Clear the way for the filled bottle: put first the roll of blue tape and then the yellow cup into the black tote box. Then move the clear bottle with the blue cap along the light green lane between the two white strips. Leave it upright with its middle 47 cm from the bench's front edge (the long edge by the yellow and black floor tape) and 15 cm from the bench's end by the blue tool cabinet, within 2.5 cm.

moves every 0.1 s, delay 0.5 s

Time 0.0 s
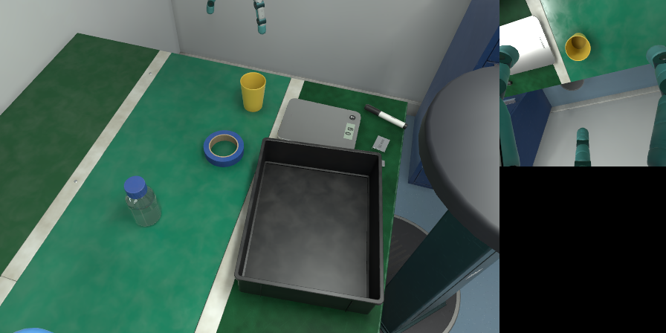C554 R495638467500600500453500588148t500416653i573542653m427542653e539560447

hold
R497504499501502500500t500504500i497498500m503498500
R491509497503506501500t500508503i489494504m511494504
R485517492505511501500t500502500i498499500m502499500
R480523486507516501500t500504501i495497502m505497502
R477527480506519502500t500497498i504502498m496502498e498538481
R478527475505521502500t500502500i498499500m503499500
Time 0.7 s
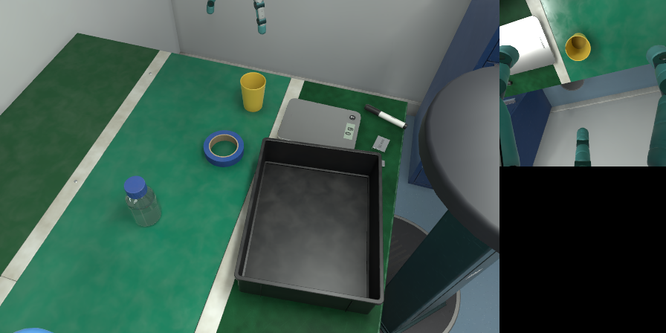C554 R495638467500600501454499589148t500417653i572542653m428542653e539561447

R482527471504522503500t500513503i482490503m518490503
R484526464501525503500t500504501i498499501m502499501
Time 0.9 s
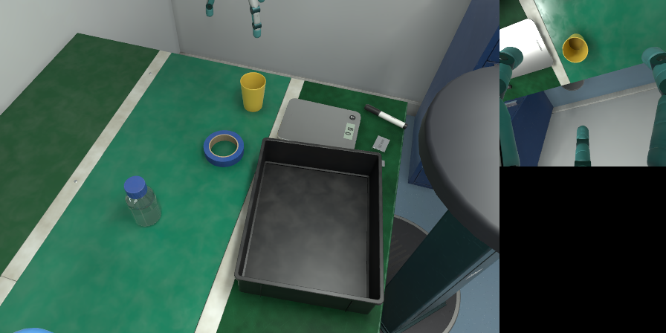C554 R492641466499600504462496592138t500421654i566538655m434538655e538564445

R488527453498528503500t500496499i505503498m494503498
R492524447495528503500t500491497
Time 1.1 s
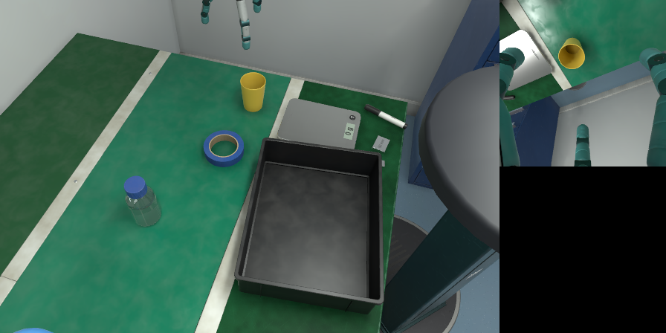C554 R487647462499600509475491596138t500422654i567538654m433539654e538571441

R497520447493526503500t500495498
R500513456493520502500
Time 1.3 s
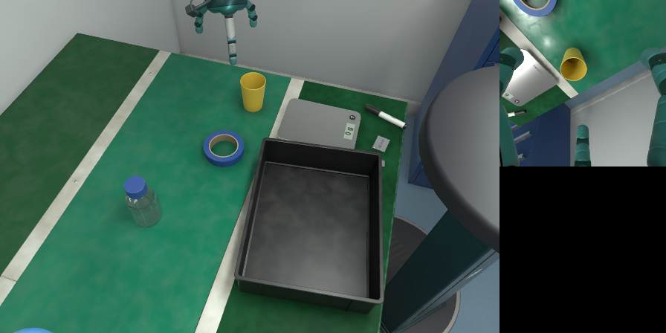C554 R483653455500599513492487599131t500425654i563537655m437536655e539582435

R502508468494513501500
R502503482496507501500
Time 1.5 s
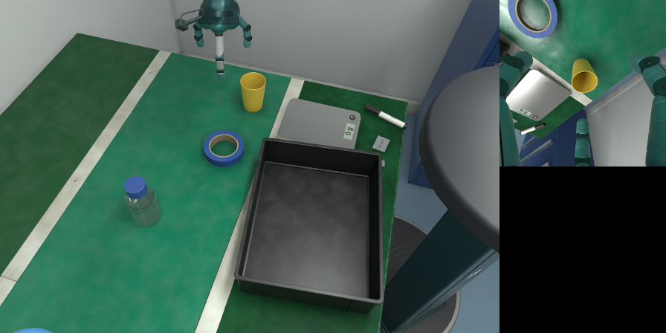C554 R480659446501599511513489599129t500426655i563536655m438536655e542591429

hold
hold
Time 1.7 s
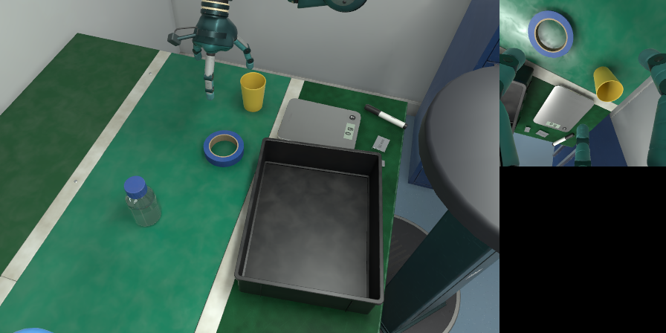C554 R479663434501600506532494595140t500421653i568539653m432539653e546601423

hold
R500500500
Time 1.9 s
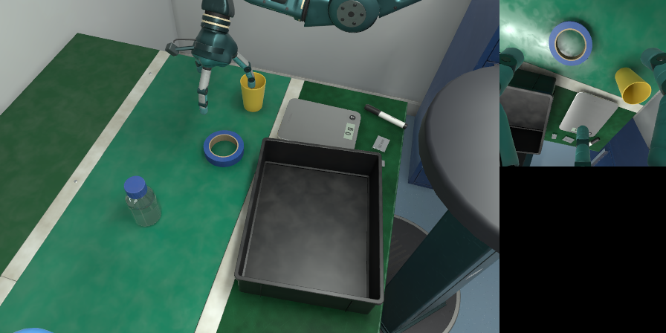C554 R480665426500600502542498591141t500421653i568539653m432540653e549606420

R500501500
R500504500e500503501
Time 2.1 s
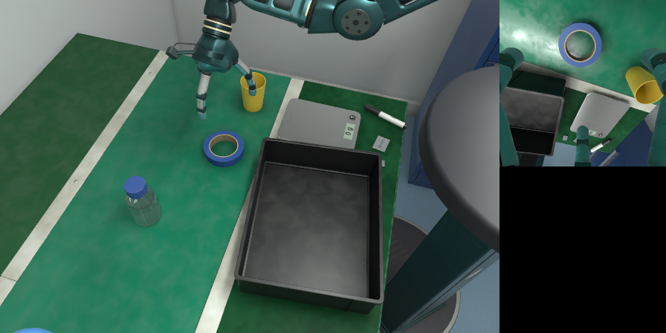C554 R480665424500600501544500590142t500421652i568539653m431540653e550607419

R500509500e500510500
R500516500e500517500
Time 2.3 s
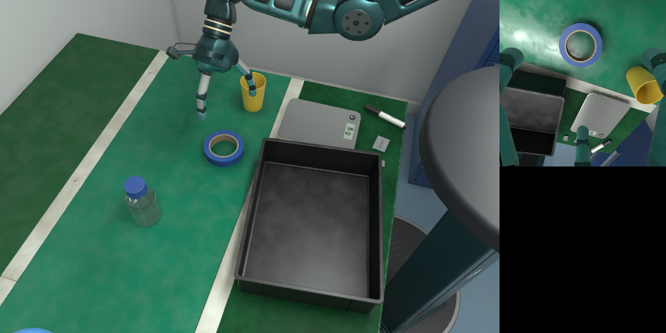C554 R480665425500600500544500590142t500421652i568539653m431540653e550607419

R500521500e500520500
R500526500e500520501
R500524500e500520501
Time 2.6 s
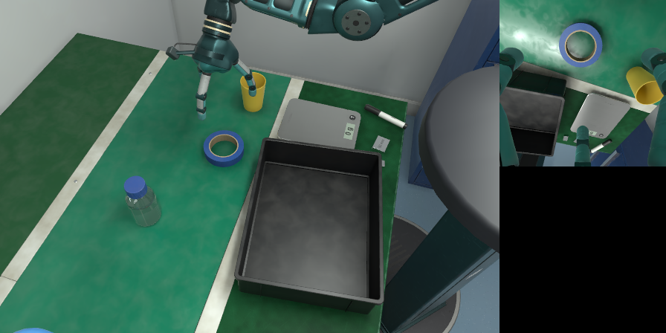C554 R480665424500600500544500590142t500421652i568539653m431540653e550607419

R500521500e500520501
R500519500e500520501
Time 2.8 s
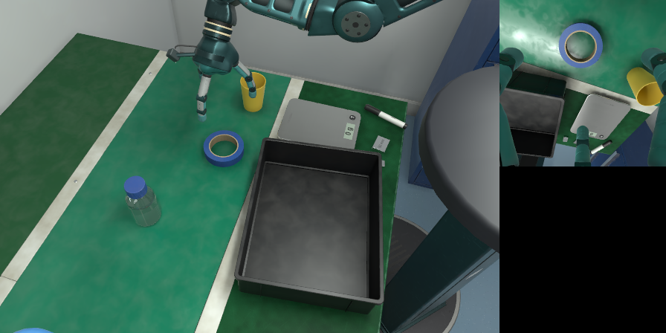C554 R480667424500600500544500590142t500421652i568539653m431540653e550609419

R500520500e500520501
R500520500e500520501
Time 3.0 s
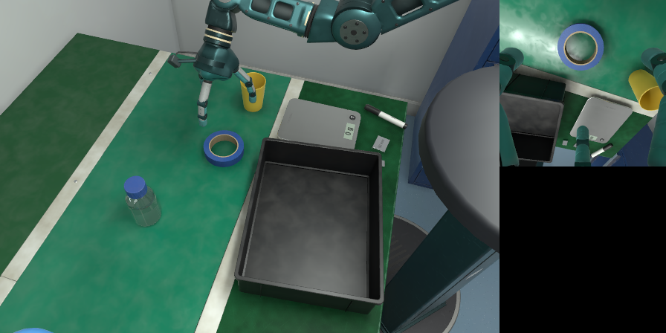C554 R480673424500600500544500590142t500421652i568539653m431540653e550615419

R500519500e500520501
R500519500e500520501
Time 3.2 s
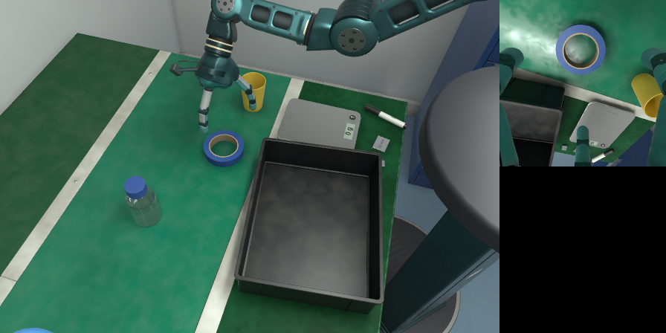C554 R480679424500600500544500590142t500421652i568539653m431540653e550620419

R500519500e500520501
R501520500e500520501
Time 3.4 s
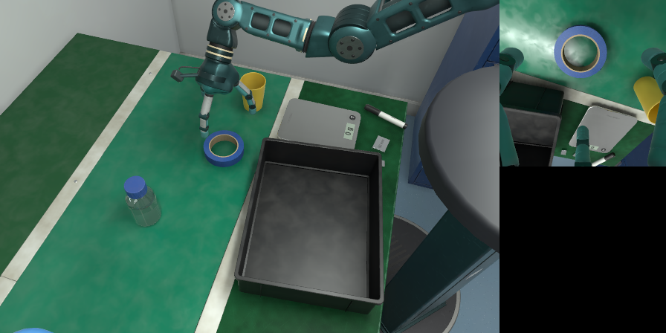C554 R480683424500600500544500590142t500421652i568539653m431540653e550624419

R501520500e500520501
R500519501e500519501
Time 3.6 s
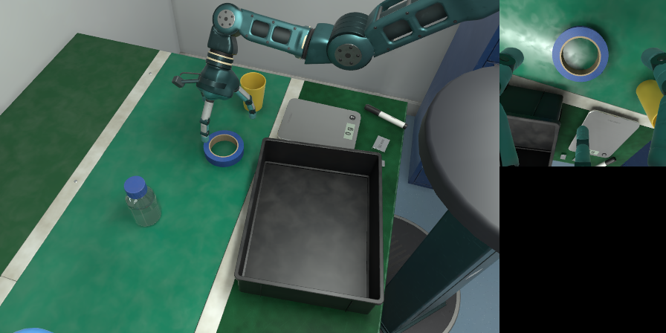C554 R480687424500600500544500590142t500421652i568539653m431540653e550628419

R500519500e500520501
R500516500e500520500
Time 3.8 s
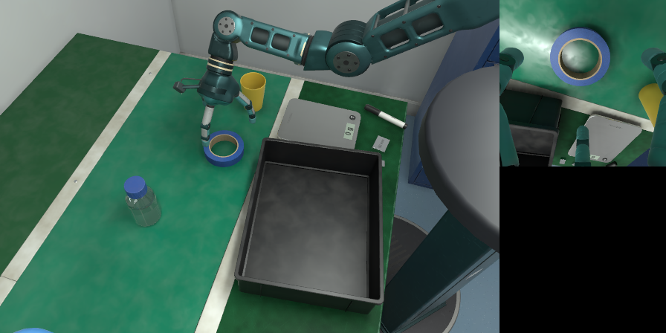C554 R480692424500600500544500590142t500421652i568539653m431540653e550633419

R500511500e500518500
R500505500e500510500
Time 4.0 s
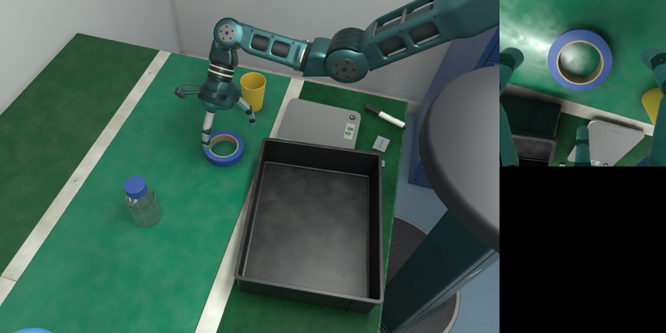C554 R480696424500600500544500590142t500421652i568539653m431540653e550637419

R500501500
hold
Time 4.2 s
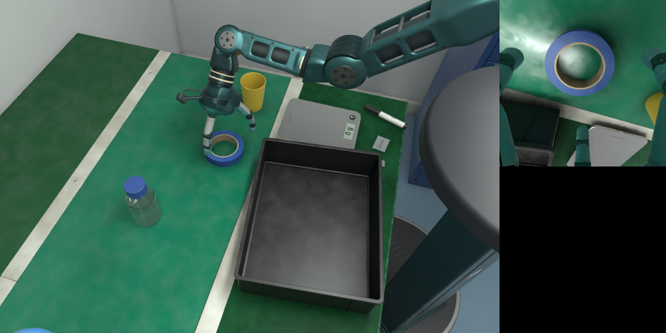C554 R480699425500600500544500590142t500421652i568539653m431540653e550639419

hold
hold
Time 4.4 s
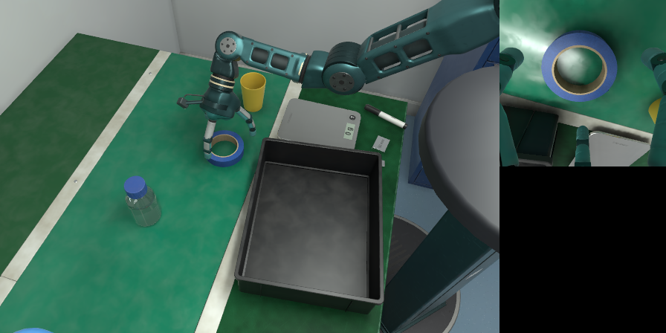C554 R480703424500600500544500590142t500421652i568539653m431540653e550643419

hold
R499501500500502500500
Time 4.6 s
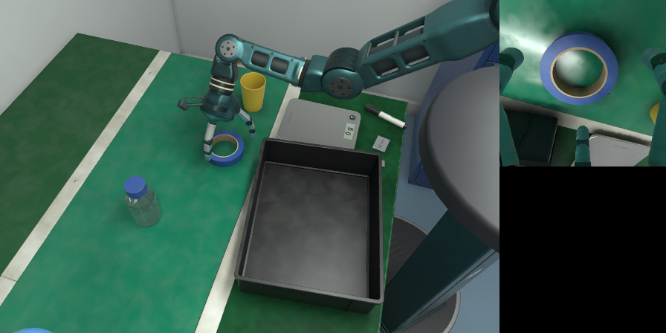C554 R480704425500600500544500590142t500421652i568539653m431540653e550646419

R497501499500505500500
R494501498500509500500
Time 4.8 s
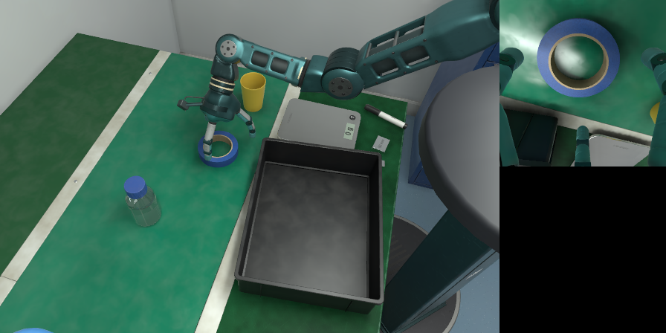C554 R480704425500600500544500590142t500421652i568539653m431540653e550646419

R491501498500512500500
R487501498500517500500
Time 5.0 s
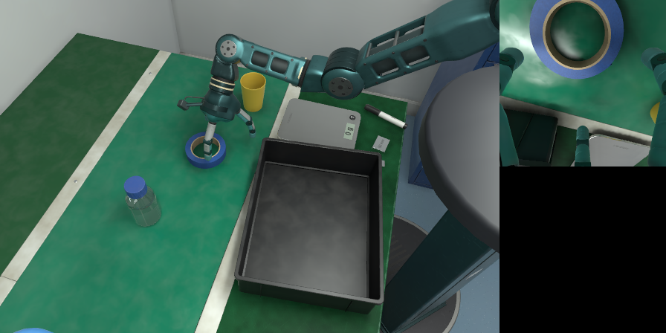C554 R480704425500600500544500590142t500421652i568539653m431540653e550646419

R484501498500521500500
R483502497500522500500
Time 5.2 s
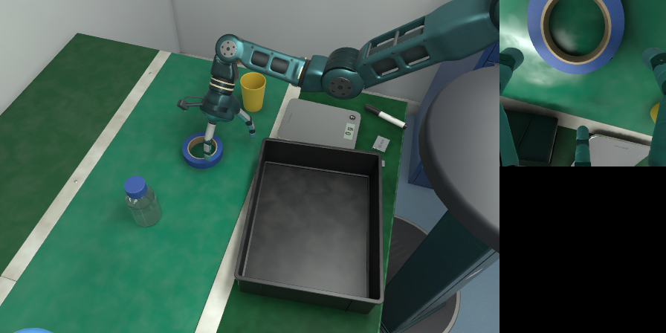C554 R480704425500600500546500589142t500421652i568539653m431540653e550646419

R485502497500520501500
R488502498500516501500
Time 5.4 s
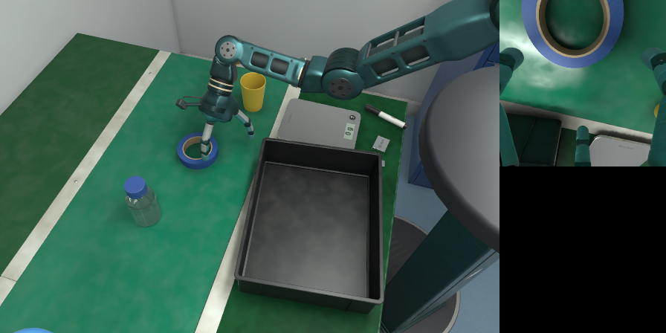C554 R478704424500600500552500585142t500421652i568539653m431540653e550646418

R491501498500512501500
R494500499500508501500
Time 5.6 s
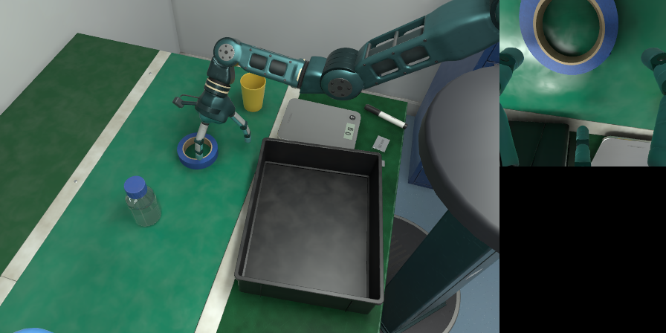C554 R475705424500600500564500577142t500421652i568539653m431540653e549645417

R497500500501505500500
R498500500
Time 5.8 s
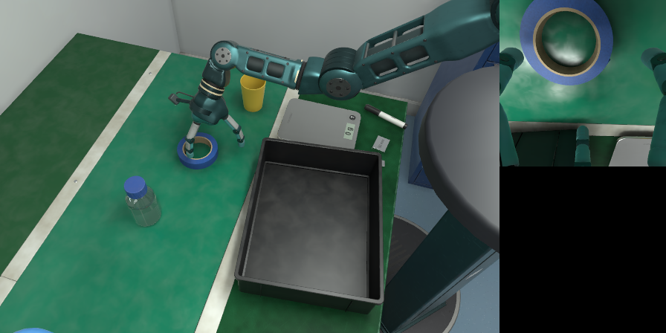C554 R471705423501600500576499565142t500421652i568539653m431540653e548644416

R499500499500501500500
hold
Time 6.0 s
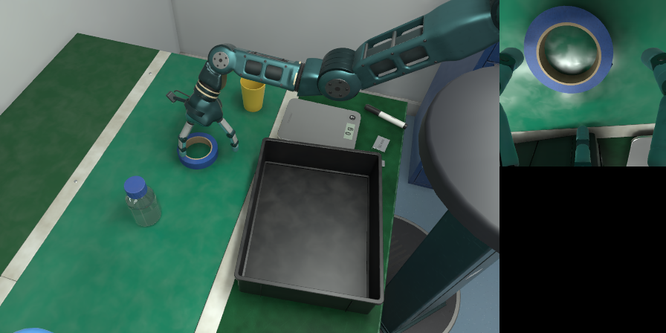C554 R469706422500600500582500557142t500421652i568539653m431540653e547643415

hold
R500500501500502500500
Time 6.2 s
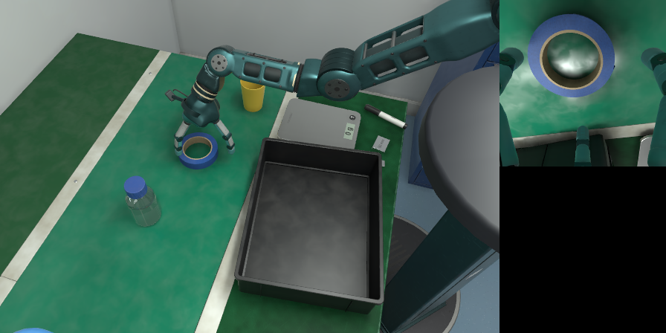C554 R468706422500600500585500552142t500421652i568539653m431540653e547643415

R498500500500504500500
R496500500500509500500
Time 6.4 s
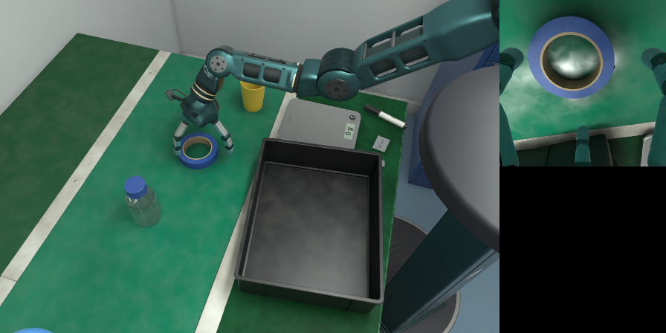C554 R467705422500600500586500551142t500421652i568539653m431540653e546643415

R494500499500513500500
R492500499500517500500
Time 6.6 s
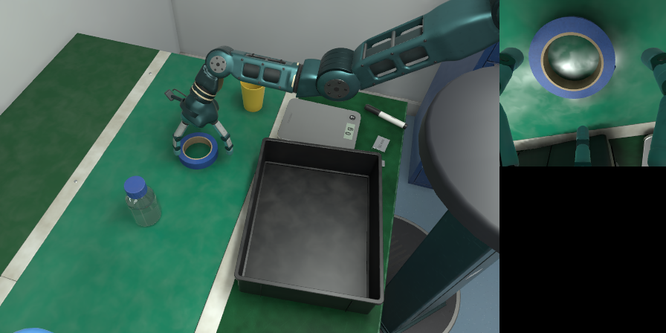C554 R468706422500600500586500551142t500421652i568539653m431540653e546643415

R491500499500519500500
R493500499500517500500
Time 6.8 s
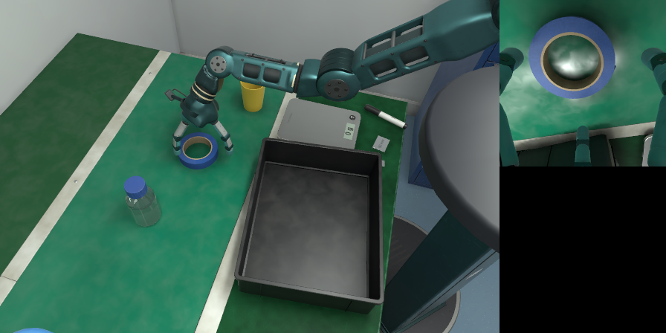C554 R467706422500600500587500549142t500421652i568539653m431540653e546643415

R494499499501513501500
R496499500501509501500
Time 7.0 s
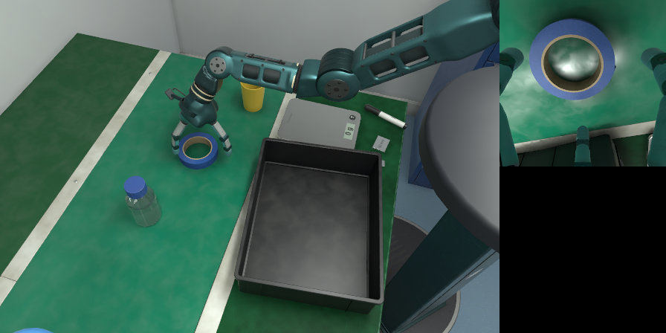C554 R466706422500600500591500542142t500421652i568539653m431540653e546643414

R498500500500505500500
R499500500500502500500
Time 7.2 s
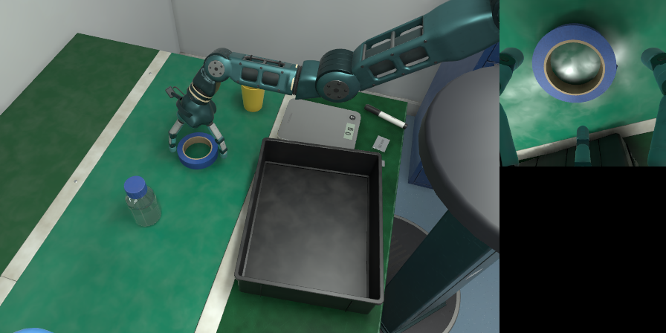C554 R465706422500600500594500533142t500421652i568539653m431540653e546643413

hold
hold
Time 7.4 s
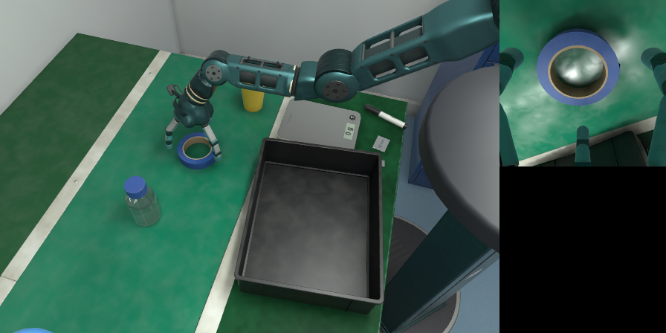C554 R463706422501600499598500520142t500421652i568539653m431540653e545642412

R501506500t500504500i499499500m501499500
R501512499t500510500i494496500m506496500
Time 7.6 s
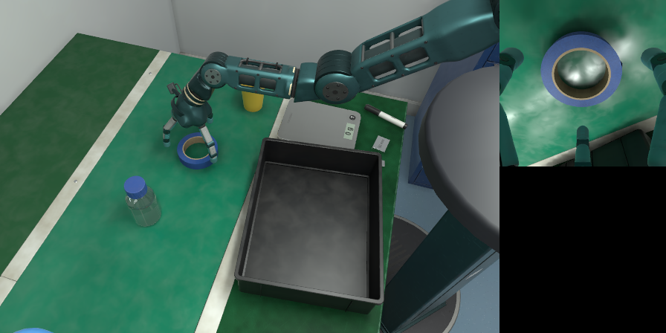C554 R462706422500600500599500512142t500421652i568539653m431540653e544642411

R500518499t500513500i491495500m509495500
R499521500i491495500m509495500
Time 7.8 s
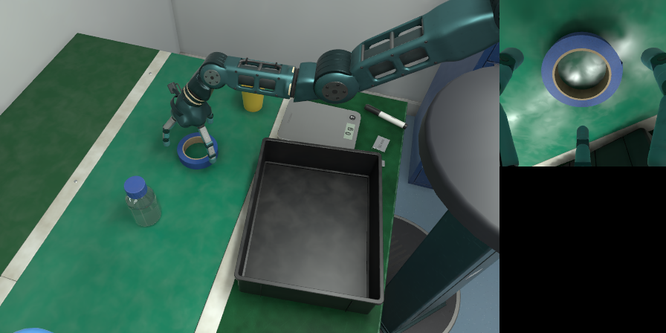C554 R462705421500600500599500511142t500421652i568539653m431540653e544641411

R500518500t500506500i491495499m509495499
R501511500t500503500i491495500m509495500
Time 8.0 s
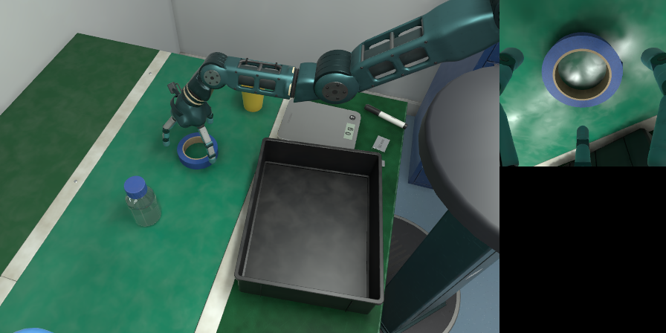C554 R462706421500600500599500511142t500421652i568539653m431540653e544642411

R501505500t500504500i490495500m510495500
Rt500506500i496498500m504498500
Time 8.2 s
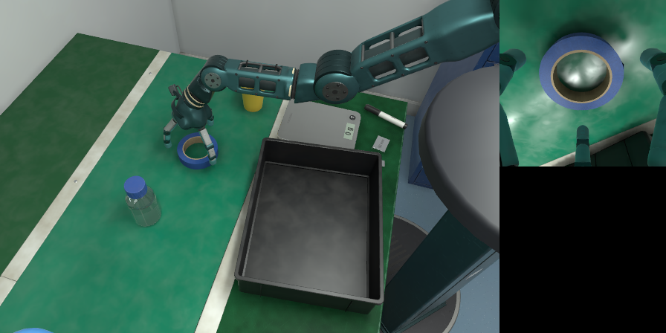C554 R462709421500600500599500511131t500428653i564537653m435537653e544641411

R500500500t500497500i499500500m501500500
Rt500502501i491495500m508495500
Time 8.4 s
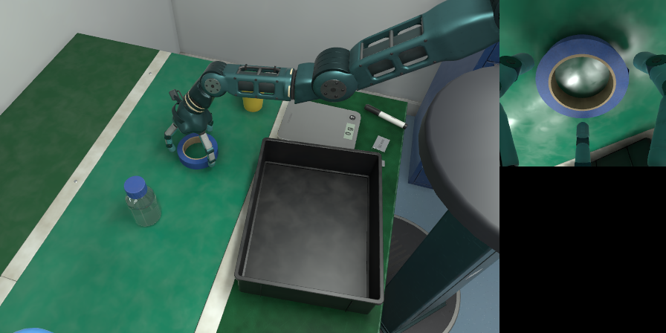C554 R462714421500600500599500511118t500434653i559534653m441534653e542639411

Rt500509500i483490499m517490499
Rt500515500i478487498m522487498
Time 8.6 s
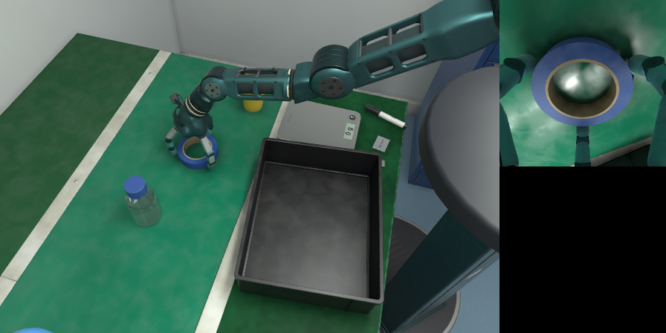C554 R462715421500600500599500511110t500436653i554531653m445532653e542639411

hold
hold
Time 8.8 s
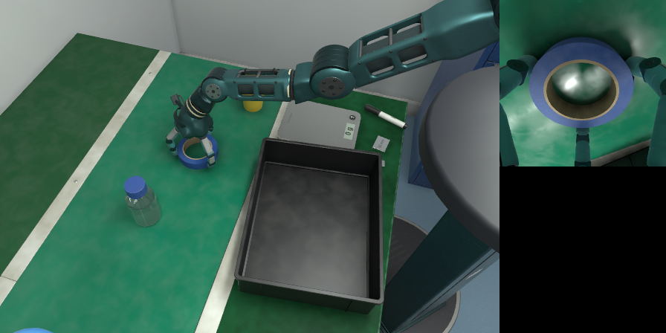C554 R462716421500600500599500511107t500436653i552530653m448530653e542639411

R500494500
R500487500
R501477499
R504466498500499500500
R511456493500498500500
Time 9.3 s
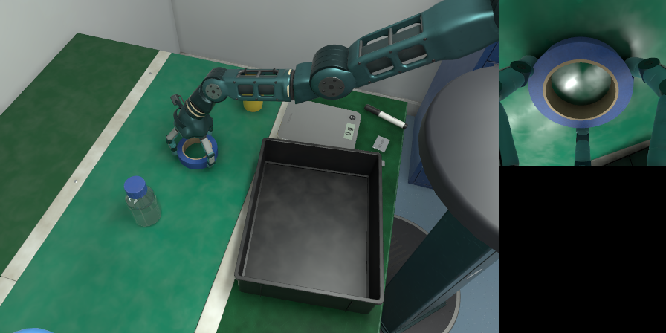C554 R462716421500600500599500511103t500437653i551529652m449529653e542639412

R520450489500496499500
R532455482500493499500
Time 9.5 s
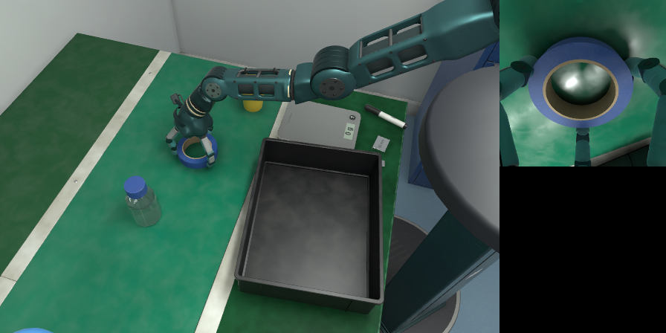C554 R462713421500600500599500511103t500437653i551529652m449529653e543640411

R541464475500491499500
R549477470500489499500
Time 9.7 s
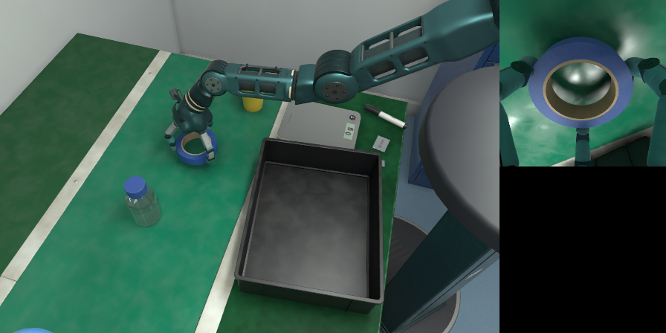C554 R463706421500600500599500512103t500437653i551529652m449529653e545643411

R554488469500488499500
R556496467500488499500
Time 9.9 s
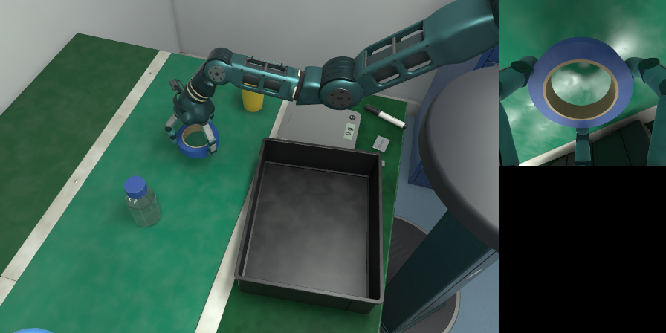C554 R465699419499600500599501513103t500437653i551529652m449529653e547645410

R557499467499488498500
R556500467499488498500
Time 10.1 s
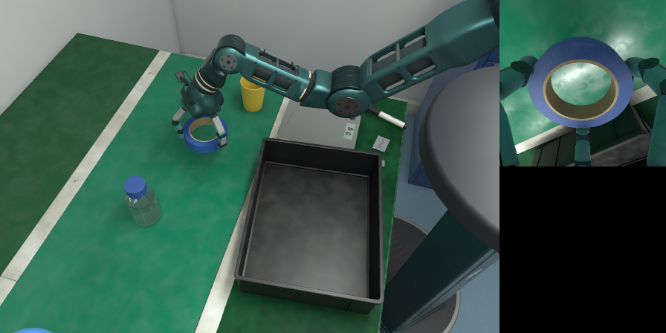C554 R475688414499600500598501521103t500437653i551529652m449529653e555652407

R556501467500487499500
R555504467500487499500
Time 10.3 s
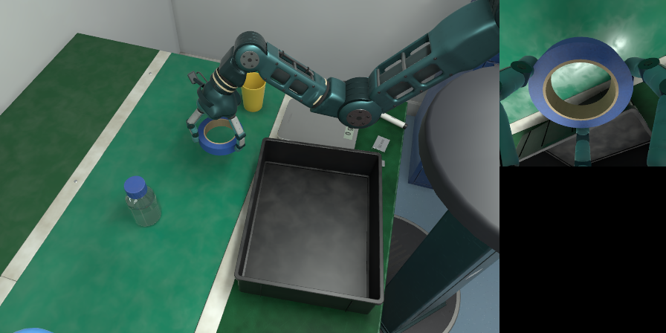C554 R484685409499600501596501527103t500437653i551529652m449529653e558655406

R553508469499488498500
R545519473499490498500
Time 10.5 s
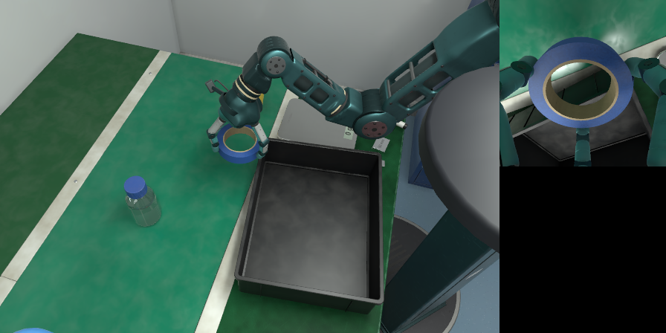C554 R496684402498600501594501535103t500437653i551529652m449529653e567661403

R535530479500493499500
R523541487500495499500
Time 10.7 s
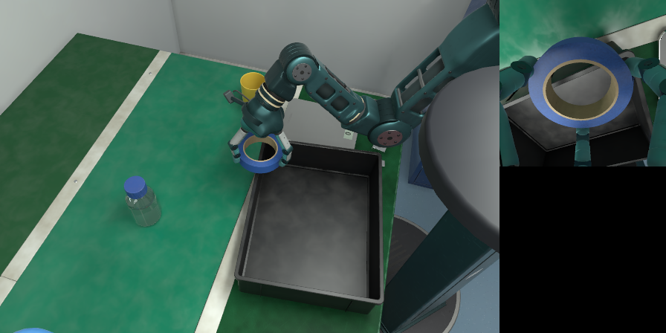C554 R511684393499600501589501546103t500437653i551529652m449529653e580667400

R514546493
R506542496499499500500
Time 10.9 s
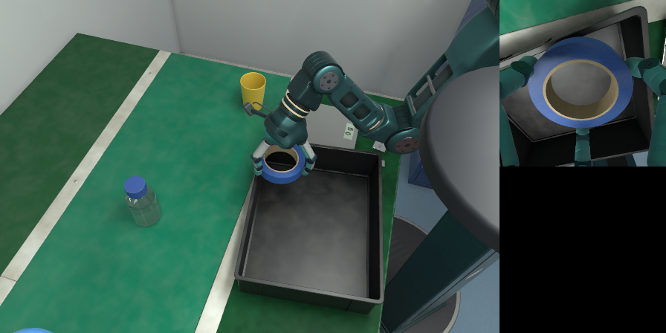C554 R523686387499600500584501554103t500437653i551529652m449529653e589670398

R502532498
R500523500
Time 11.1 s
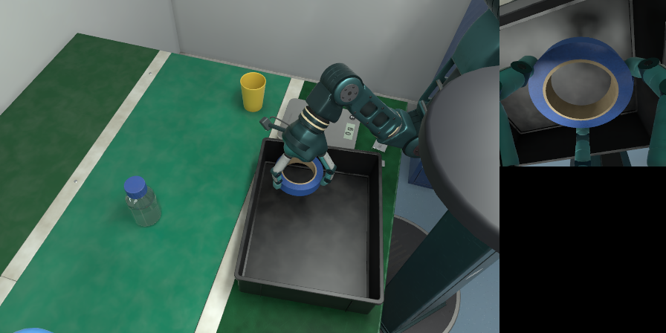C554 R529690383500600500582500557103t500437653i551529652m449529653e594671398

R500517500
R500511500
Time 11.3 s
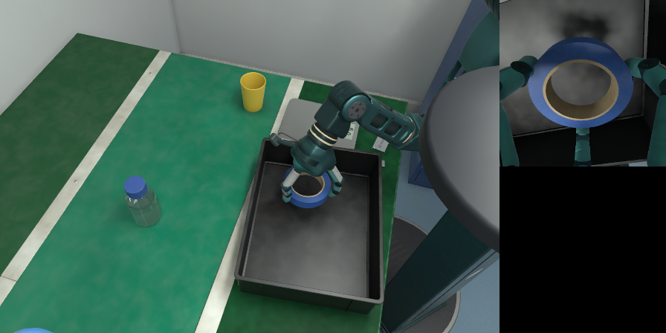C554 R534699381500600501580499560103t500437653i551529652m449529653e604672398

R500506500
hold
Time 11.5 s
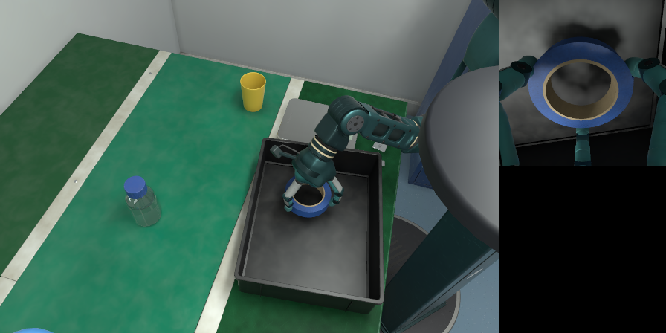C554 R535709380500600500580500560103t500437653i551529652m449529653e611672399

hold
hold
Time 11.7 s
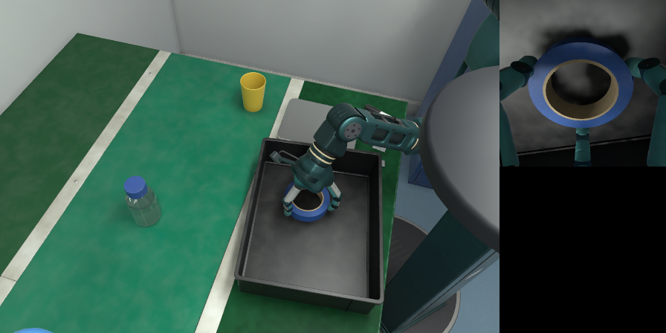C554 R535713380500600500580500560103t500437653i551529652m449529653e612672399

R500500500t500507501i489494500m511494500
Rt500501500i500500501m500500501
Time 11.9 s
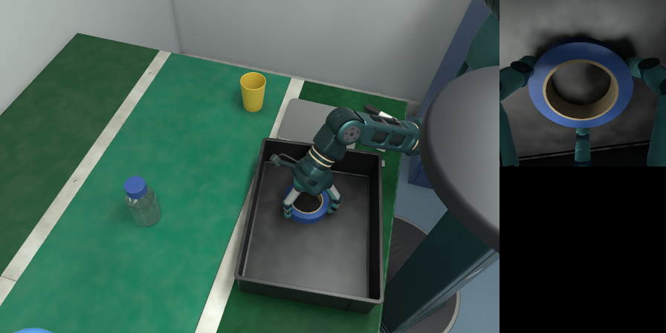C554 R535715380500600500580500560103t500437653i551529652m449529653e612672399

Rt500499500i501500500m499500500
Rt500498500i501501500m499501500
Rt500498500i501501500m499501500
Rt500497500i502501500m498501500
Rt500493500i507504500m492504500
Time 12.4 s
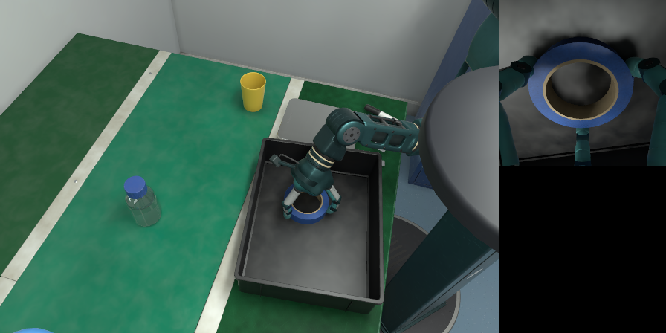C554 R535715380500600500580500560108t500436653i553531653m447530653e612672399

Ri508505500m492505500
hold
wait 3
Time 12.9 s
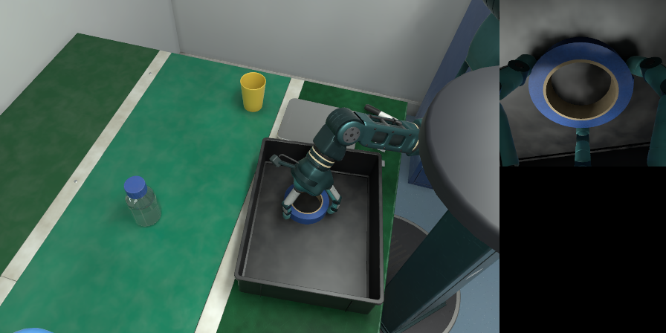C554 R535715380500600500580500560111t500433653i554531653m446531653e612672399

hold
Rt500501500
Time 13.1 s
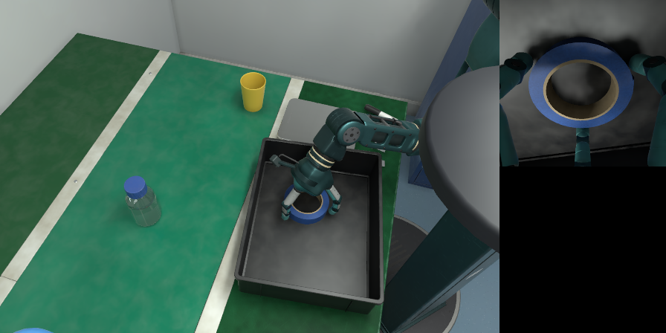C554 R535715380500600500580500560121t500429653i559534653m441534653e612672399

hold
hold
R500495500t500506500i496498500m504498500
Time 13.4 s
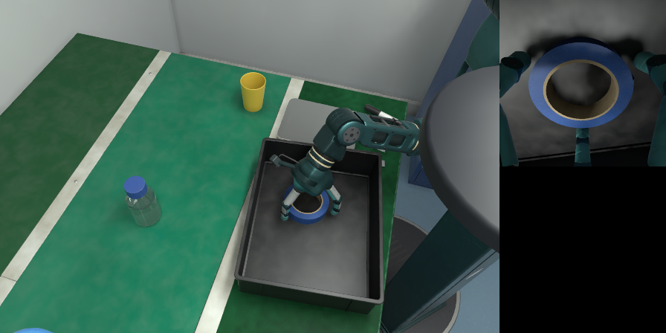C554 R535715380500600500580500560125t500429653i562536653m439535653e612672399

R500487500t500510500i492495500m508495500
R500475500t500506500i492495501m508496501
R499465502t500498500i500500499m500500499
R497455508t500499499i498499499m502499499
R494451515500501500500
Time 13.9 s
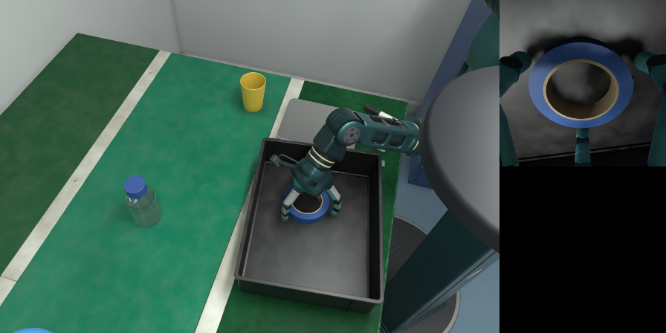C554 R535714380500600500580500560123t500430653i561535653m439535653e612672399

R489459528t500504500m502499500
R485470541501502501500t500508501i490494501m509495501
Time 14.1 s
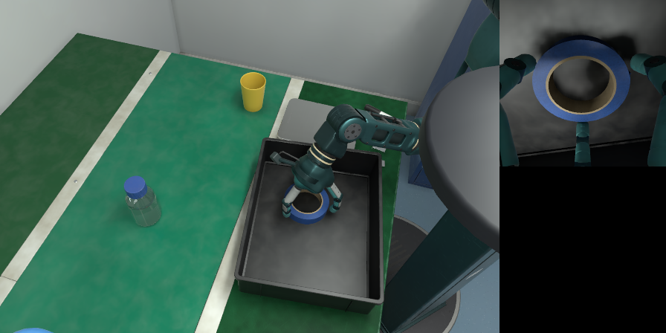C554 R535711380500600500580500560113t500436653i556533653m444532653e612672399

R481483553501503502500t500517500i479488499m520488499
R478493560501504502500t500501500i498499500m502499500
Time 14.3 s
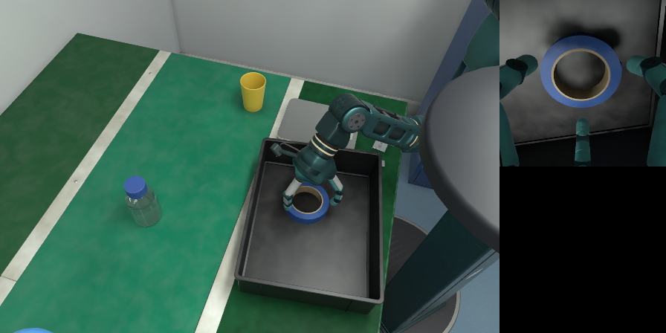C554 R534700381499600500580501560112t500434653i555532652m445532653e607672399

R477498563501504502500t500495500i508505500m492504500
R477500563501503502500t500491500
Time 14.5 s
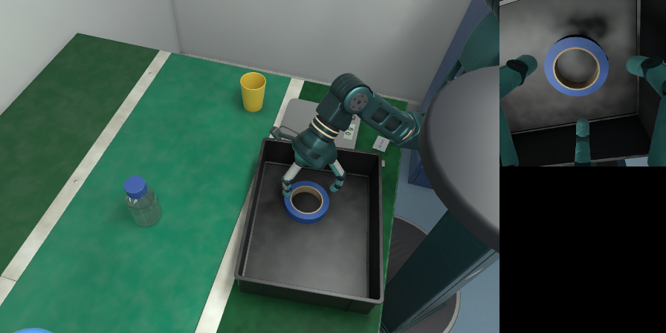C554 R533692384499600500580501560109t500436652i554531652m447531652e604672398

R477500562501503502500
R477500562502504502500
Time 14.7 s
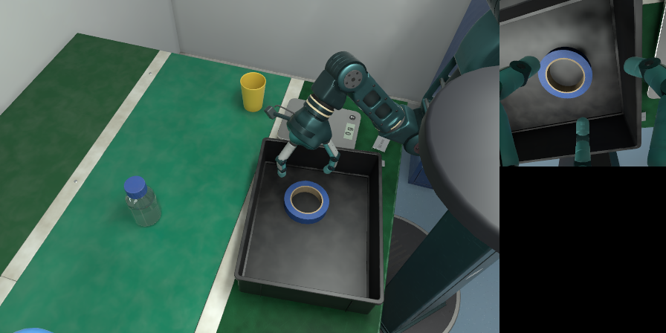C554 R529686394497600500581502558099t500441653i549528653m451529653e597671400

R477500563502504503500
R477500562501503503500
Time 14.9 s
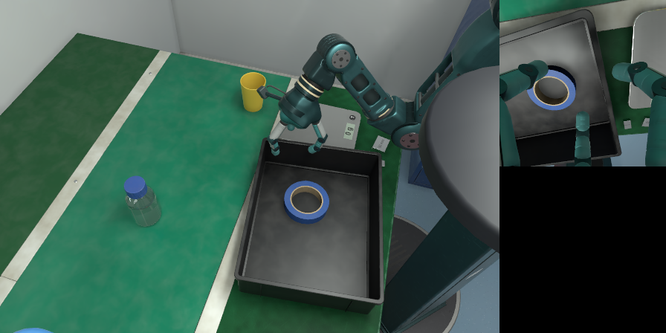C554 R523686411496600500583503555093t500442653i546527653m454527653e589670405

R478500560501503503500
R479499556502504503500
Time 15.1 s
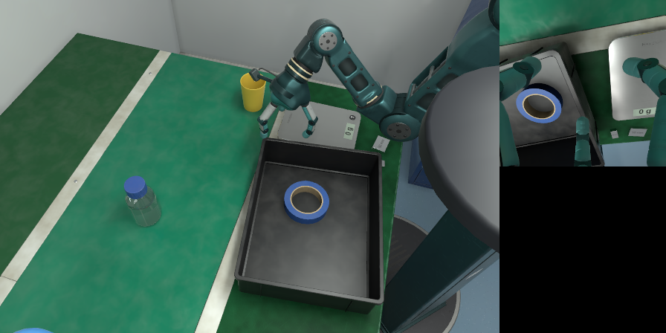C554 R517686425494600501584504553105t500439653i552530653m448530653e584668411

R484499545
R488500533501502502500
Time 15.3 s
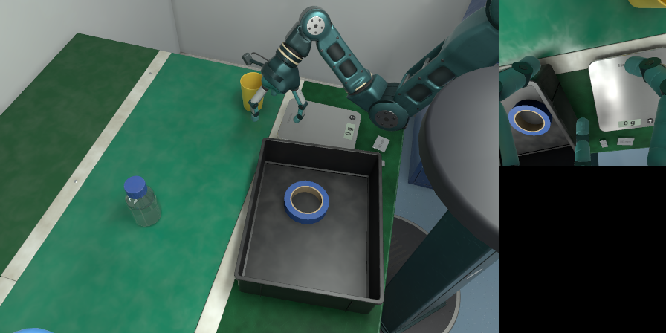C554 R512686438493600502586505551106t500439653i553531653m447531653e579665417

R491500521
R494500513501501501500
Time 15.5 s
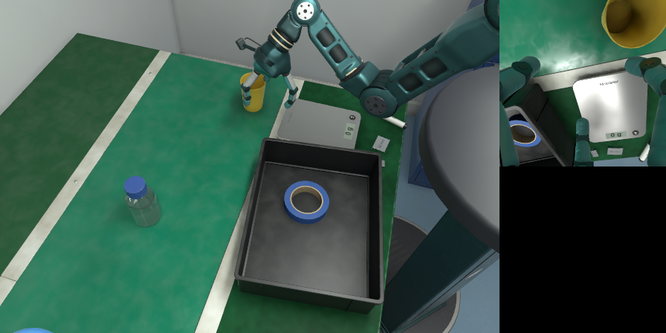C554 R508686448492600502587506550106t500439653i553531653m447531653e577663421

R497500506
hold
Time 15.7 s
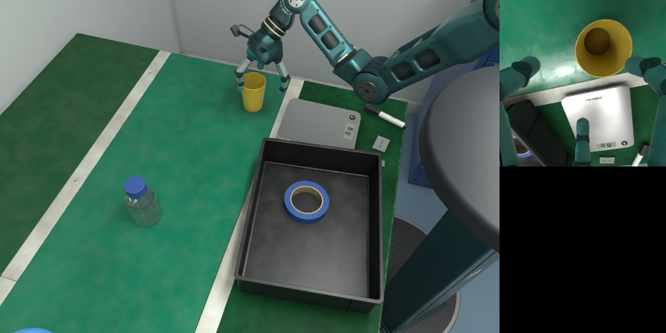C554 R504686460490599503588507547106t500439653i553531653m447531653e573659428

hold
hold
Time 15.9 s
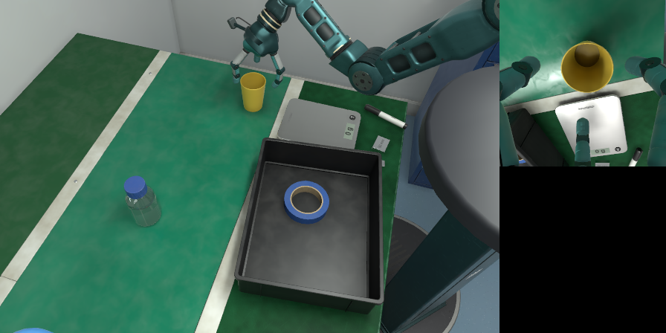C554 R502686467489599503588508546106t500439653i553531653m447531653e570654433

R500504499t500507500i495497500m504498500
R500509498t500513500i491495500m509495500
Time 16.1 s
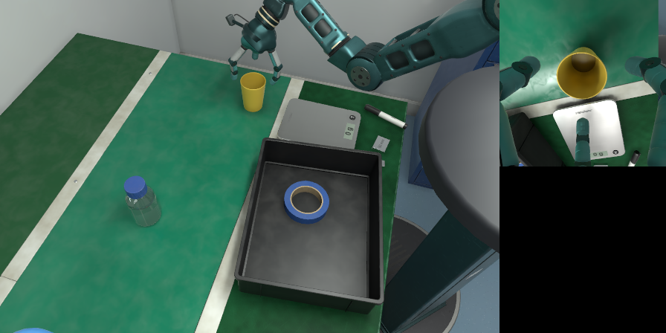C554 R501686469489599503588508546106t500439653i553531653m447531653e569654434

R499518498i490494500m510494500
R499524498i490494500m510494500
R500525499t500503500i490494500m510494500
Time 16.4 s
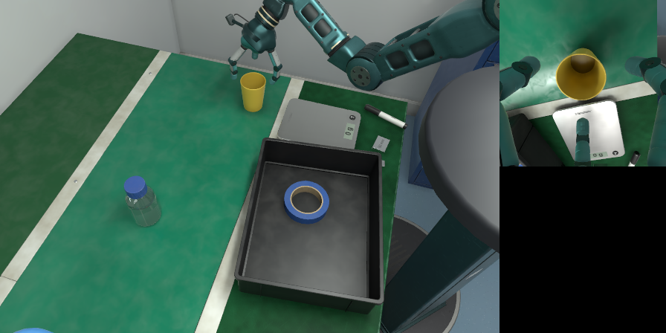C554 R501686469489599504588508546106t500439653i553531653m447531653e569654434

R500521500t500507500i490494500m510494500
R500515500t500512500i491495500m510494500
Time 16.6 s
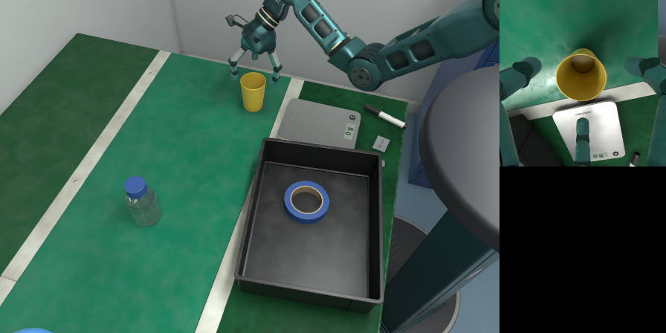C554 R501687469489599504588508546096t500445653i549528653m450529653e569654434

R500509500t500512500i495497500m505497500
Rt500501499i497499499m503499499
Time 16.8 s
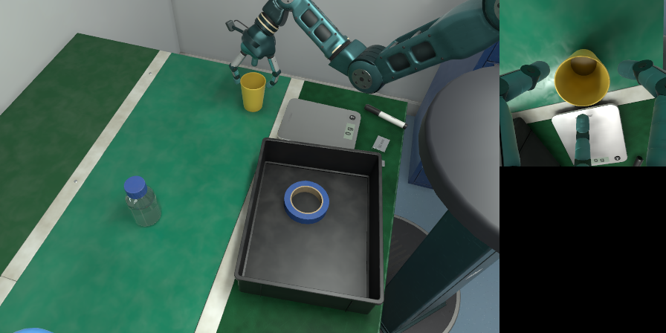C554 R500691468489599504588508546085t500450653i544526653m455526653e570655433

Rt500503499i492496498m508496498
Rt500507498i488493497m512493497
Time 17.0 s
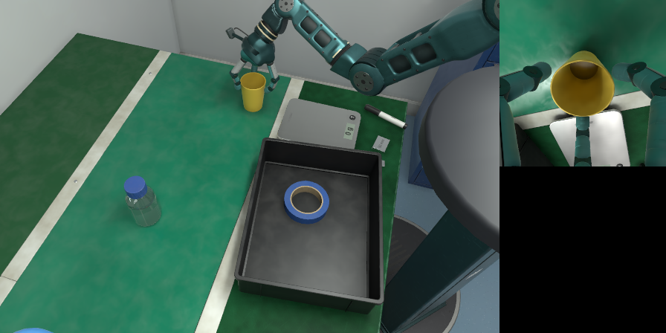C554 R500698468489599504588508546072t500453653i537521653m463522653e571656432

Rt500509498i487493497m513493497
hold
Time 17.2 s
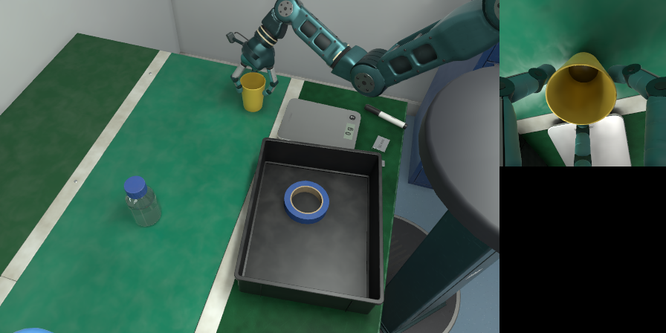C554 R500699468488599504588509546066t500458653i535520653m465520653e571656432

hold
R500496500
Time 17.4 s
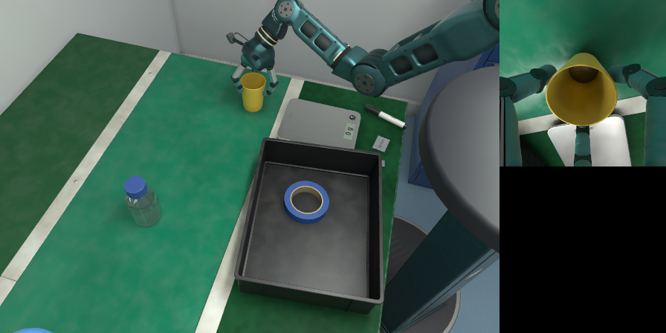C554 R500699468488599504588508546066t500457653i535520653m465520653e571656432

R500488499
R500476498
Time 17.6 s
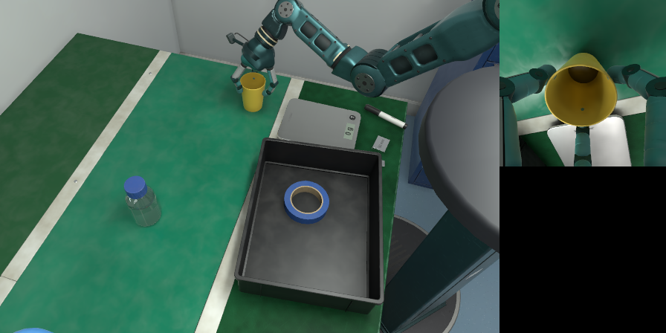C554 R500700468489599504588508546064t500458652i534520652m466520653e571656432

R501465495
R502455487500498500500
R503450476500497500500
R505455463500496500500
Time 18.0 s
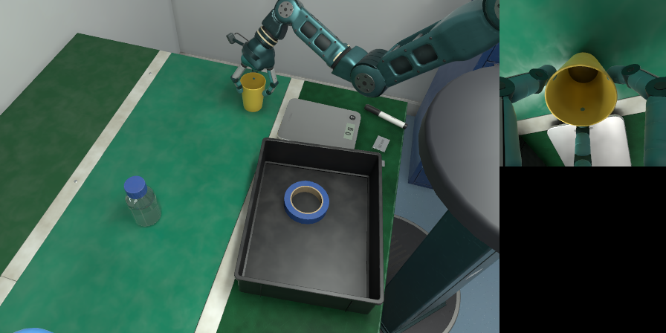C554 R501699468489599504588508546064t500458652i534520652m466520653e571656432

R507465451499494499500
R509479442499493499500
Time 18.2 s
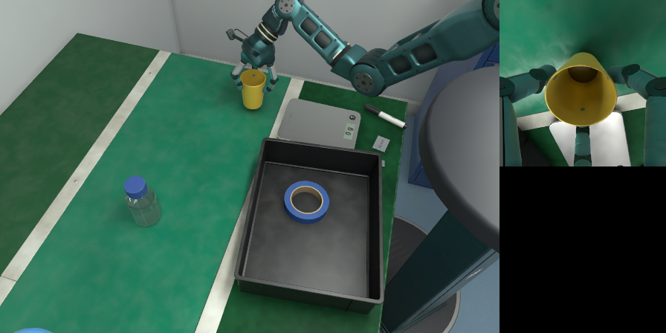C554 R501692468488599504588508546064t500458652i534520652m466520653e570656432

R509489437499493499500
R509496435499493500500
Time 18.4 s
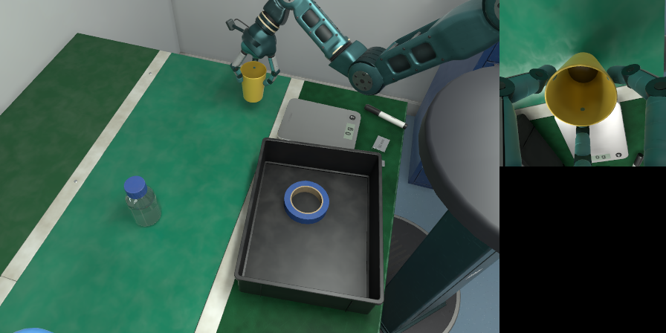C554 R501682464488599504588509548064t500458652i534520652m466520653e569655432

R510499434500492500500
R510501434500492499500i487494497m513494497
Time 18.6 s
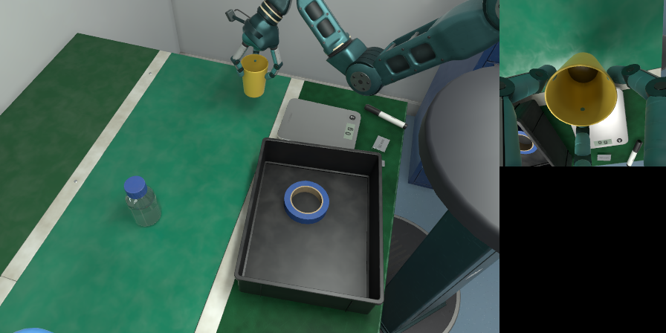C554 R502673455488599504586509550064t500458652i534520652m466520653e568656429

R510500434499492499500i487494497m513494497
R510500435499492500500i487494497m513494497
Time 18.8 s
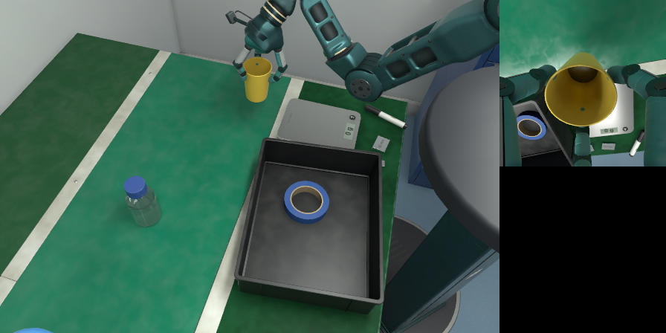C554 R504669442488599503583509555064t500458652i534520652m466520653e568658423

R509500435499492500500i487494497m513494497
R509500435499493499500i487494497m513494497
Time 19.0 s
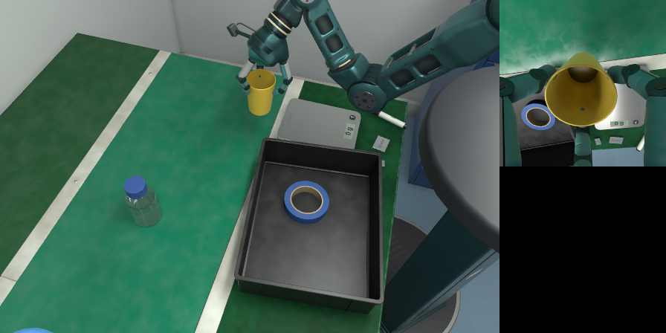C554 R506668432487599502581509558064t500458652i534520652m466520653e569660419

R510501435499493499500i487494497m513494497
R509503436499492500500i487494497m513494497
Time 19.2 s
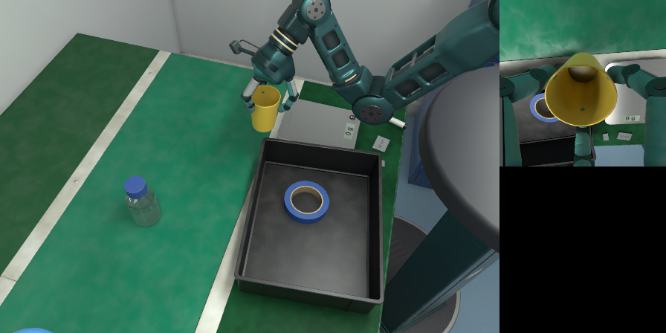C554 R509669414488599502576508564064t500458652i534520652m466520653e571663409

R509506438499492500500i487494497m513494497
R508516447499494500500i487494497m513494497
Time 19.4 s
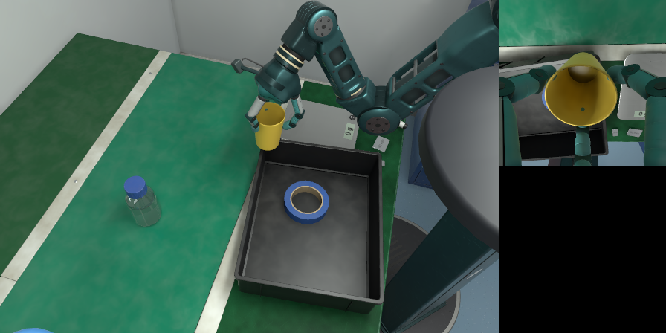C554 R511669400487599501572508568064t500458652i534520652m466520653e573664403

R506528459499495500500i487494497m513494497
R504540473i487495497m513494497
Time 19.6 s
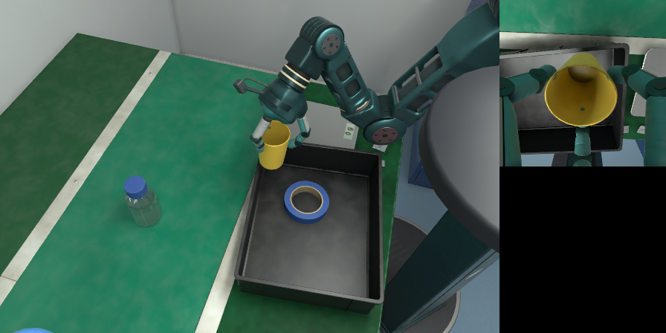C554 R513669389488599501570508571064t500458652i534520652m466520653e573664400

R503546485499498501500i487495497m513495497
R501542494i487495497m513495497
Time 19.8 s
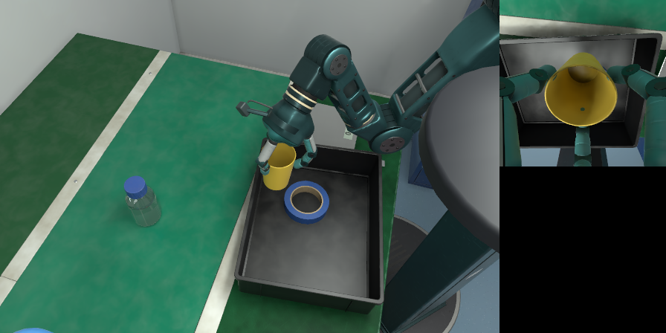C554 R515669375488599500565508575064t500458652i534520652m466520653e574665394

R500534499i487495497m513495497
R500525501i487495497m513495497
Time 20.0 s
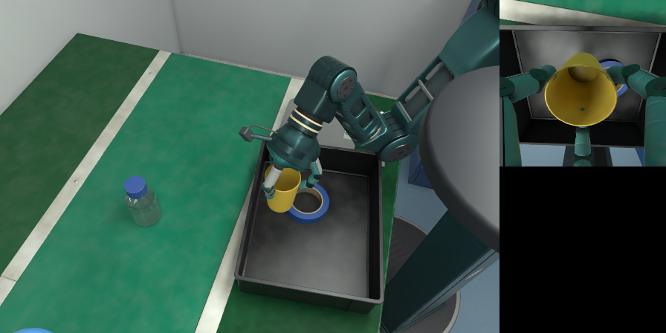C554 R517674361488599499561508579064t500458652i534520652m466520653e579666389

R500518501500500500500i487495497m513495497
R500511501i487495497m513495497
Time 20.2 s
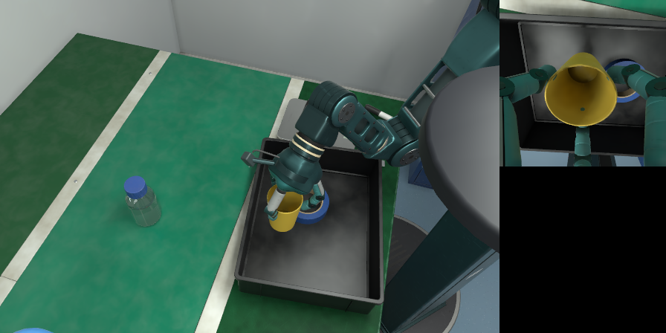C554 R518683355489599499560508580064t500458652i534520652m466520653e585668389

R500507501i487495497m513495497
Ri487495497m513495497
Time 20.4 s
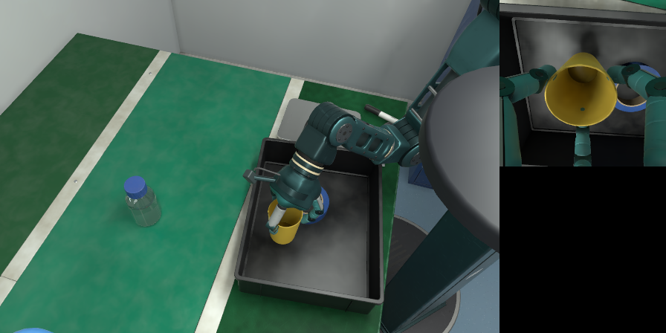C554 R518692354488599498559508580064t500458652i534520652m466520653e589669391

Ri487495497m513495497
Ri487495497m513495497
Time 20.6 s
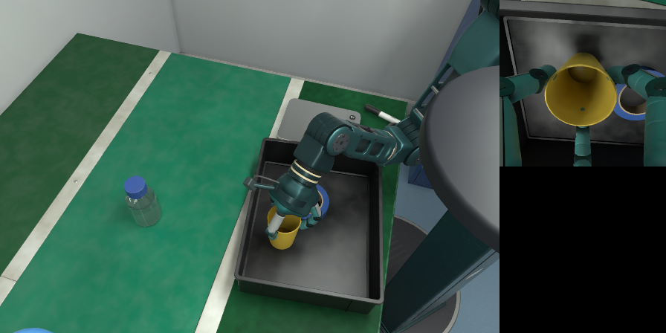C554 R518696354488599498559509580064t500458652i534520652m466520653e590670391

Ri487495497m513495497
Rt500491501i505503501m495503501
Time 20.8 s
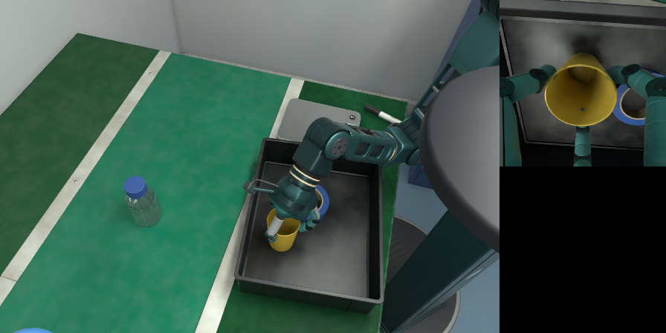C554 R518699355488599498559508580064t500458652i534520652m466520653e591670392

Ri506503501m494503501
hold
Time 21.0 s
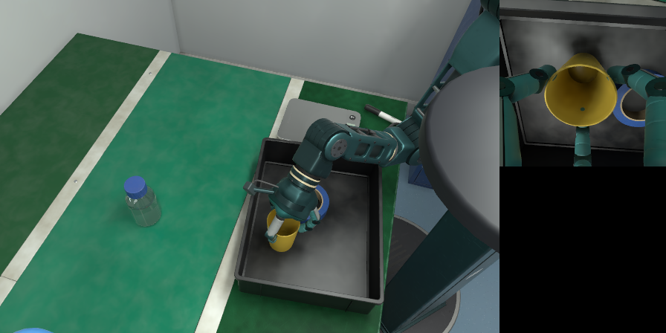C554 R518699355488599498559509580064t500458652i534520652m466520653e591670392

R500501500t500491500i506504501m494504501
Rt500492500i505503500m495503500
Ri504503500
Rt500497500i504502499m497502499
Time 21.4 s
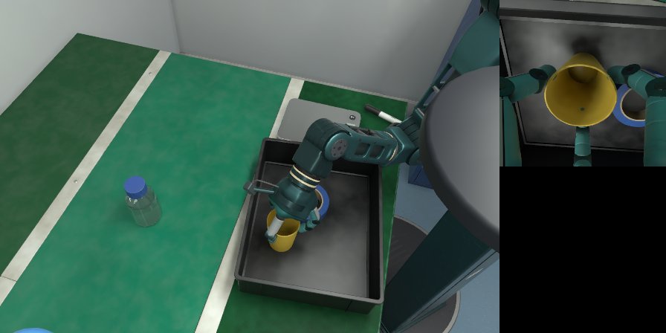C554 R518699355488599498559509580069t500454653i536521653m464521653e591670392

Rt500498500i504502499m497502499
Ri504502499m496502499
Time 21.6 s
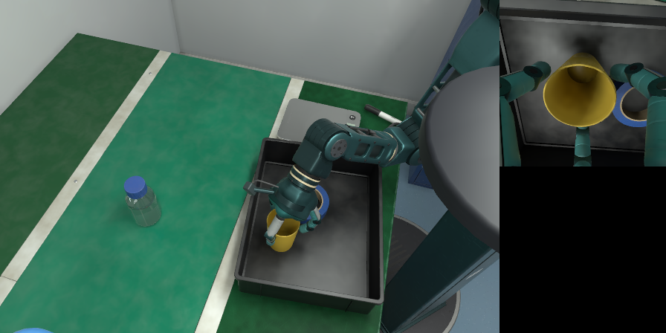C554 R518699355488599498559509580078t500449653i539523653m461523653e591670392

Rt500498500m496502499
Rt500498501i502501500
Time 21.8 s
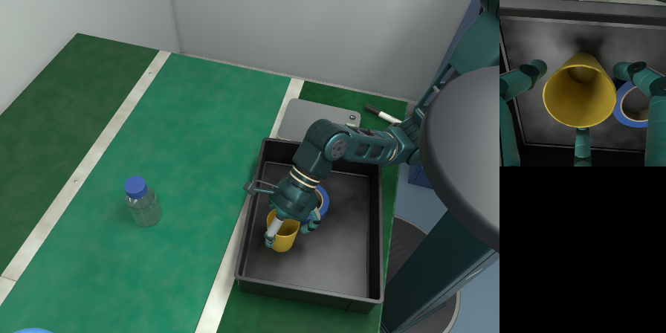C554 R518699355488599498559509580087t500443653i543525654m457525654e591670392

hold
Rt500498501
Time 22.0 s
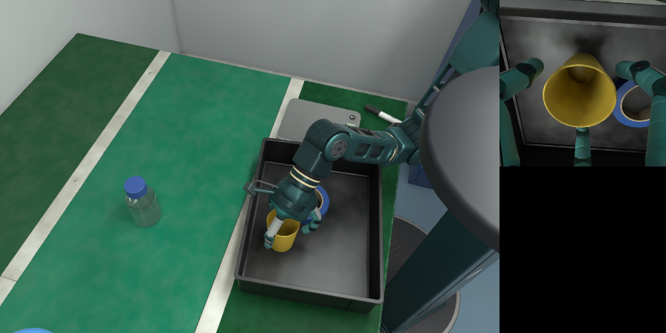C554 R518699355488599498559509580090t500442653i544525653m456525653e591670392

R500499500t500493501
R500495500
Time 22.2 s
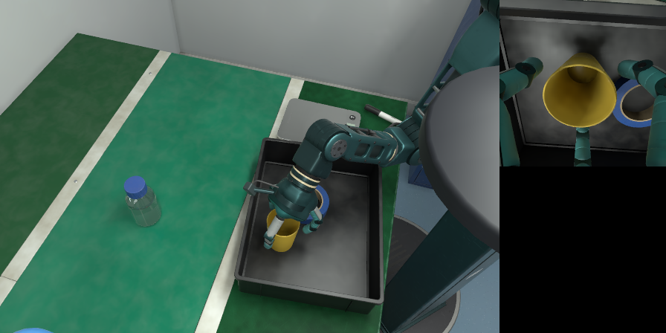C554 R518699355488599498559509580095t500441653i547527653m453527653e591670392

R499489500t500493500
R496479501500499502500t500492500
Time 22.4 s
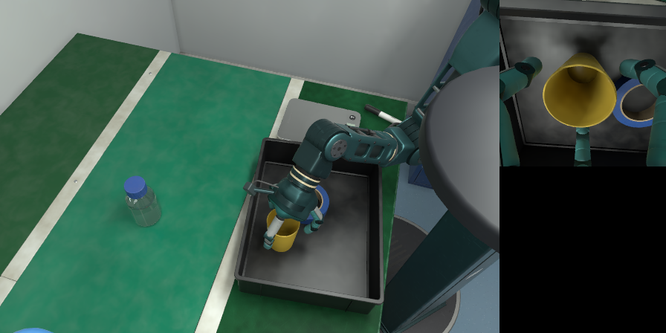C554 R518699355488599498559509580098t500439654i548528653m452528652e591670392

R491471503500498504500t500492499
R479469506500497507500t500493499
R468473509501494511500t500493499
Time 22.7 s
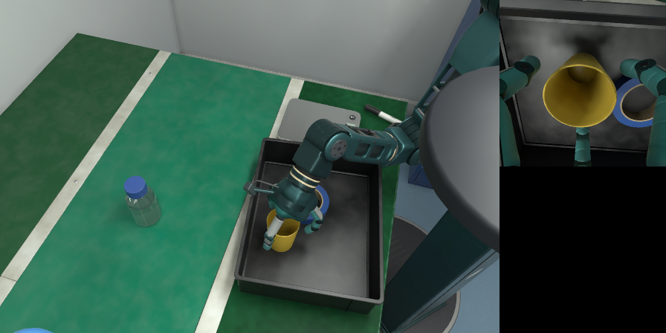C554 R518699355488599498559508580101t500435655i548528653m451528652e591670392

R455479512503492516500t500494499
R446485515505491519500t500494499
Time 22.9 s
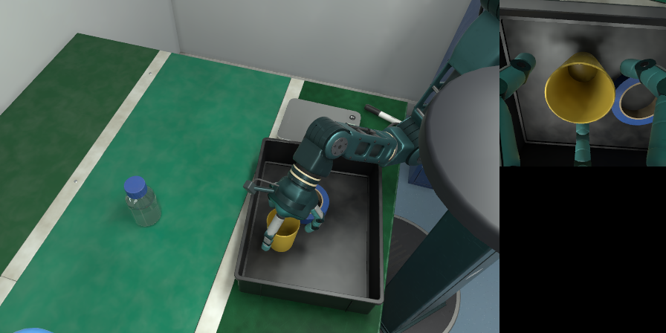C554 R518697355488599498559509580103t500432655i548528653m451528652e590670392

R443487516507491520500t500494499
R442488516508491521500t500494498
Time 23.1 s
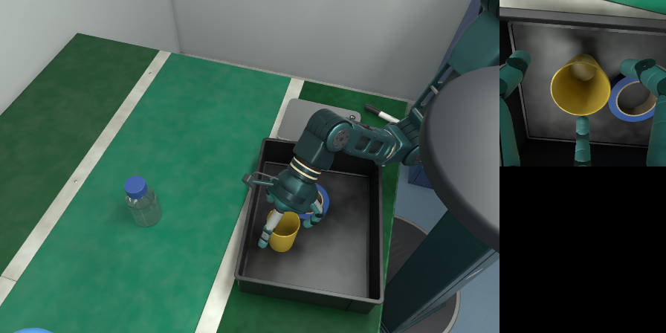C554 R515689356484599498557511582108t500425655i548528653m451528652e586669391

R442488516510491521500t500496499
R442488516513492521500
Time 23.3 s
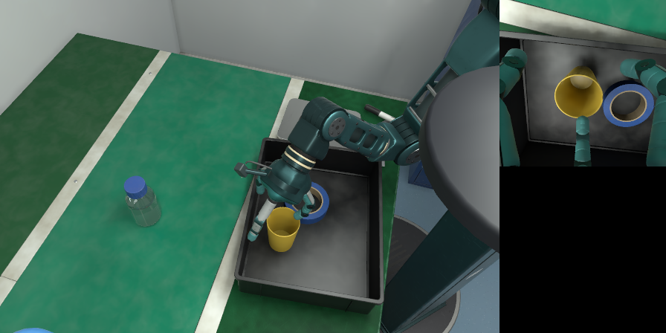C554 R506683358474597498551516585111t500421654i548528653m451528652e581667390

R442488516515494520500
R443488515516495519500
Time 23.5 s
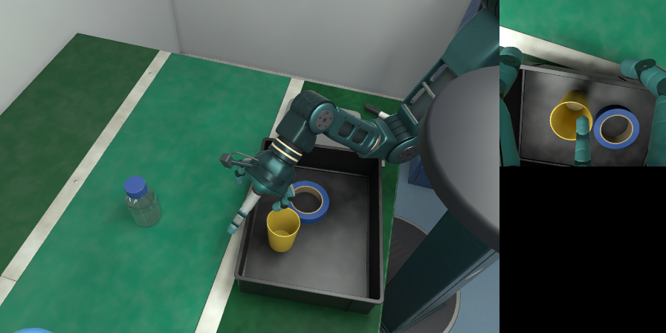C554 R494680361461592500543519588113t500417653i548528653m451528652e577666391

R446489514517495518500t500501500
R450490513516496516500
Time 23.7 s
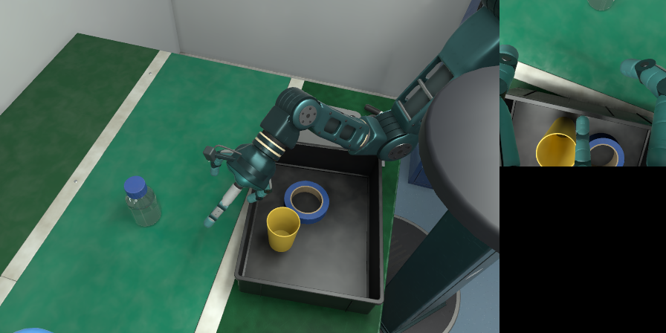C554 R481678364447585502534519592115t500413652i548528653m451528652e572664391

R460492510514498512500
R472494507511499509500
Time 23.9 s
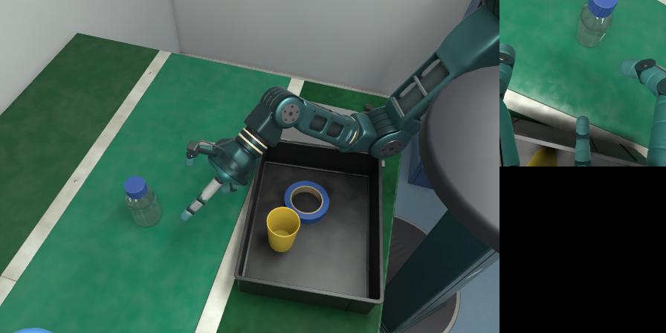C554 R468675368435576507526514596116t500412652i548528653m451528652e567661391

R482496505507500506500
R488498504505500504500
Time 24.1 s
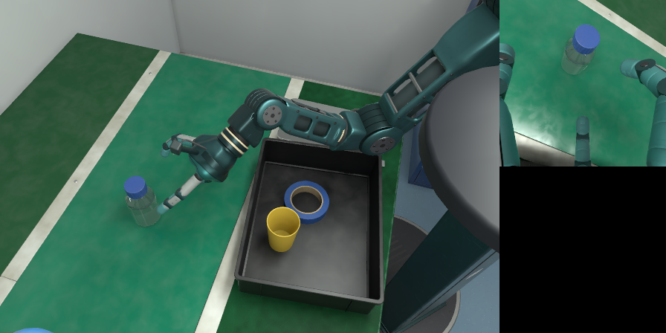C554 R455672371425565513522505598116t500412652i548528653m451528652e562658391

R494499502
hold
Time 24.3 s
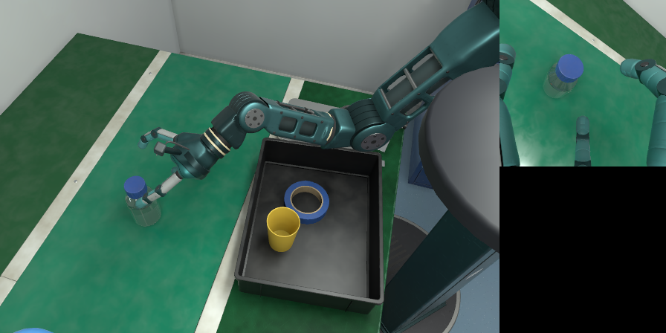C554 R447670373419557517519498598116t500413652i548528653m451528652e559656391

hold
hold
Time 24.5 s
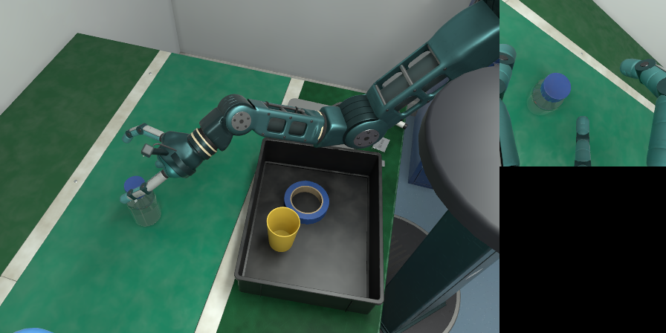C554 R439668376415548522519490598116t500413652i548528653m451528652e555652390

R500504499
R500510500
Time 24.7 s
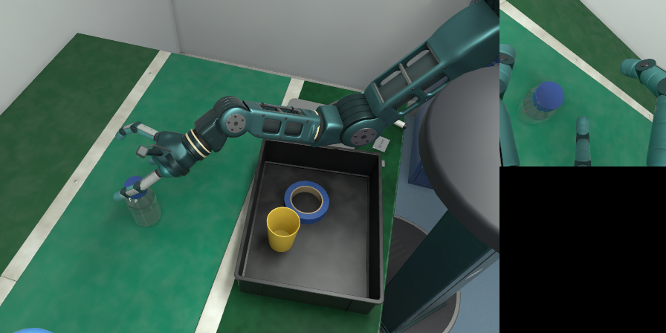C554 R437668376414546523519487597116t500413652i548528653m451528652e554652390

R500520500
R500529500
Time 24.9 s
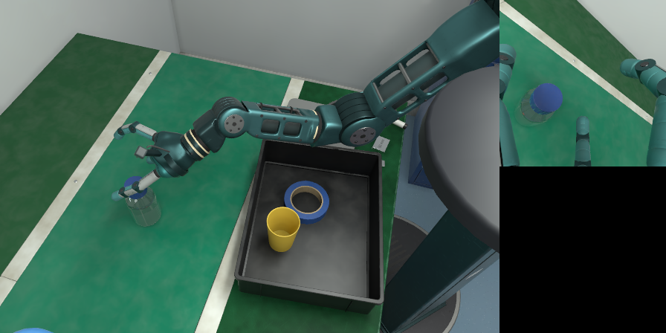C554 R437668376414546523519487597116t500413652i548528653m451528652e554652390

R500539500
R500544500
R501545500
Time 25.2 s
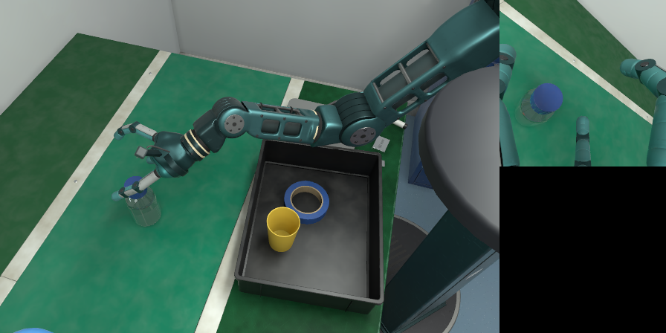C554 R436669376414546523519488597116t500413652i548528653m451528652e554652390

R501542499
R500534500
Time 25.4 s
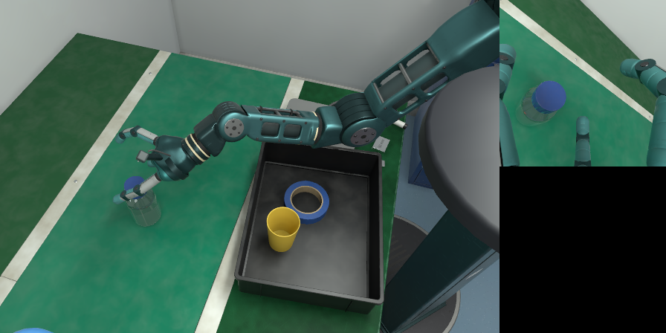C554 R436674376414546523519487597116t500413652i548528653m451528652e554652390

R500525500
R500518500
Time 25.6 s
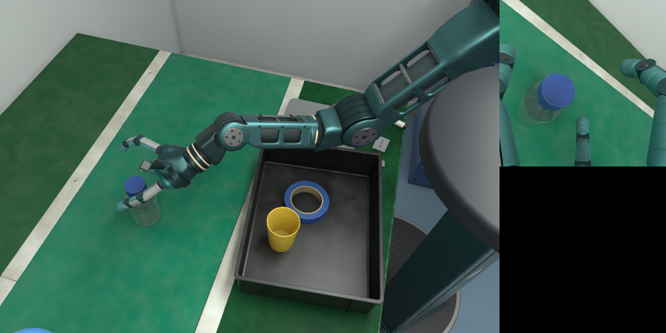C554 R436683376414546523519487597116t500413652i548528653m451528652e554652390

R500513500
R500509500
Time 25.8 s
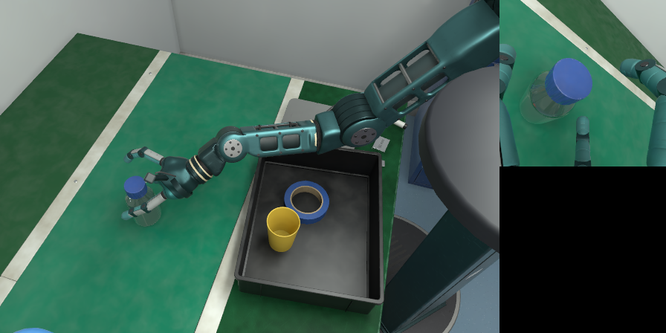C554 R436692376414546523520487597116t500413652i548528653m451528652e553651390

R500506500
hold
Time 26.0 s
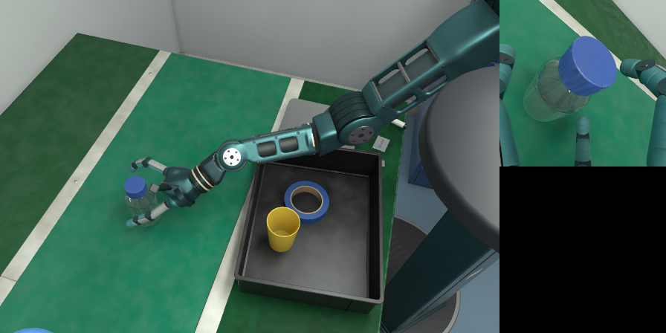C554 R436698376414546523520488597116t500413652i548528653m451528652e552650390

hold
hold
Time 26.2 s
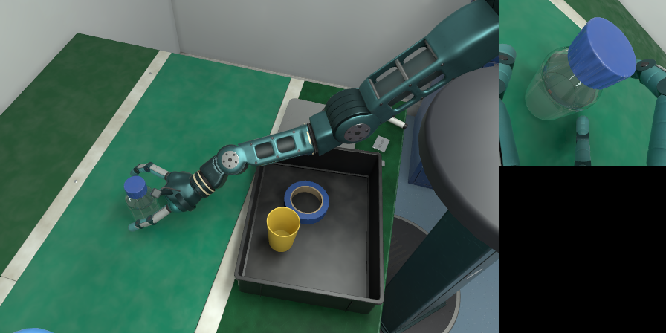C554 R436703376414546523520487597116t500413652i548528653m451528652e548647389

R501500503t500511500i495497499m505497500
R501500506t500517500i491495499m510494500
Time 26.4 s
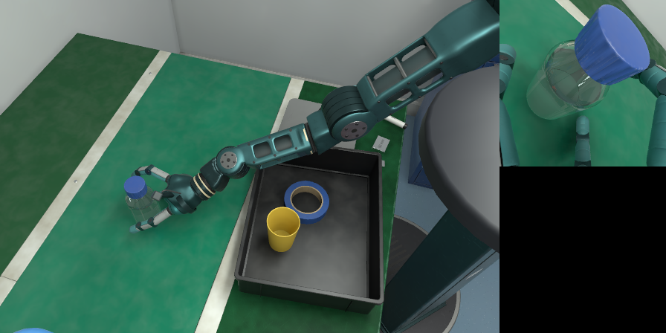C554 R437704376414546523519487597116t500413652i548528653m451528652e548646389

Rt500518500i490494500m511494500
Rt500516500i489494501m510494501
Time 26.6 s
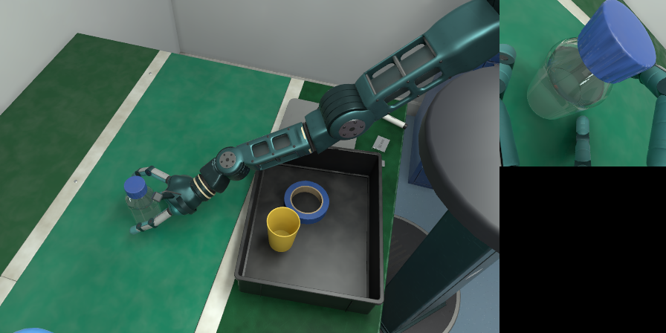C554 R436705376414546523519487597116t500413652i548528653m451528652e547645389

Rt500515500i490494500m510494500
Rt500503500i490494500m510494500
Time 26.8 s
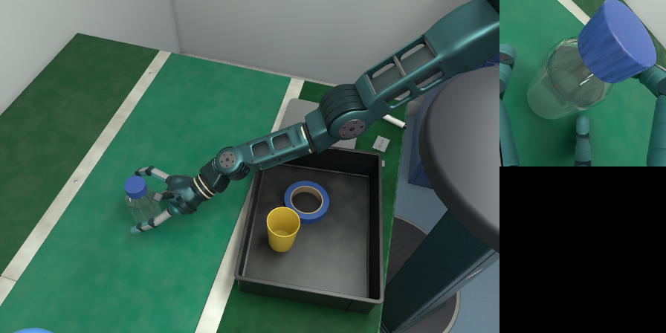C554 R436705376414546523519488597113t500416652i547527653m452528652e547645389

Rt500499500i489494500m511494500
Ri501500500m511494500
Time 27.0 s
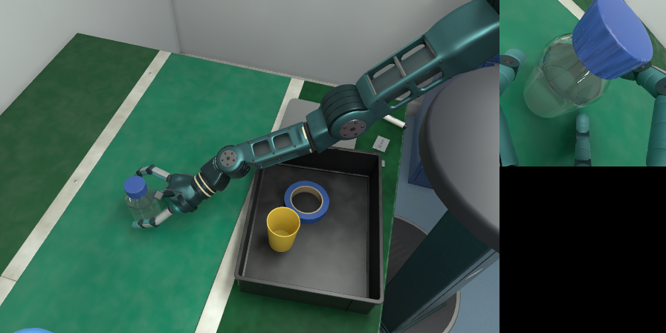C554 R437705378414546523519487597093t500429652i541524652m459523652e547646390

Rt500513500i495497498m505497498
Rt500526499i485491493m513492493
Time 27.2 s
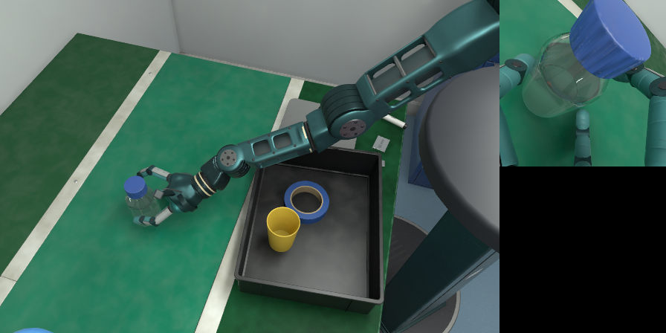C554 R437705377414546523519488597080t500436652i535520653m465520653e547646390

Rt500534497i472484486m522487486
Rt500534496i470483484m525486485
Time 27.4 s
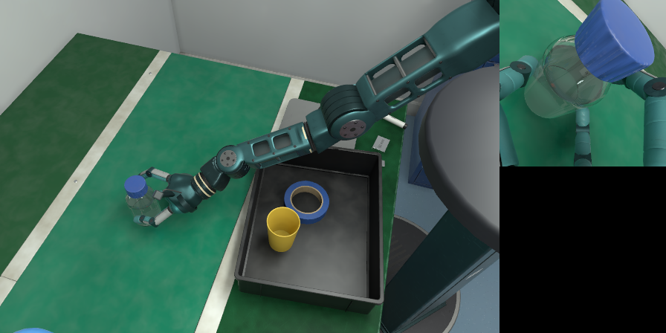C554 R437705377414546523519487597074t500436652i532518653m469518653e547646390

Ri472484486m523487487
Ri476486488m521488489
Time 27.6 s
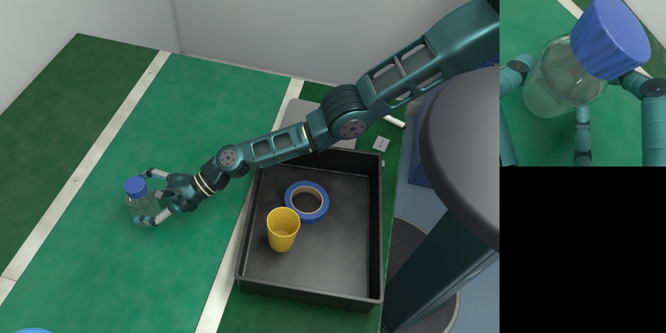C554 R437705378414546523519488597069t500435652i530518653m476514652e547646390

hold
R500500500
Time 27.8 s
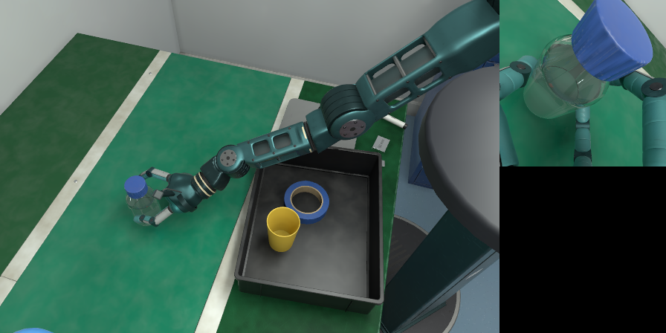C554 R437705378414546523519488597064t500437652i528516651m477513650e547646390

R500499500
R500496500
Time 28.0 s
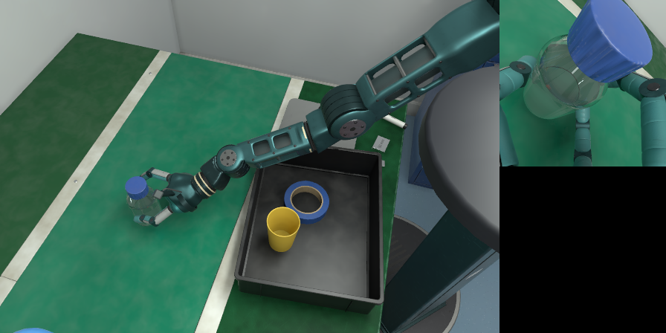C554 R437705378414546523519488597062t500437652i526515650m479512649e547646390

R501491503500499501500
R506487510500497501500
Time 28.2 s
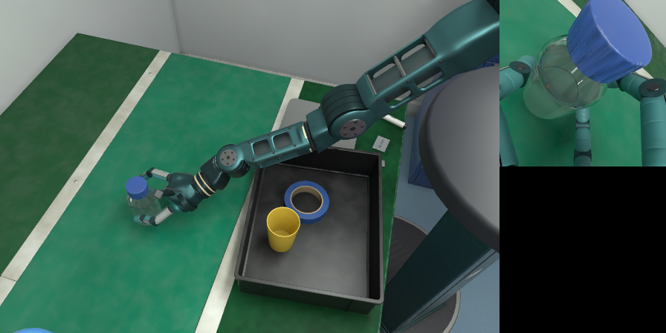C554 R437705378414546523519488597061t500437652i525515650m479512649e547646390

R512485520500496501500m519487490
R519490531500494500500i477487489m519487490
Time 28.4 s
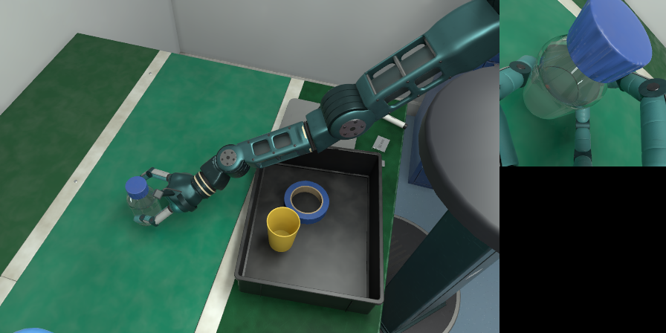C554 R437705378414546523519488597061t500437652i525515650m479512649e547646390

R524493539500492500500m519487490
R526496544500491500500m519487490
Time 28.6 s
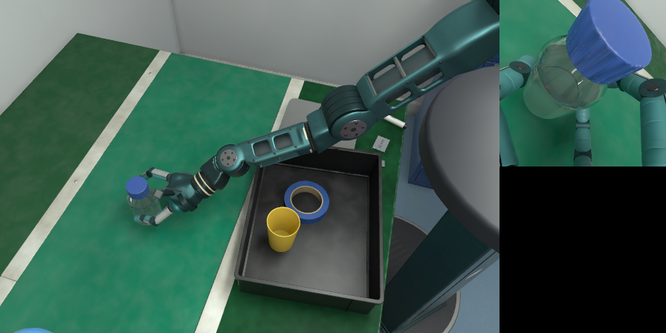C554 R437705378414546523519488597061t500437652i525515650m479512649e548646390

R527497546500491501500m519487490
R528498547499492501500m519487490
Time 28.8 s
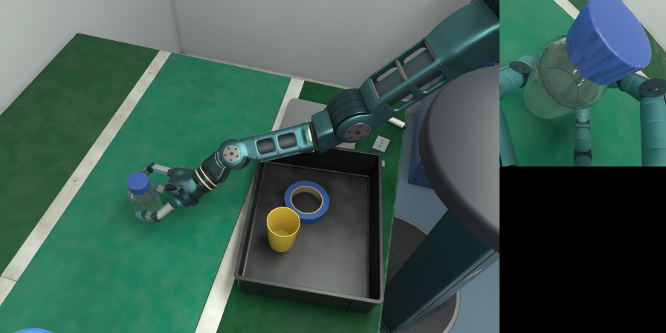C554 R439702382413546520516487598061t500437652i525514650m479512649e555653394

R528497546499494501500m518487489
R528497546500496500500m518486489
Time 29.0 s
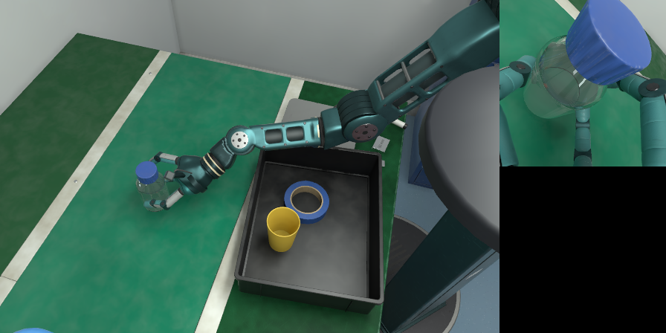C554 R444701390413547515510487599061t500437652i525514650m479512650e561658399

R529497546500497500500m518486489
R529498545m518486490
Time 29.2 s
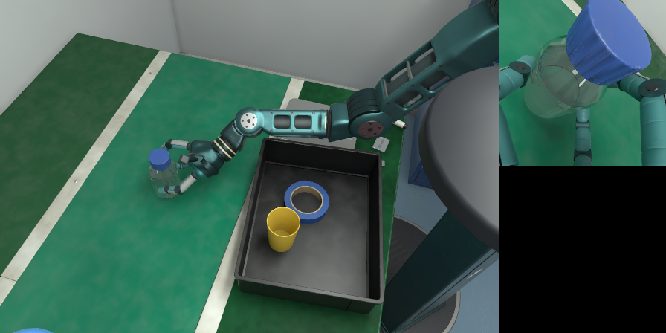C554 R450700400412547509503487599061t500437652i525514650m479512650e566661404

R529498545m518486490
R529498545499500500500m518486490
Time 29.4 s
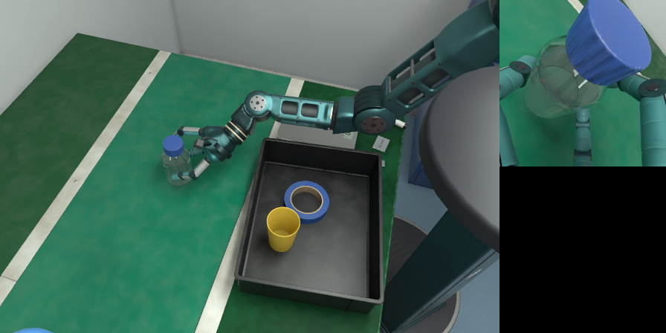C554 R456700410412547504498487599061t500437652i525514650m479512650e570662409

R529497546m518486490
R529497545t500534496i478487489m517485490
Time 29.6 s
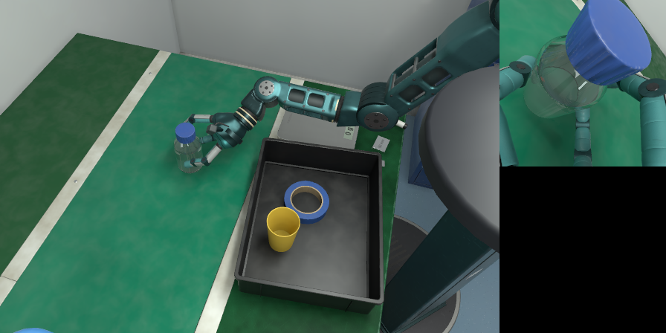C554 R462700420412547502495487599061t500437652i525514650m479512650e574664412

R529497545i478487489m517485490
R528497545i478487489m517485490
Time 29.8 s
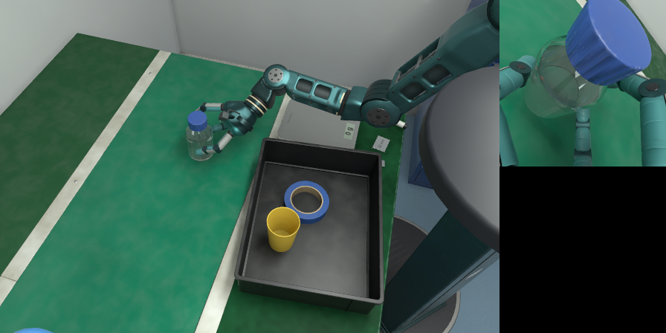C554 R469701429412547502495487599061t500437652i525514650m479512650e577664416

R528497545500500500500m517485490
R528498543m517485490
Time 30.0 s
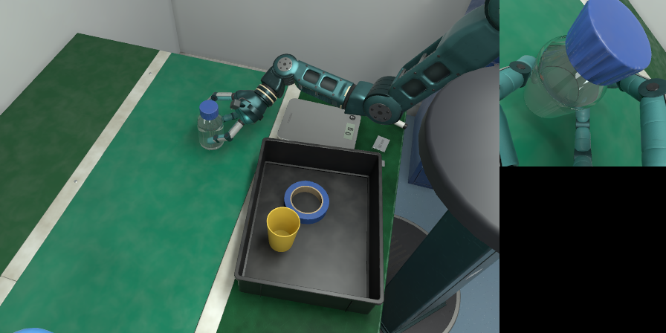C554 R474701437412548501494488599061t500437652i525514650m479512650e578664417

R526498541m517485490
R521500534i478487490m517485490
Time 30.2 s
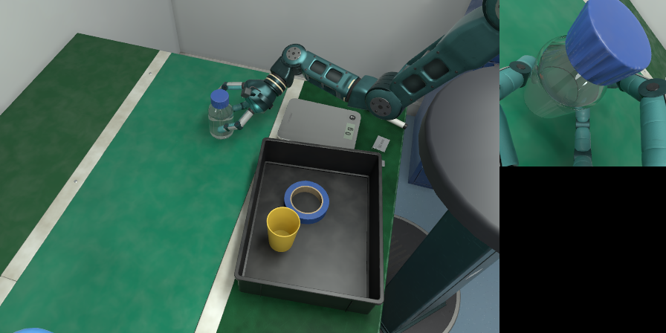C554 R480701446412548501494488599061t500437652i525514650m479512650e580664421

R516502525m517485490
R511506516i479487490m517484490
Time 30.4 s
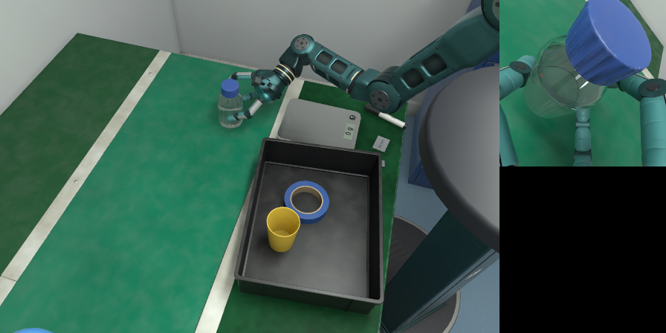C554 R486700456412548501494488599061t500437652i525514650m479512650e582664425

R507509510i479487490m516484490
R504508505i479487490m516484490
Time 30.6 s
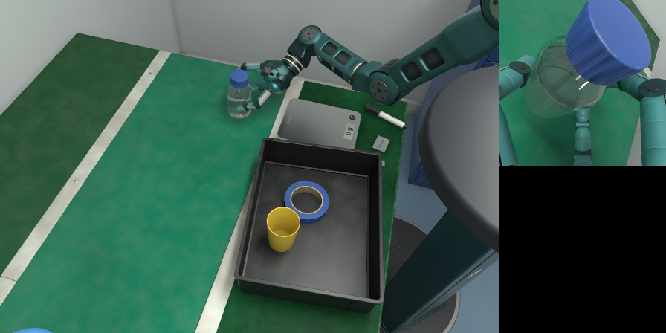C554 R494701468412548501494487599061t500437652i525514650m479512650e583661433

R502505502t500533496i479487490m516484490
Ri479487490m516484490
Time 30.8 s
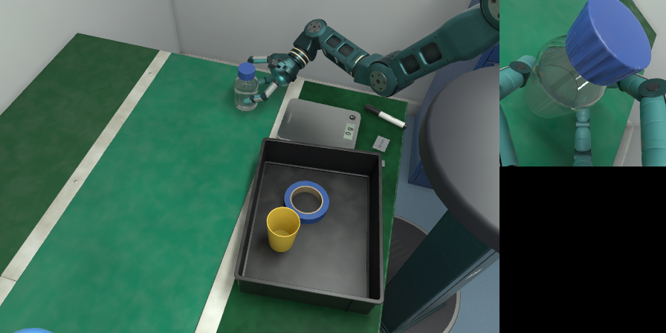C554 R497701474412548501494487599061t500437652i525514651m479512650e583659437

Ri479487490m516484490
Ri479487490m516484490
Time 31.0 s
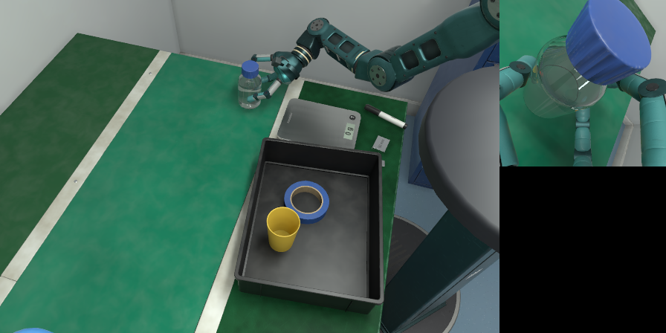C554 R498703475412548501494487599061t500437652i525515651m479512650e583658438

Ri479487490m516484490
Rt500509501i499499499m500498499
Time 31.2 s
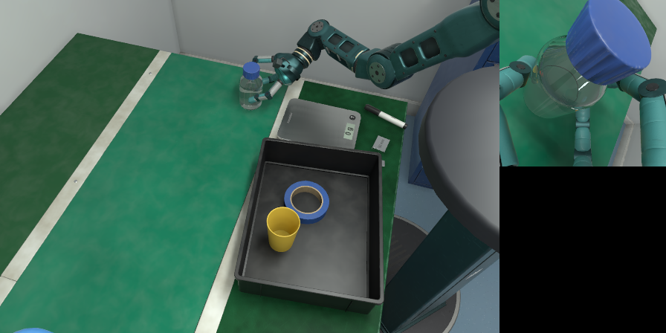C554 R499705476412548501494487599061t500437652i525515651m479512650e583658439

Rt500499502i512507502m490506501
Rt500503503i513508502m490506501
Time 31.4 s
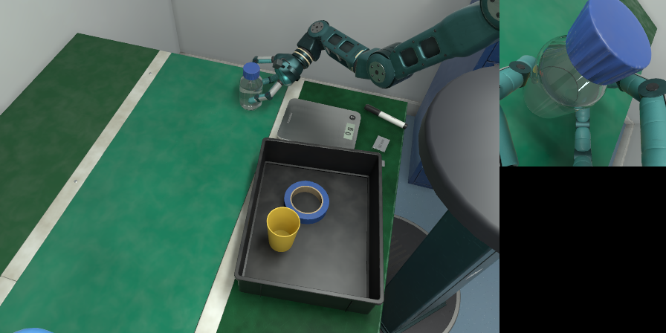C554 R499705476412548501494487599061t500436652i525514651m479512650e583657440

Rt500505503i514508502m489506501
R500501500t500503503i512507500m489506501
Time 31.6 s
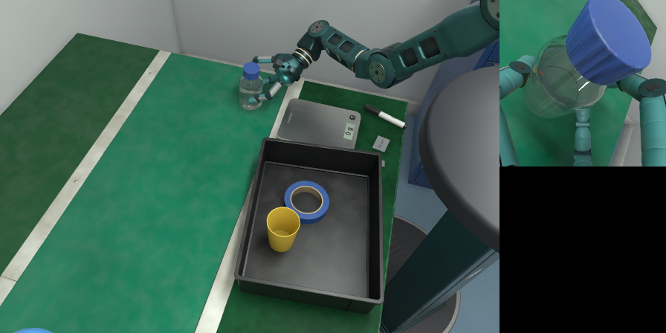C554 R499705476412548501494487599061t500436652i525515651m479512650e583657440

Rt500498502i510506499m489506500
Rt500491500i508505498m489506500
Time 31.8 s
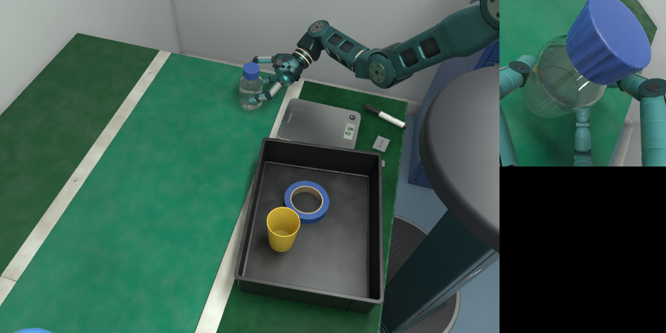C554 R499705476412548501495487599066t500435652i528516651m477513650e583657440

Rt500483496i504502498m490506499
Rt500483496i502501499m492505499
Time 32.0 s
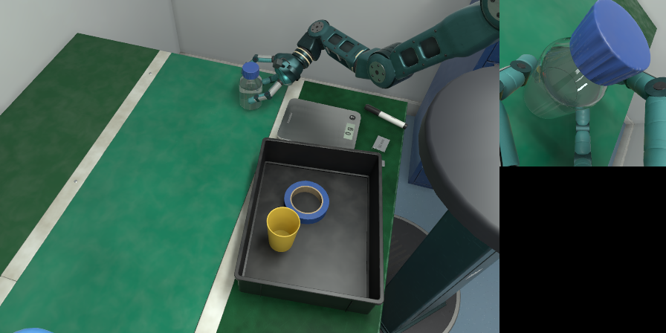C554 R499705476412548501494487599076t500436654i535520653m471517651e583657440

Rt500490498i501500501m495503501
Rt500496500
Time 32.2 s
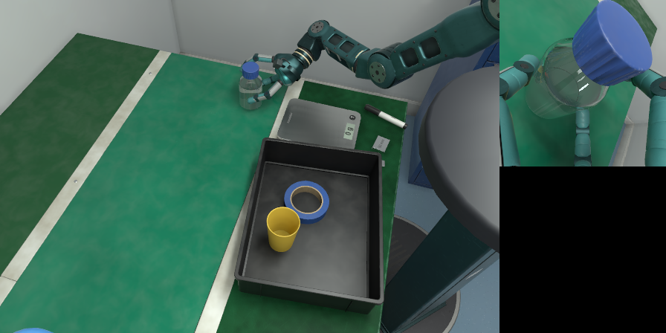C554 R499705476412548501494487599088t500436656i544525653m463521651e583657440

Rt500497500
Rt500495499
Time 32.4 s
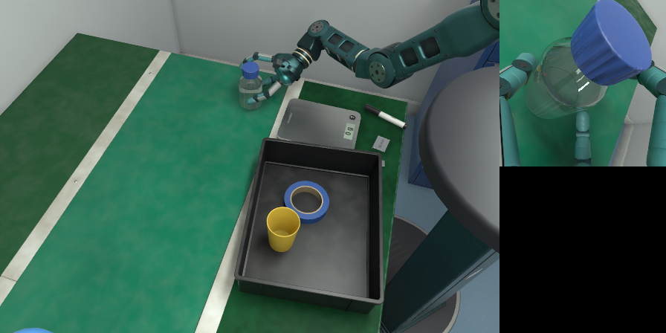C554 R499705477412548501495487599097t500431656i547527652m459524651e583657440

Rt500495498
R502495499500502499500t500497499
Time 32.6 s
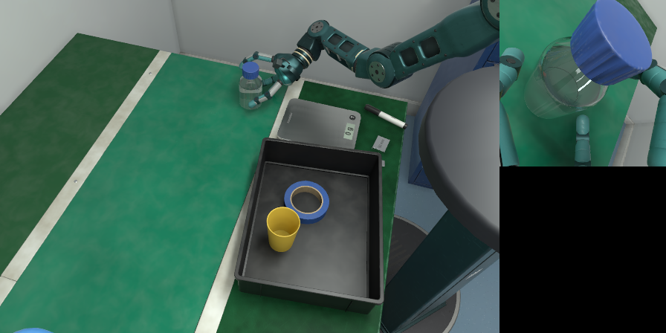C554 R499705477412548501495487599111t500418653i548528651m453527651e583657440

R504489498500503499500t500499500
R508479496500505498500
R512469495500507498500t500501500
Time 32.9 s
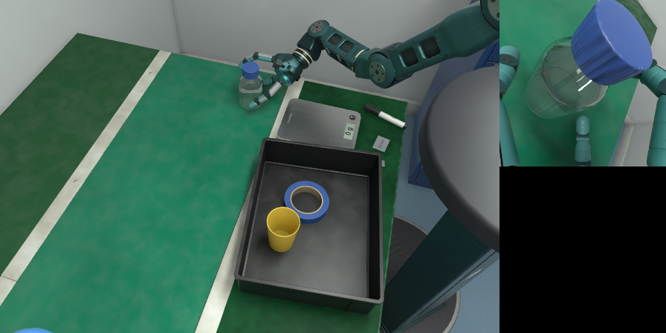C554 R499705476412548501494488599113t500417653i548528652m452528652e583657440

R516458492499509498500t500501500
R518451491499511497500
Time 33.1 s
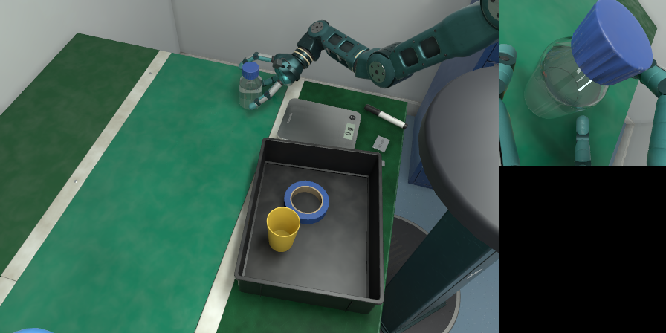C554 R499705476412548501494488599115t500413652i548528652m452528652e583657440

R519448491499512497500t500501500
R519448491499512497500
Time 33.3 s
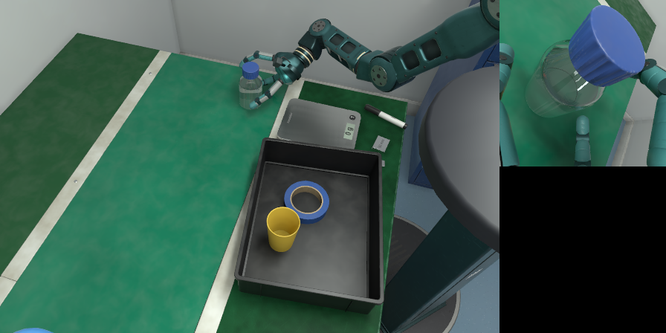C554 R500702476413549504498488599116t500412652i548528652m452528652e586661435

R516455493499511497500
R512464495499509498500
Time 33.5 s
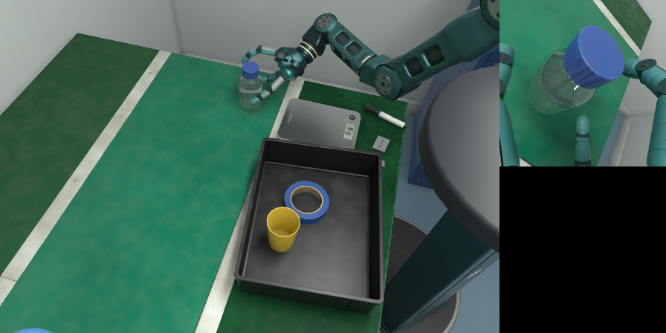C554 R503694475415551509503488599116t500412652i548528652m452528652e589664430

R508476497500505499500t500499500
R505485498500503500500
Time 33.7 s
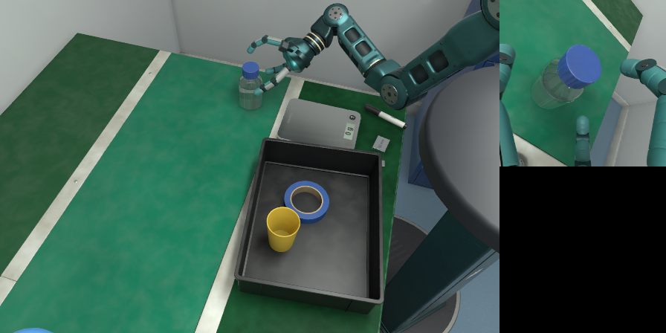C554 R507683473417554516512488599115t500413652i548528652m452528652e592666426

R503493499
R501498500
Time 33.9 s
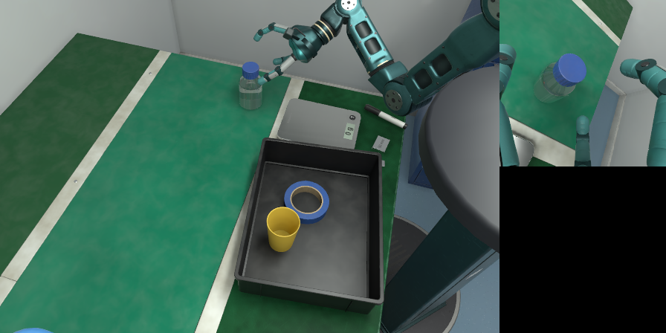C554 R511675472419555522518488598115t500414652i548528652m452528652e593667425

R500499500500500500500
hold
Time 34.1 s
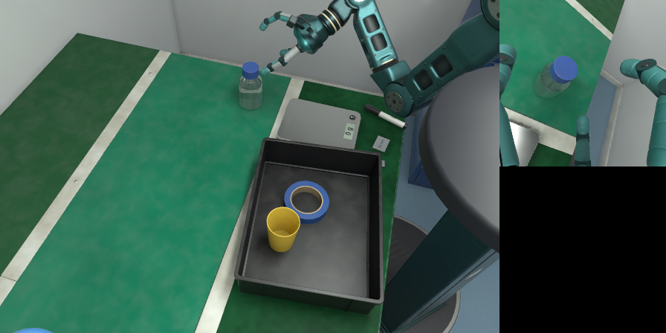C554 R514665470423557528526489596115t500414652i548528652m452528652e593667425

hold
hold
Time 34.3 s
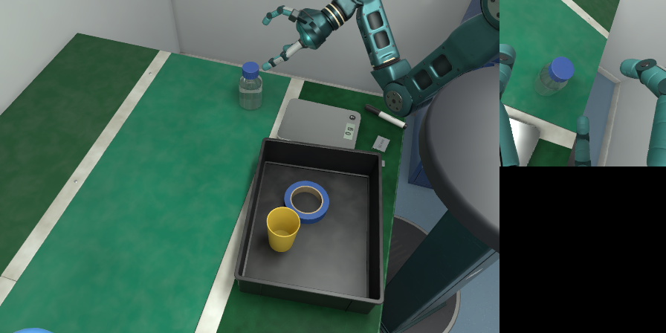C554 R515663470423557529528489595116t500413652i548528652m452528652e593667425

hold
hold
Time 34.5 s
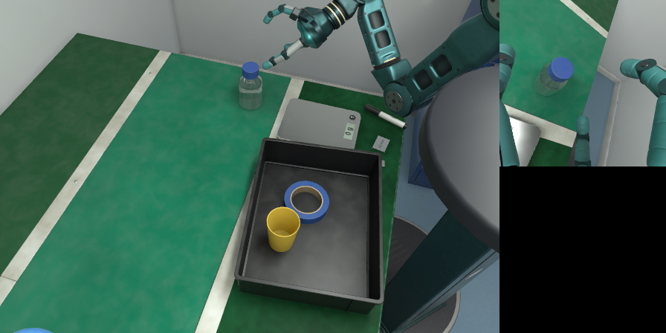C554 R515663470423557529528489595116t500413652i548528652m452528652e593667425

hold
hold
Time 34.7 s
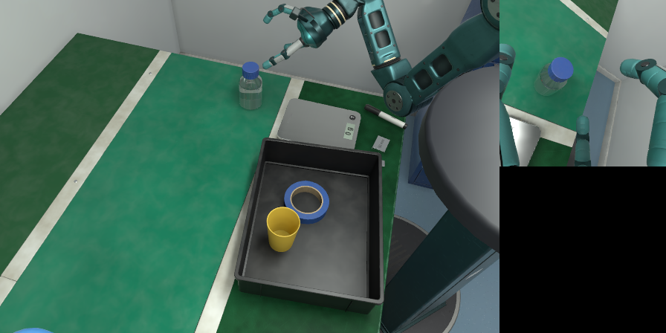C554 R515663470423557529528489595116t500413652i548528652m452528652e593667425

hold
hold
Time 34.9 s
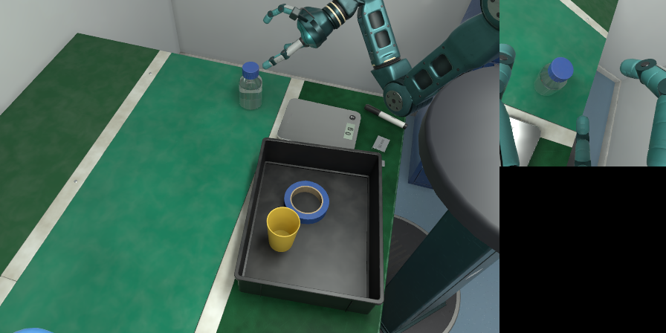C554 R515662470423557529528489595116t500413652i548528652m452528652e593667425

hold
hold
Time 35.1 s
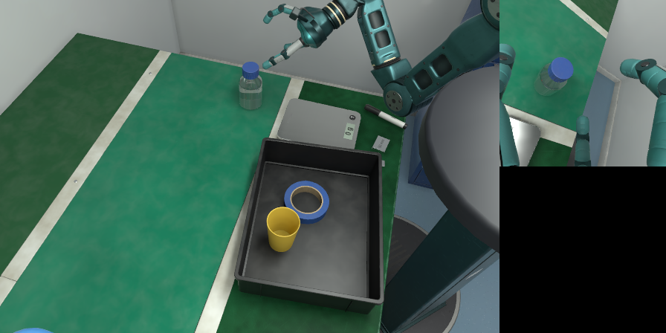C554 R515662470423557529528489595116t500413652i548528652m452528652e593667425

hold
hold
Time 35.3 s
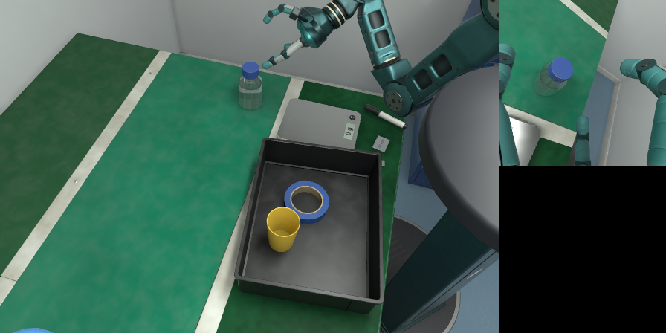C554 R515662470423557529528489595116t500413652i548528652m452528652e593667425

done
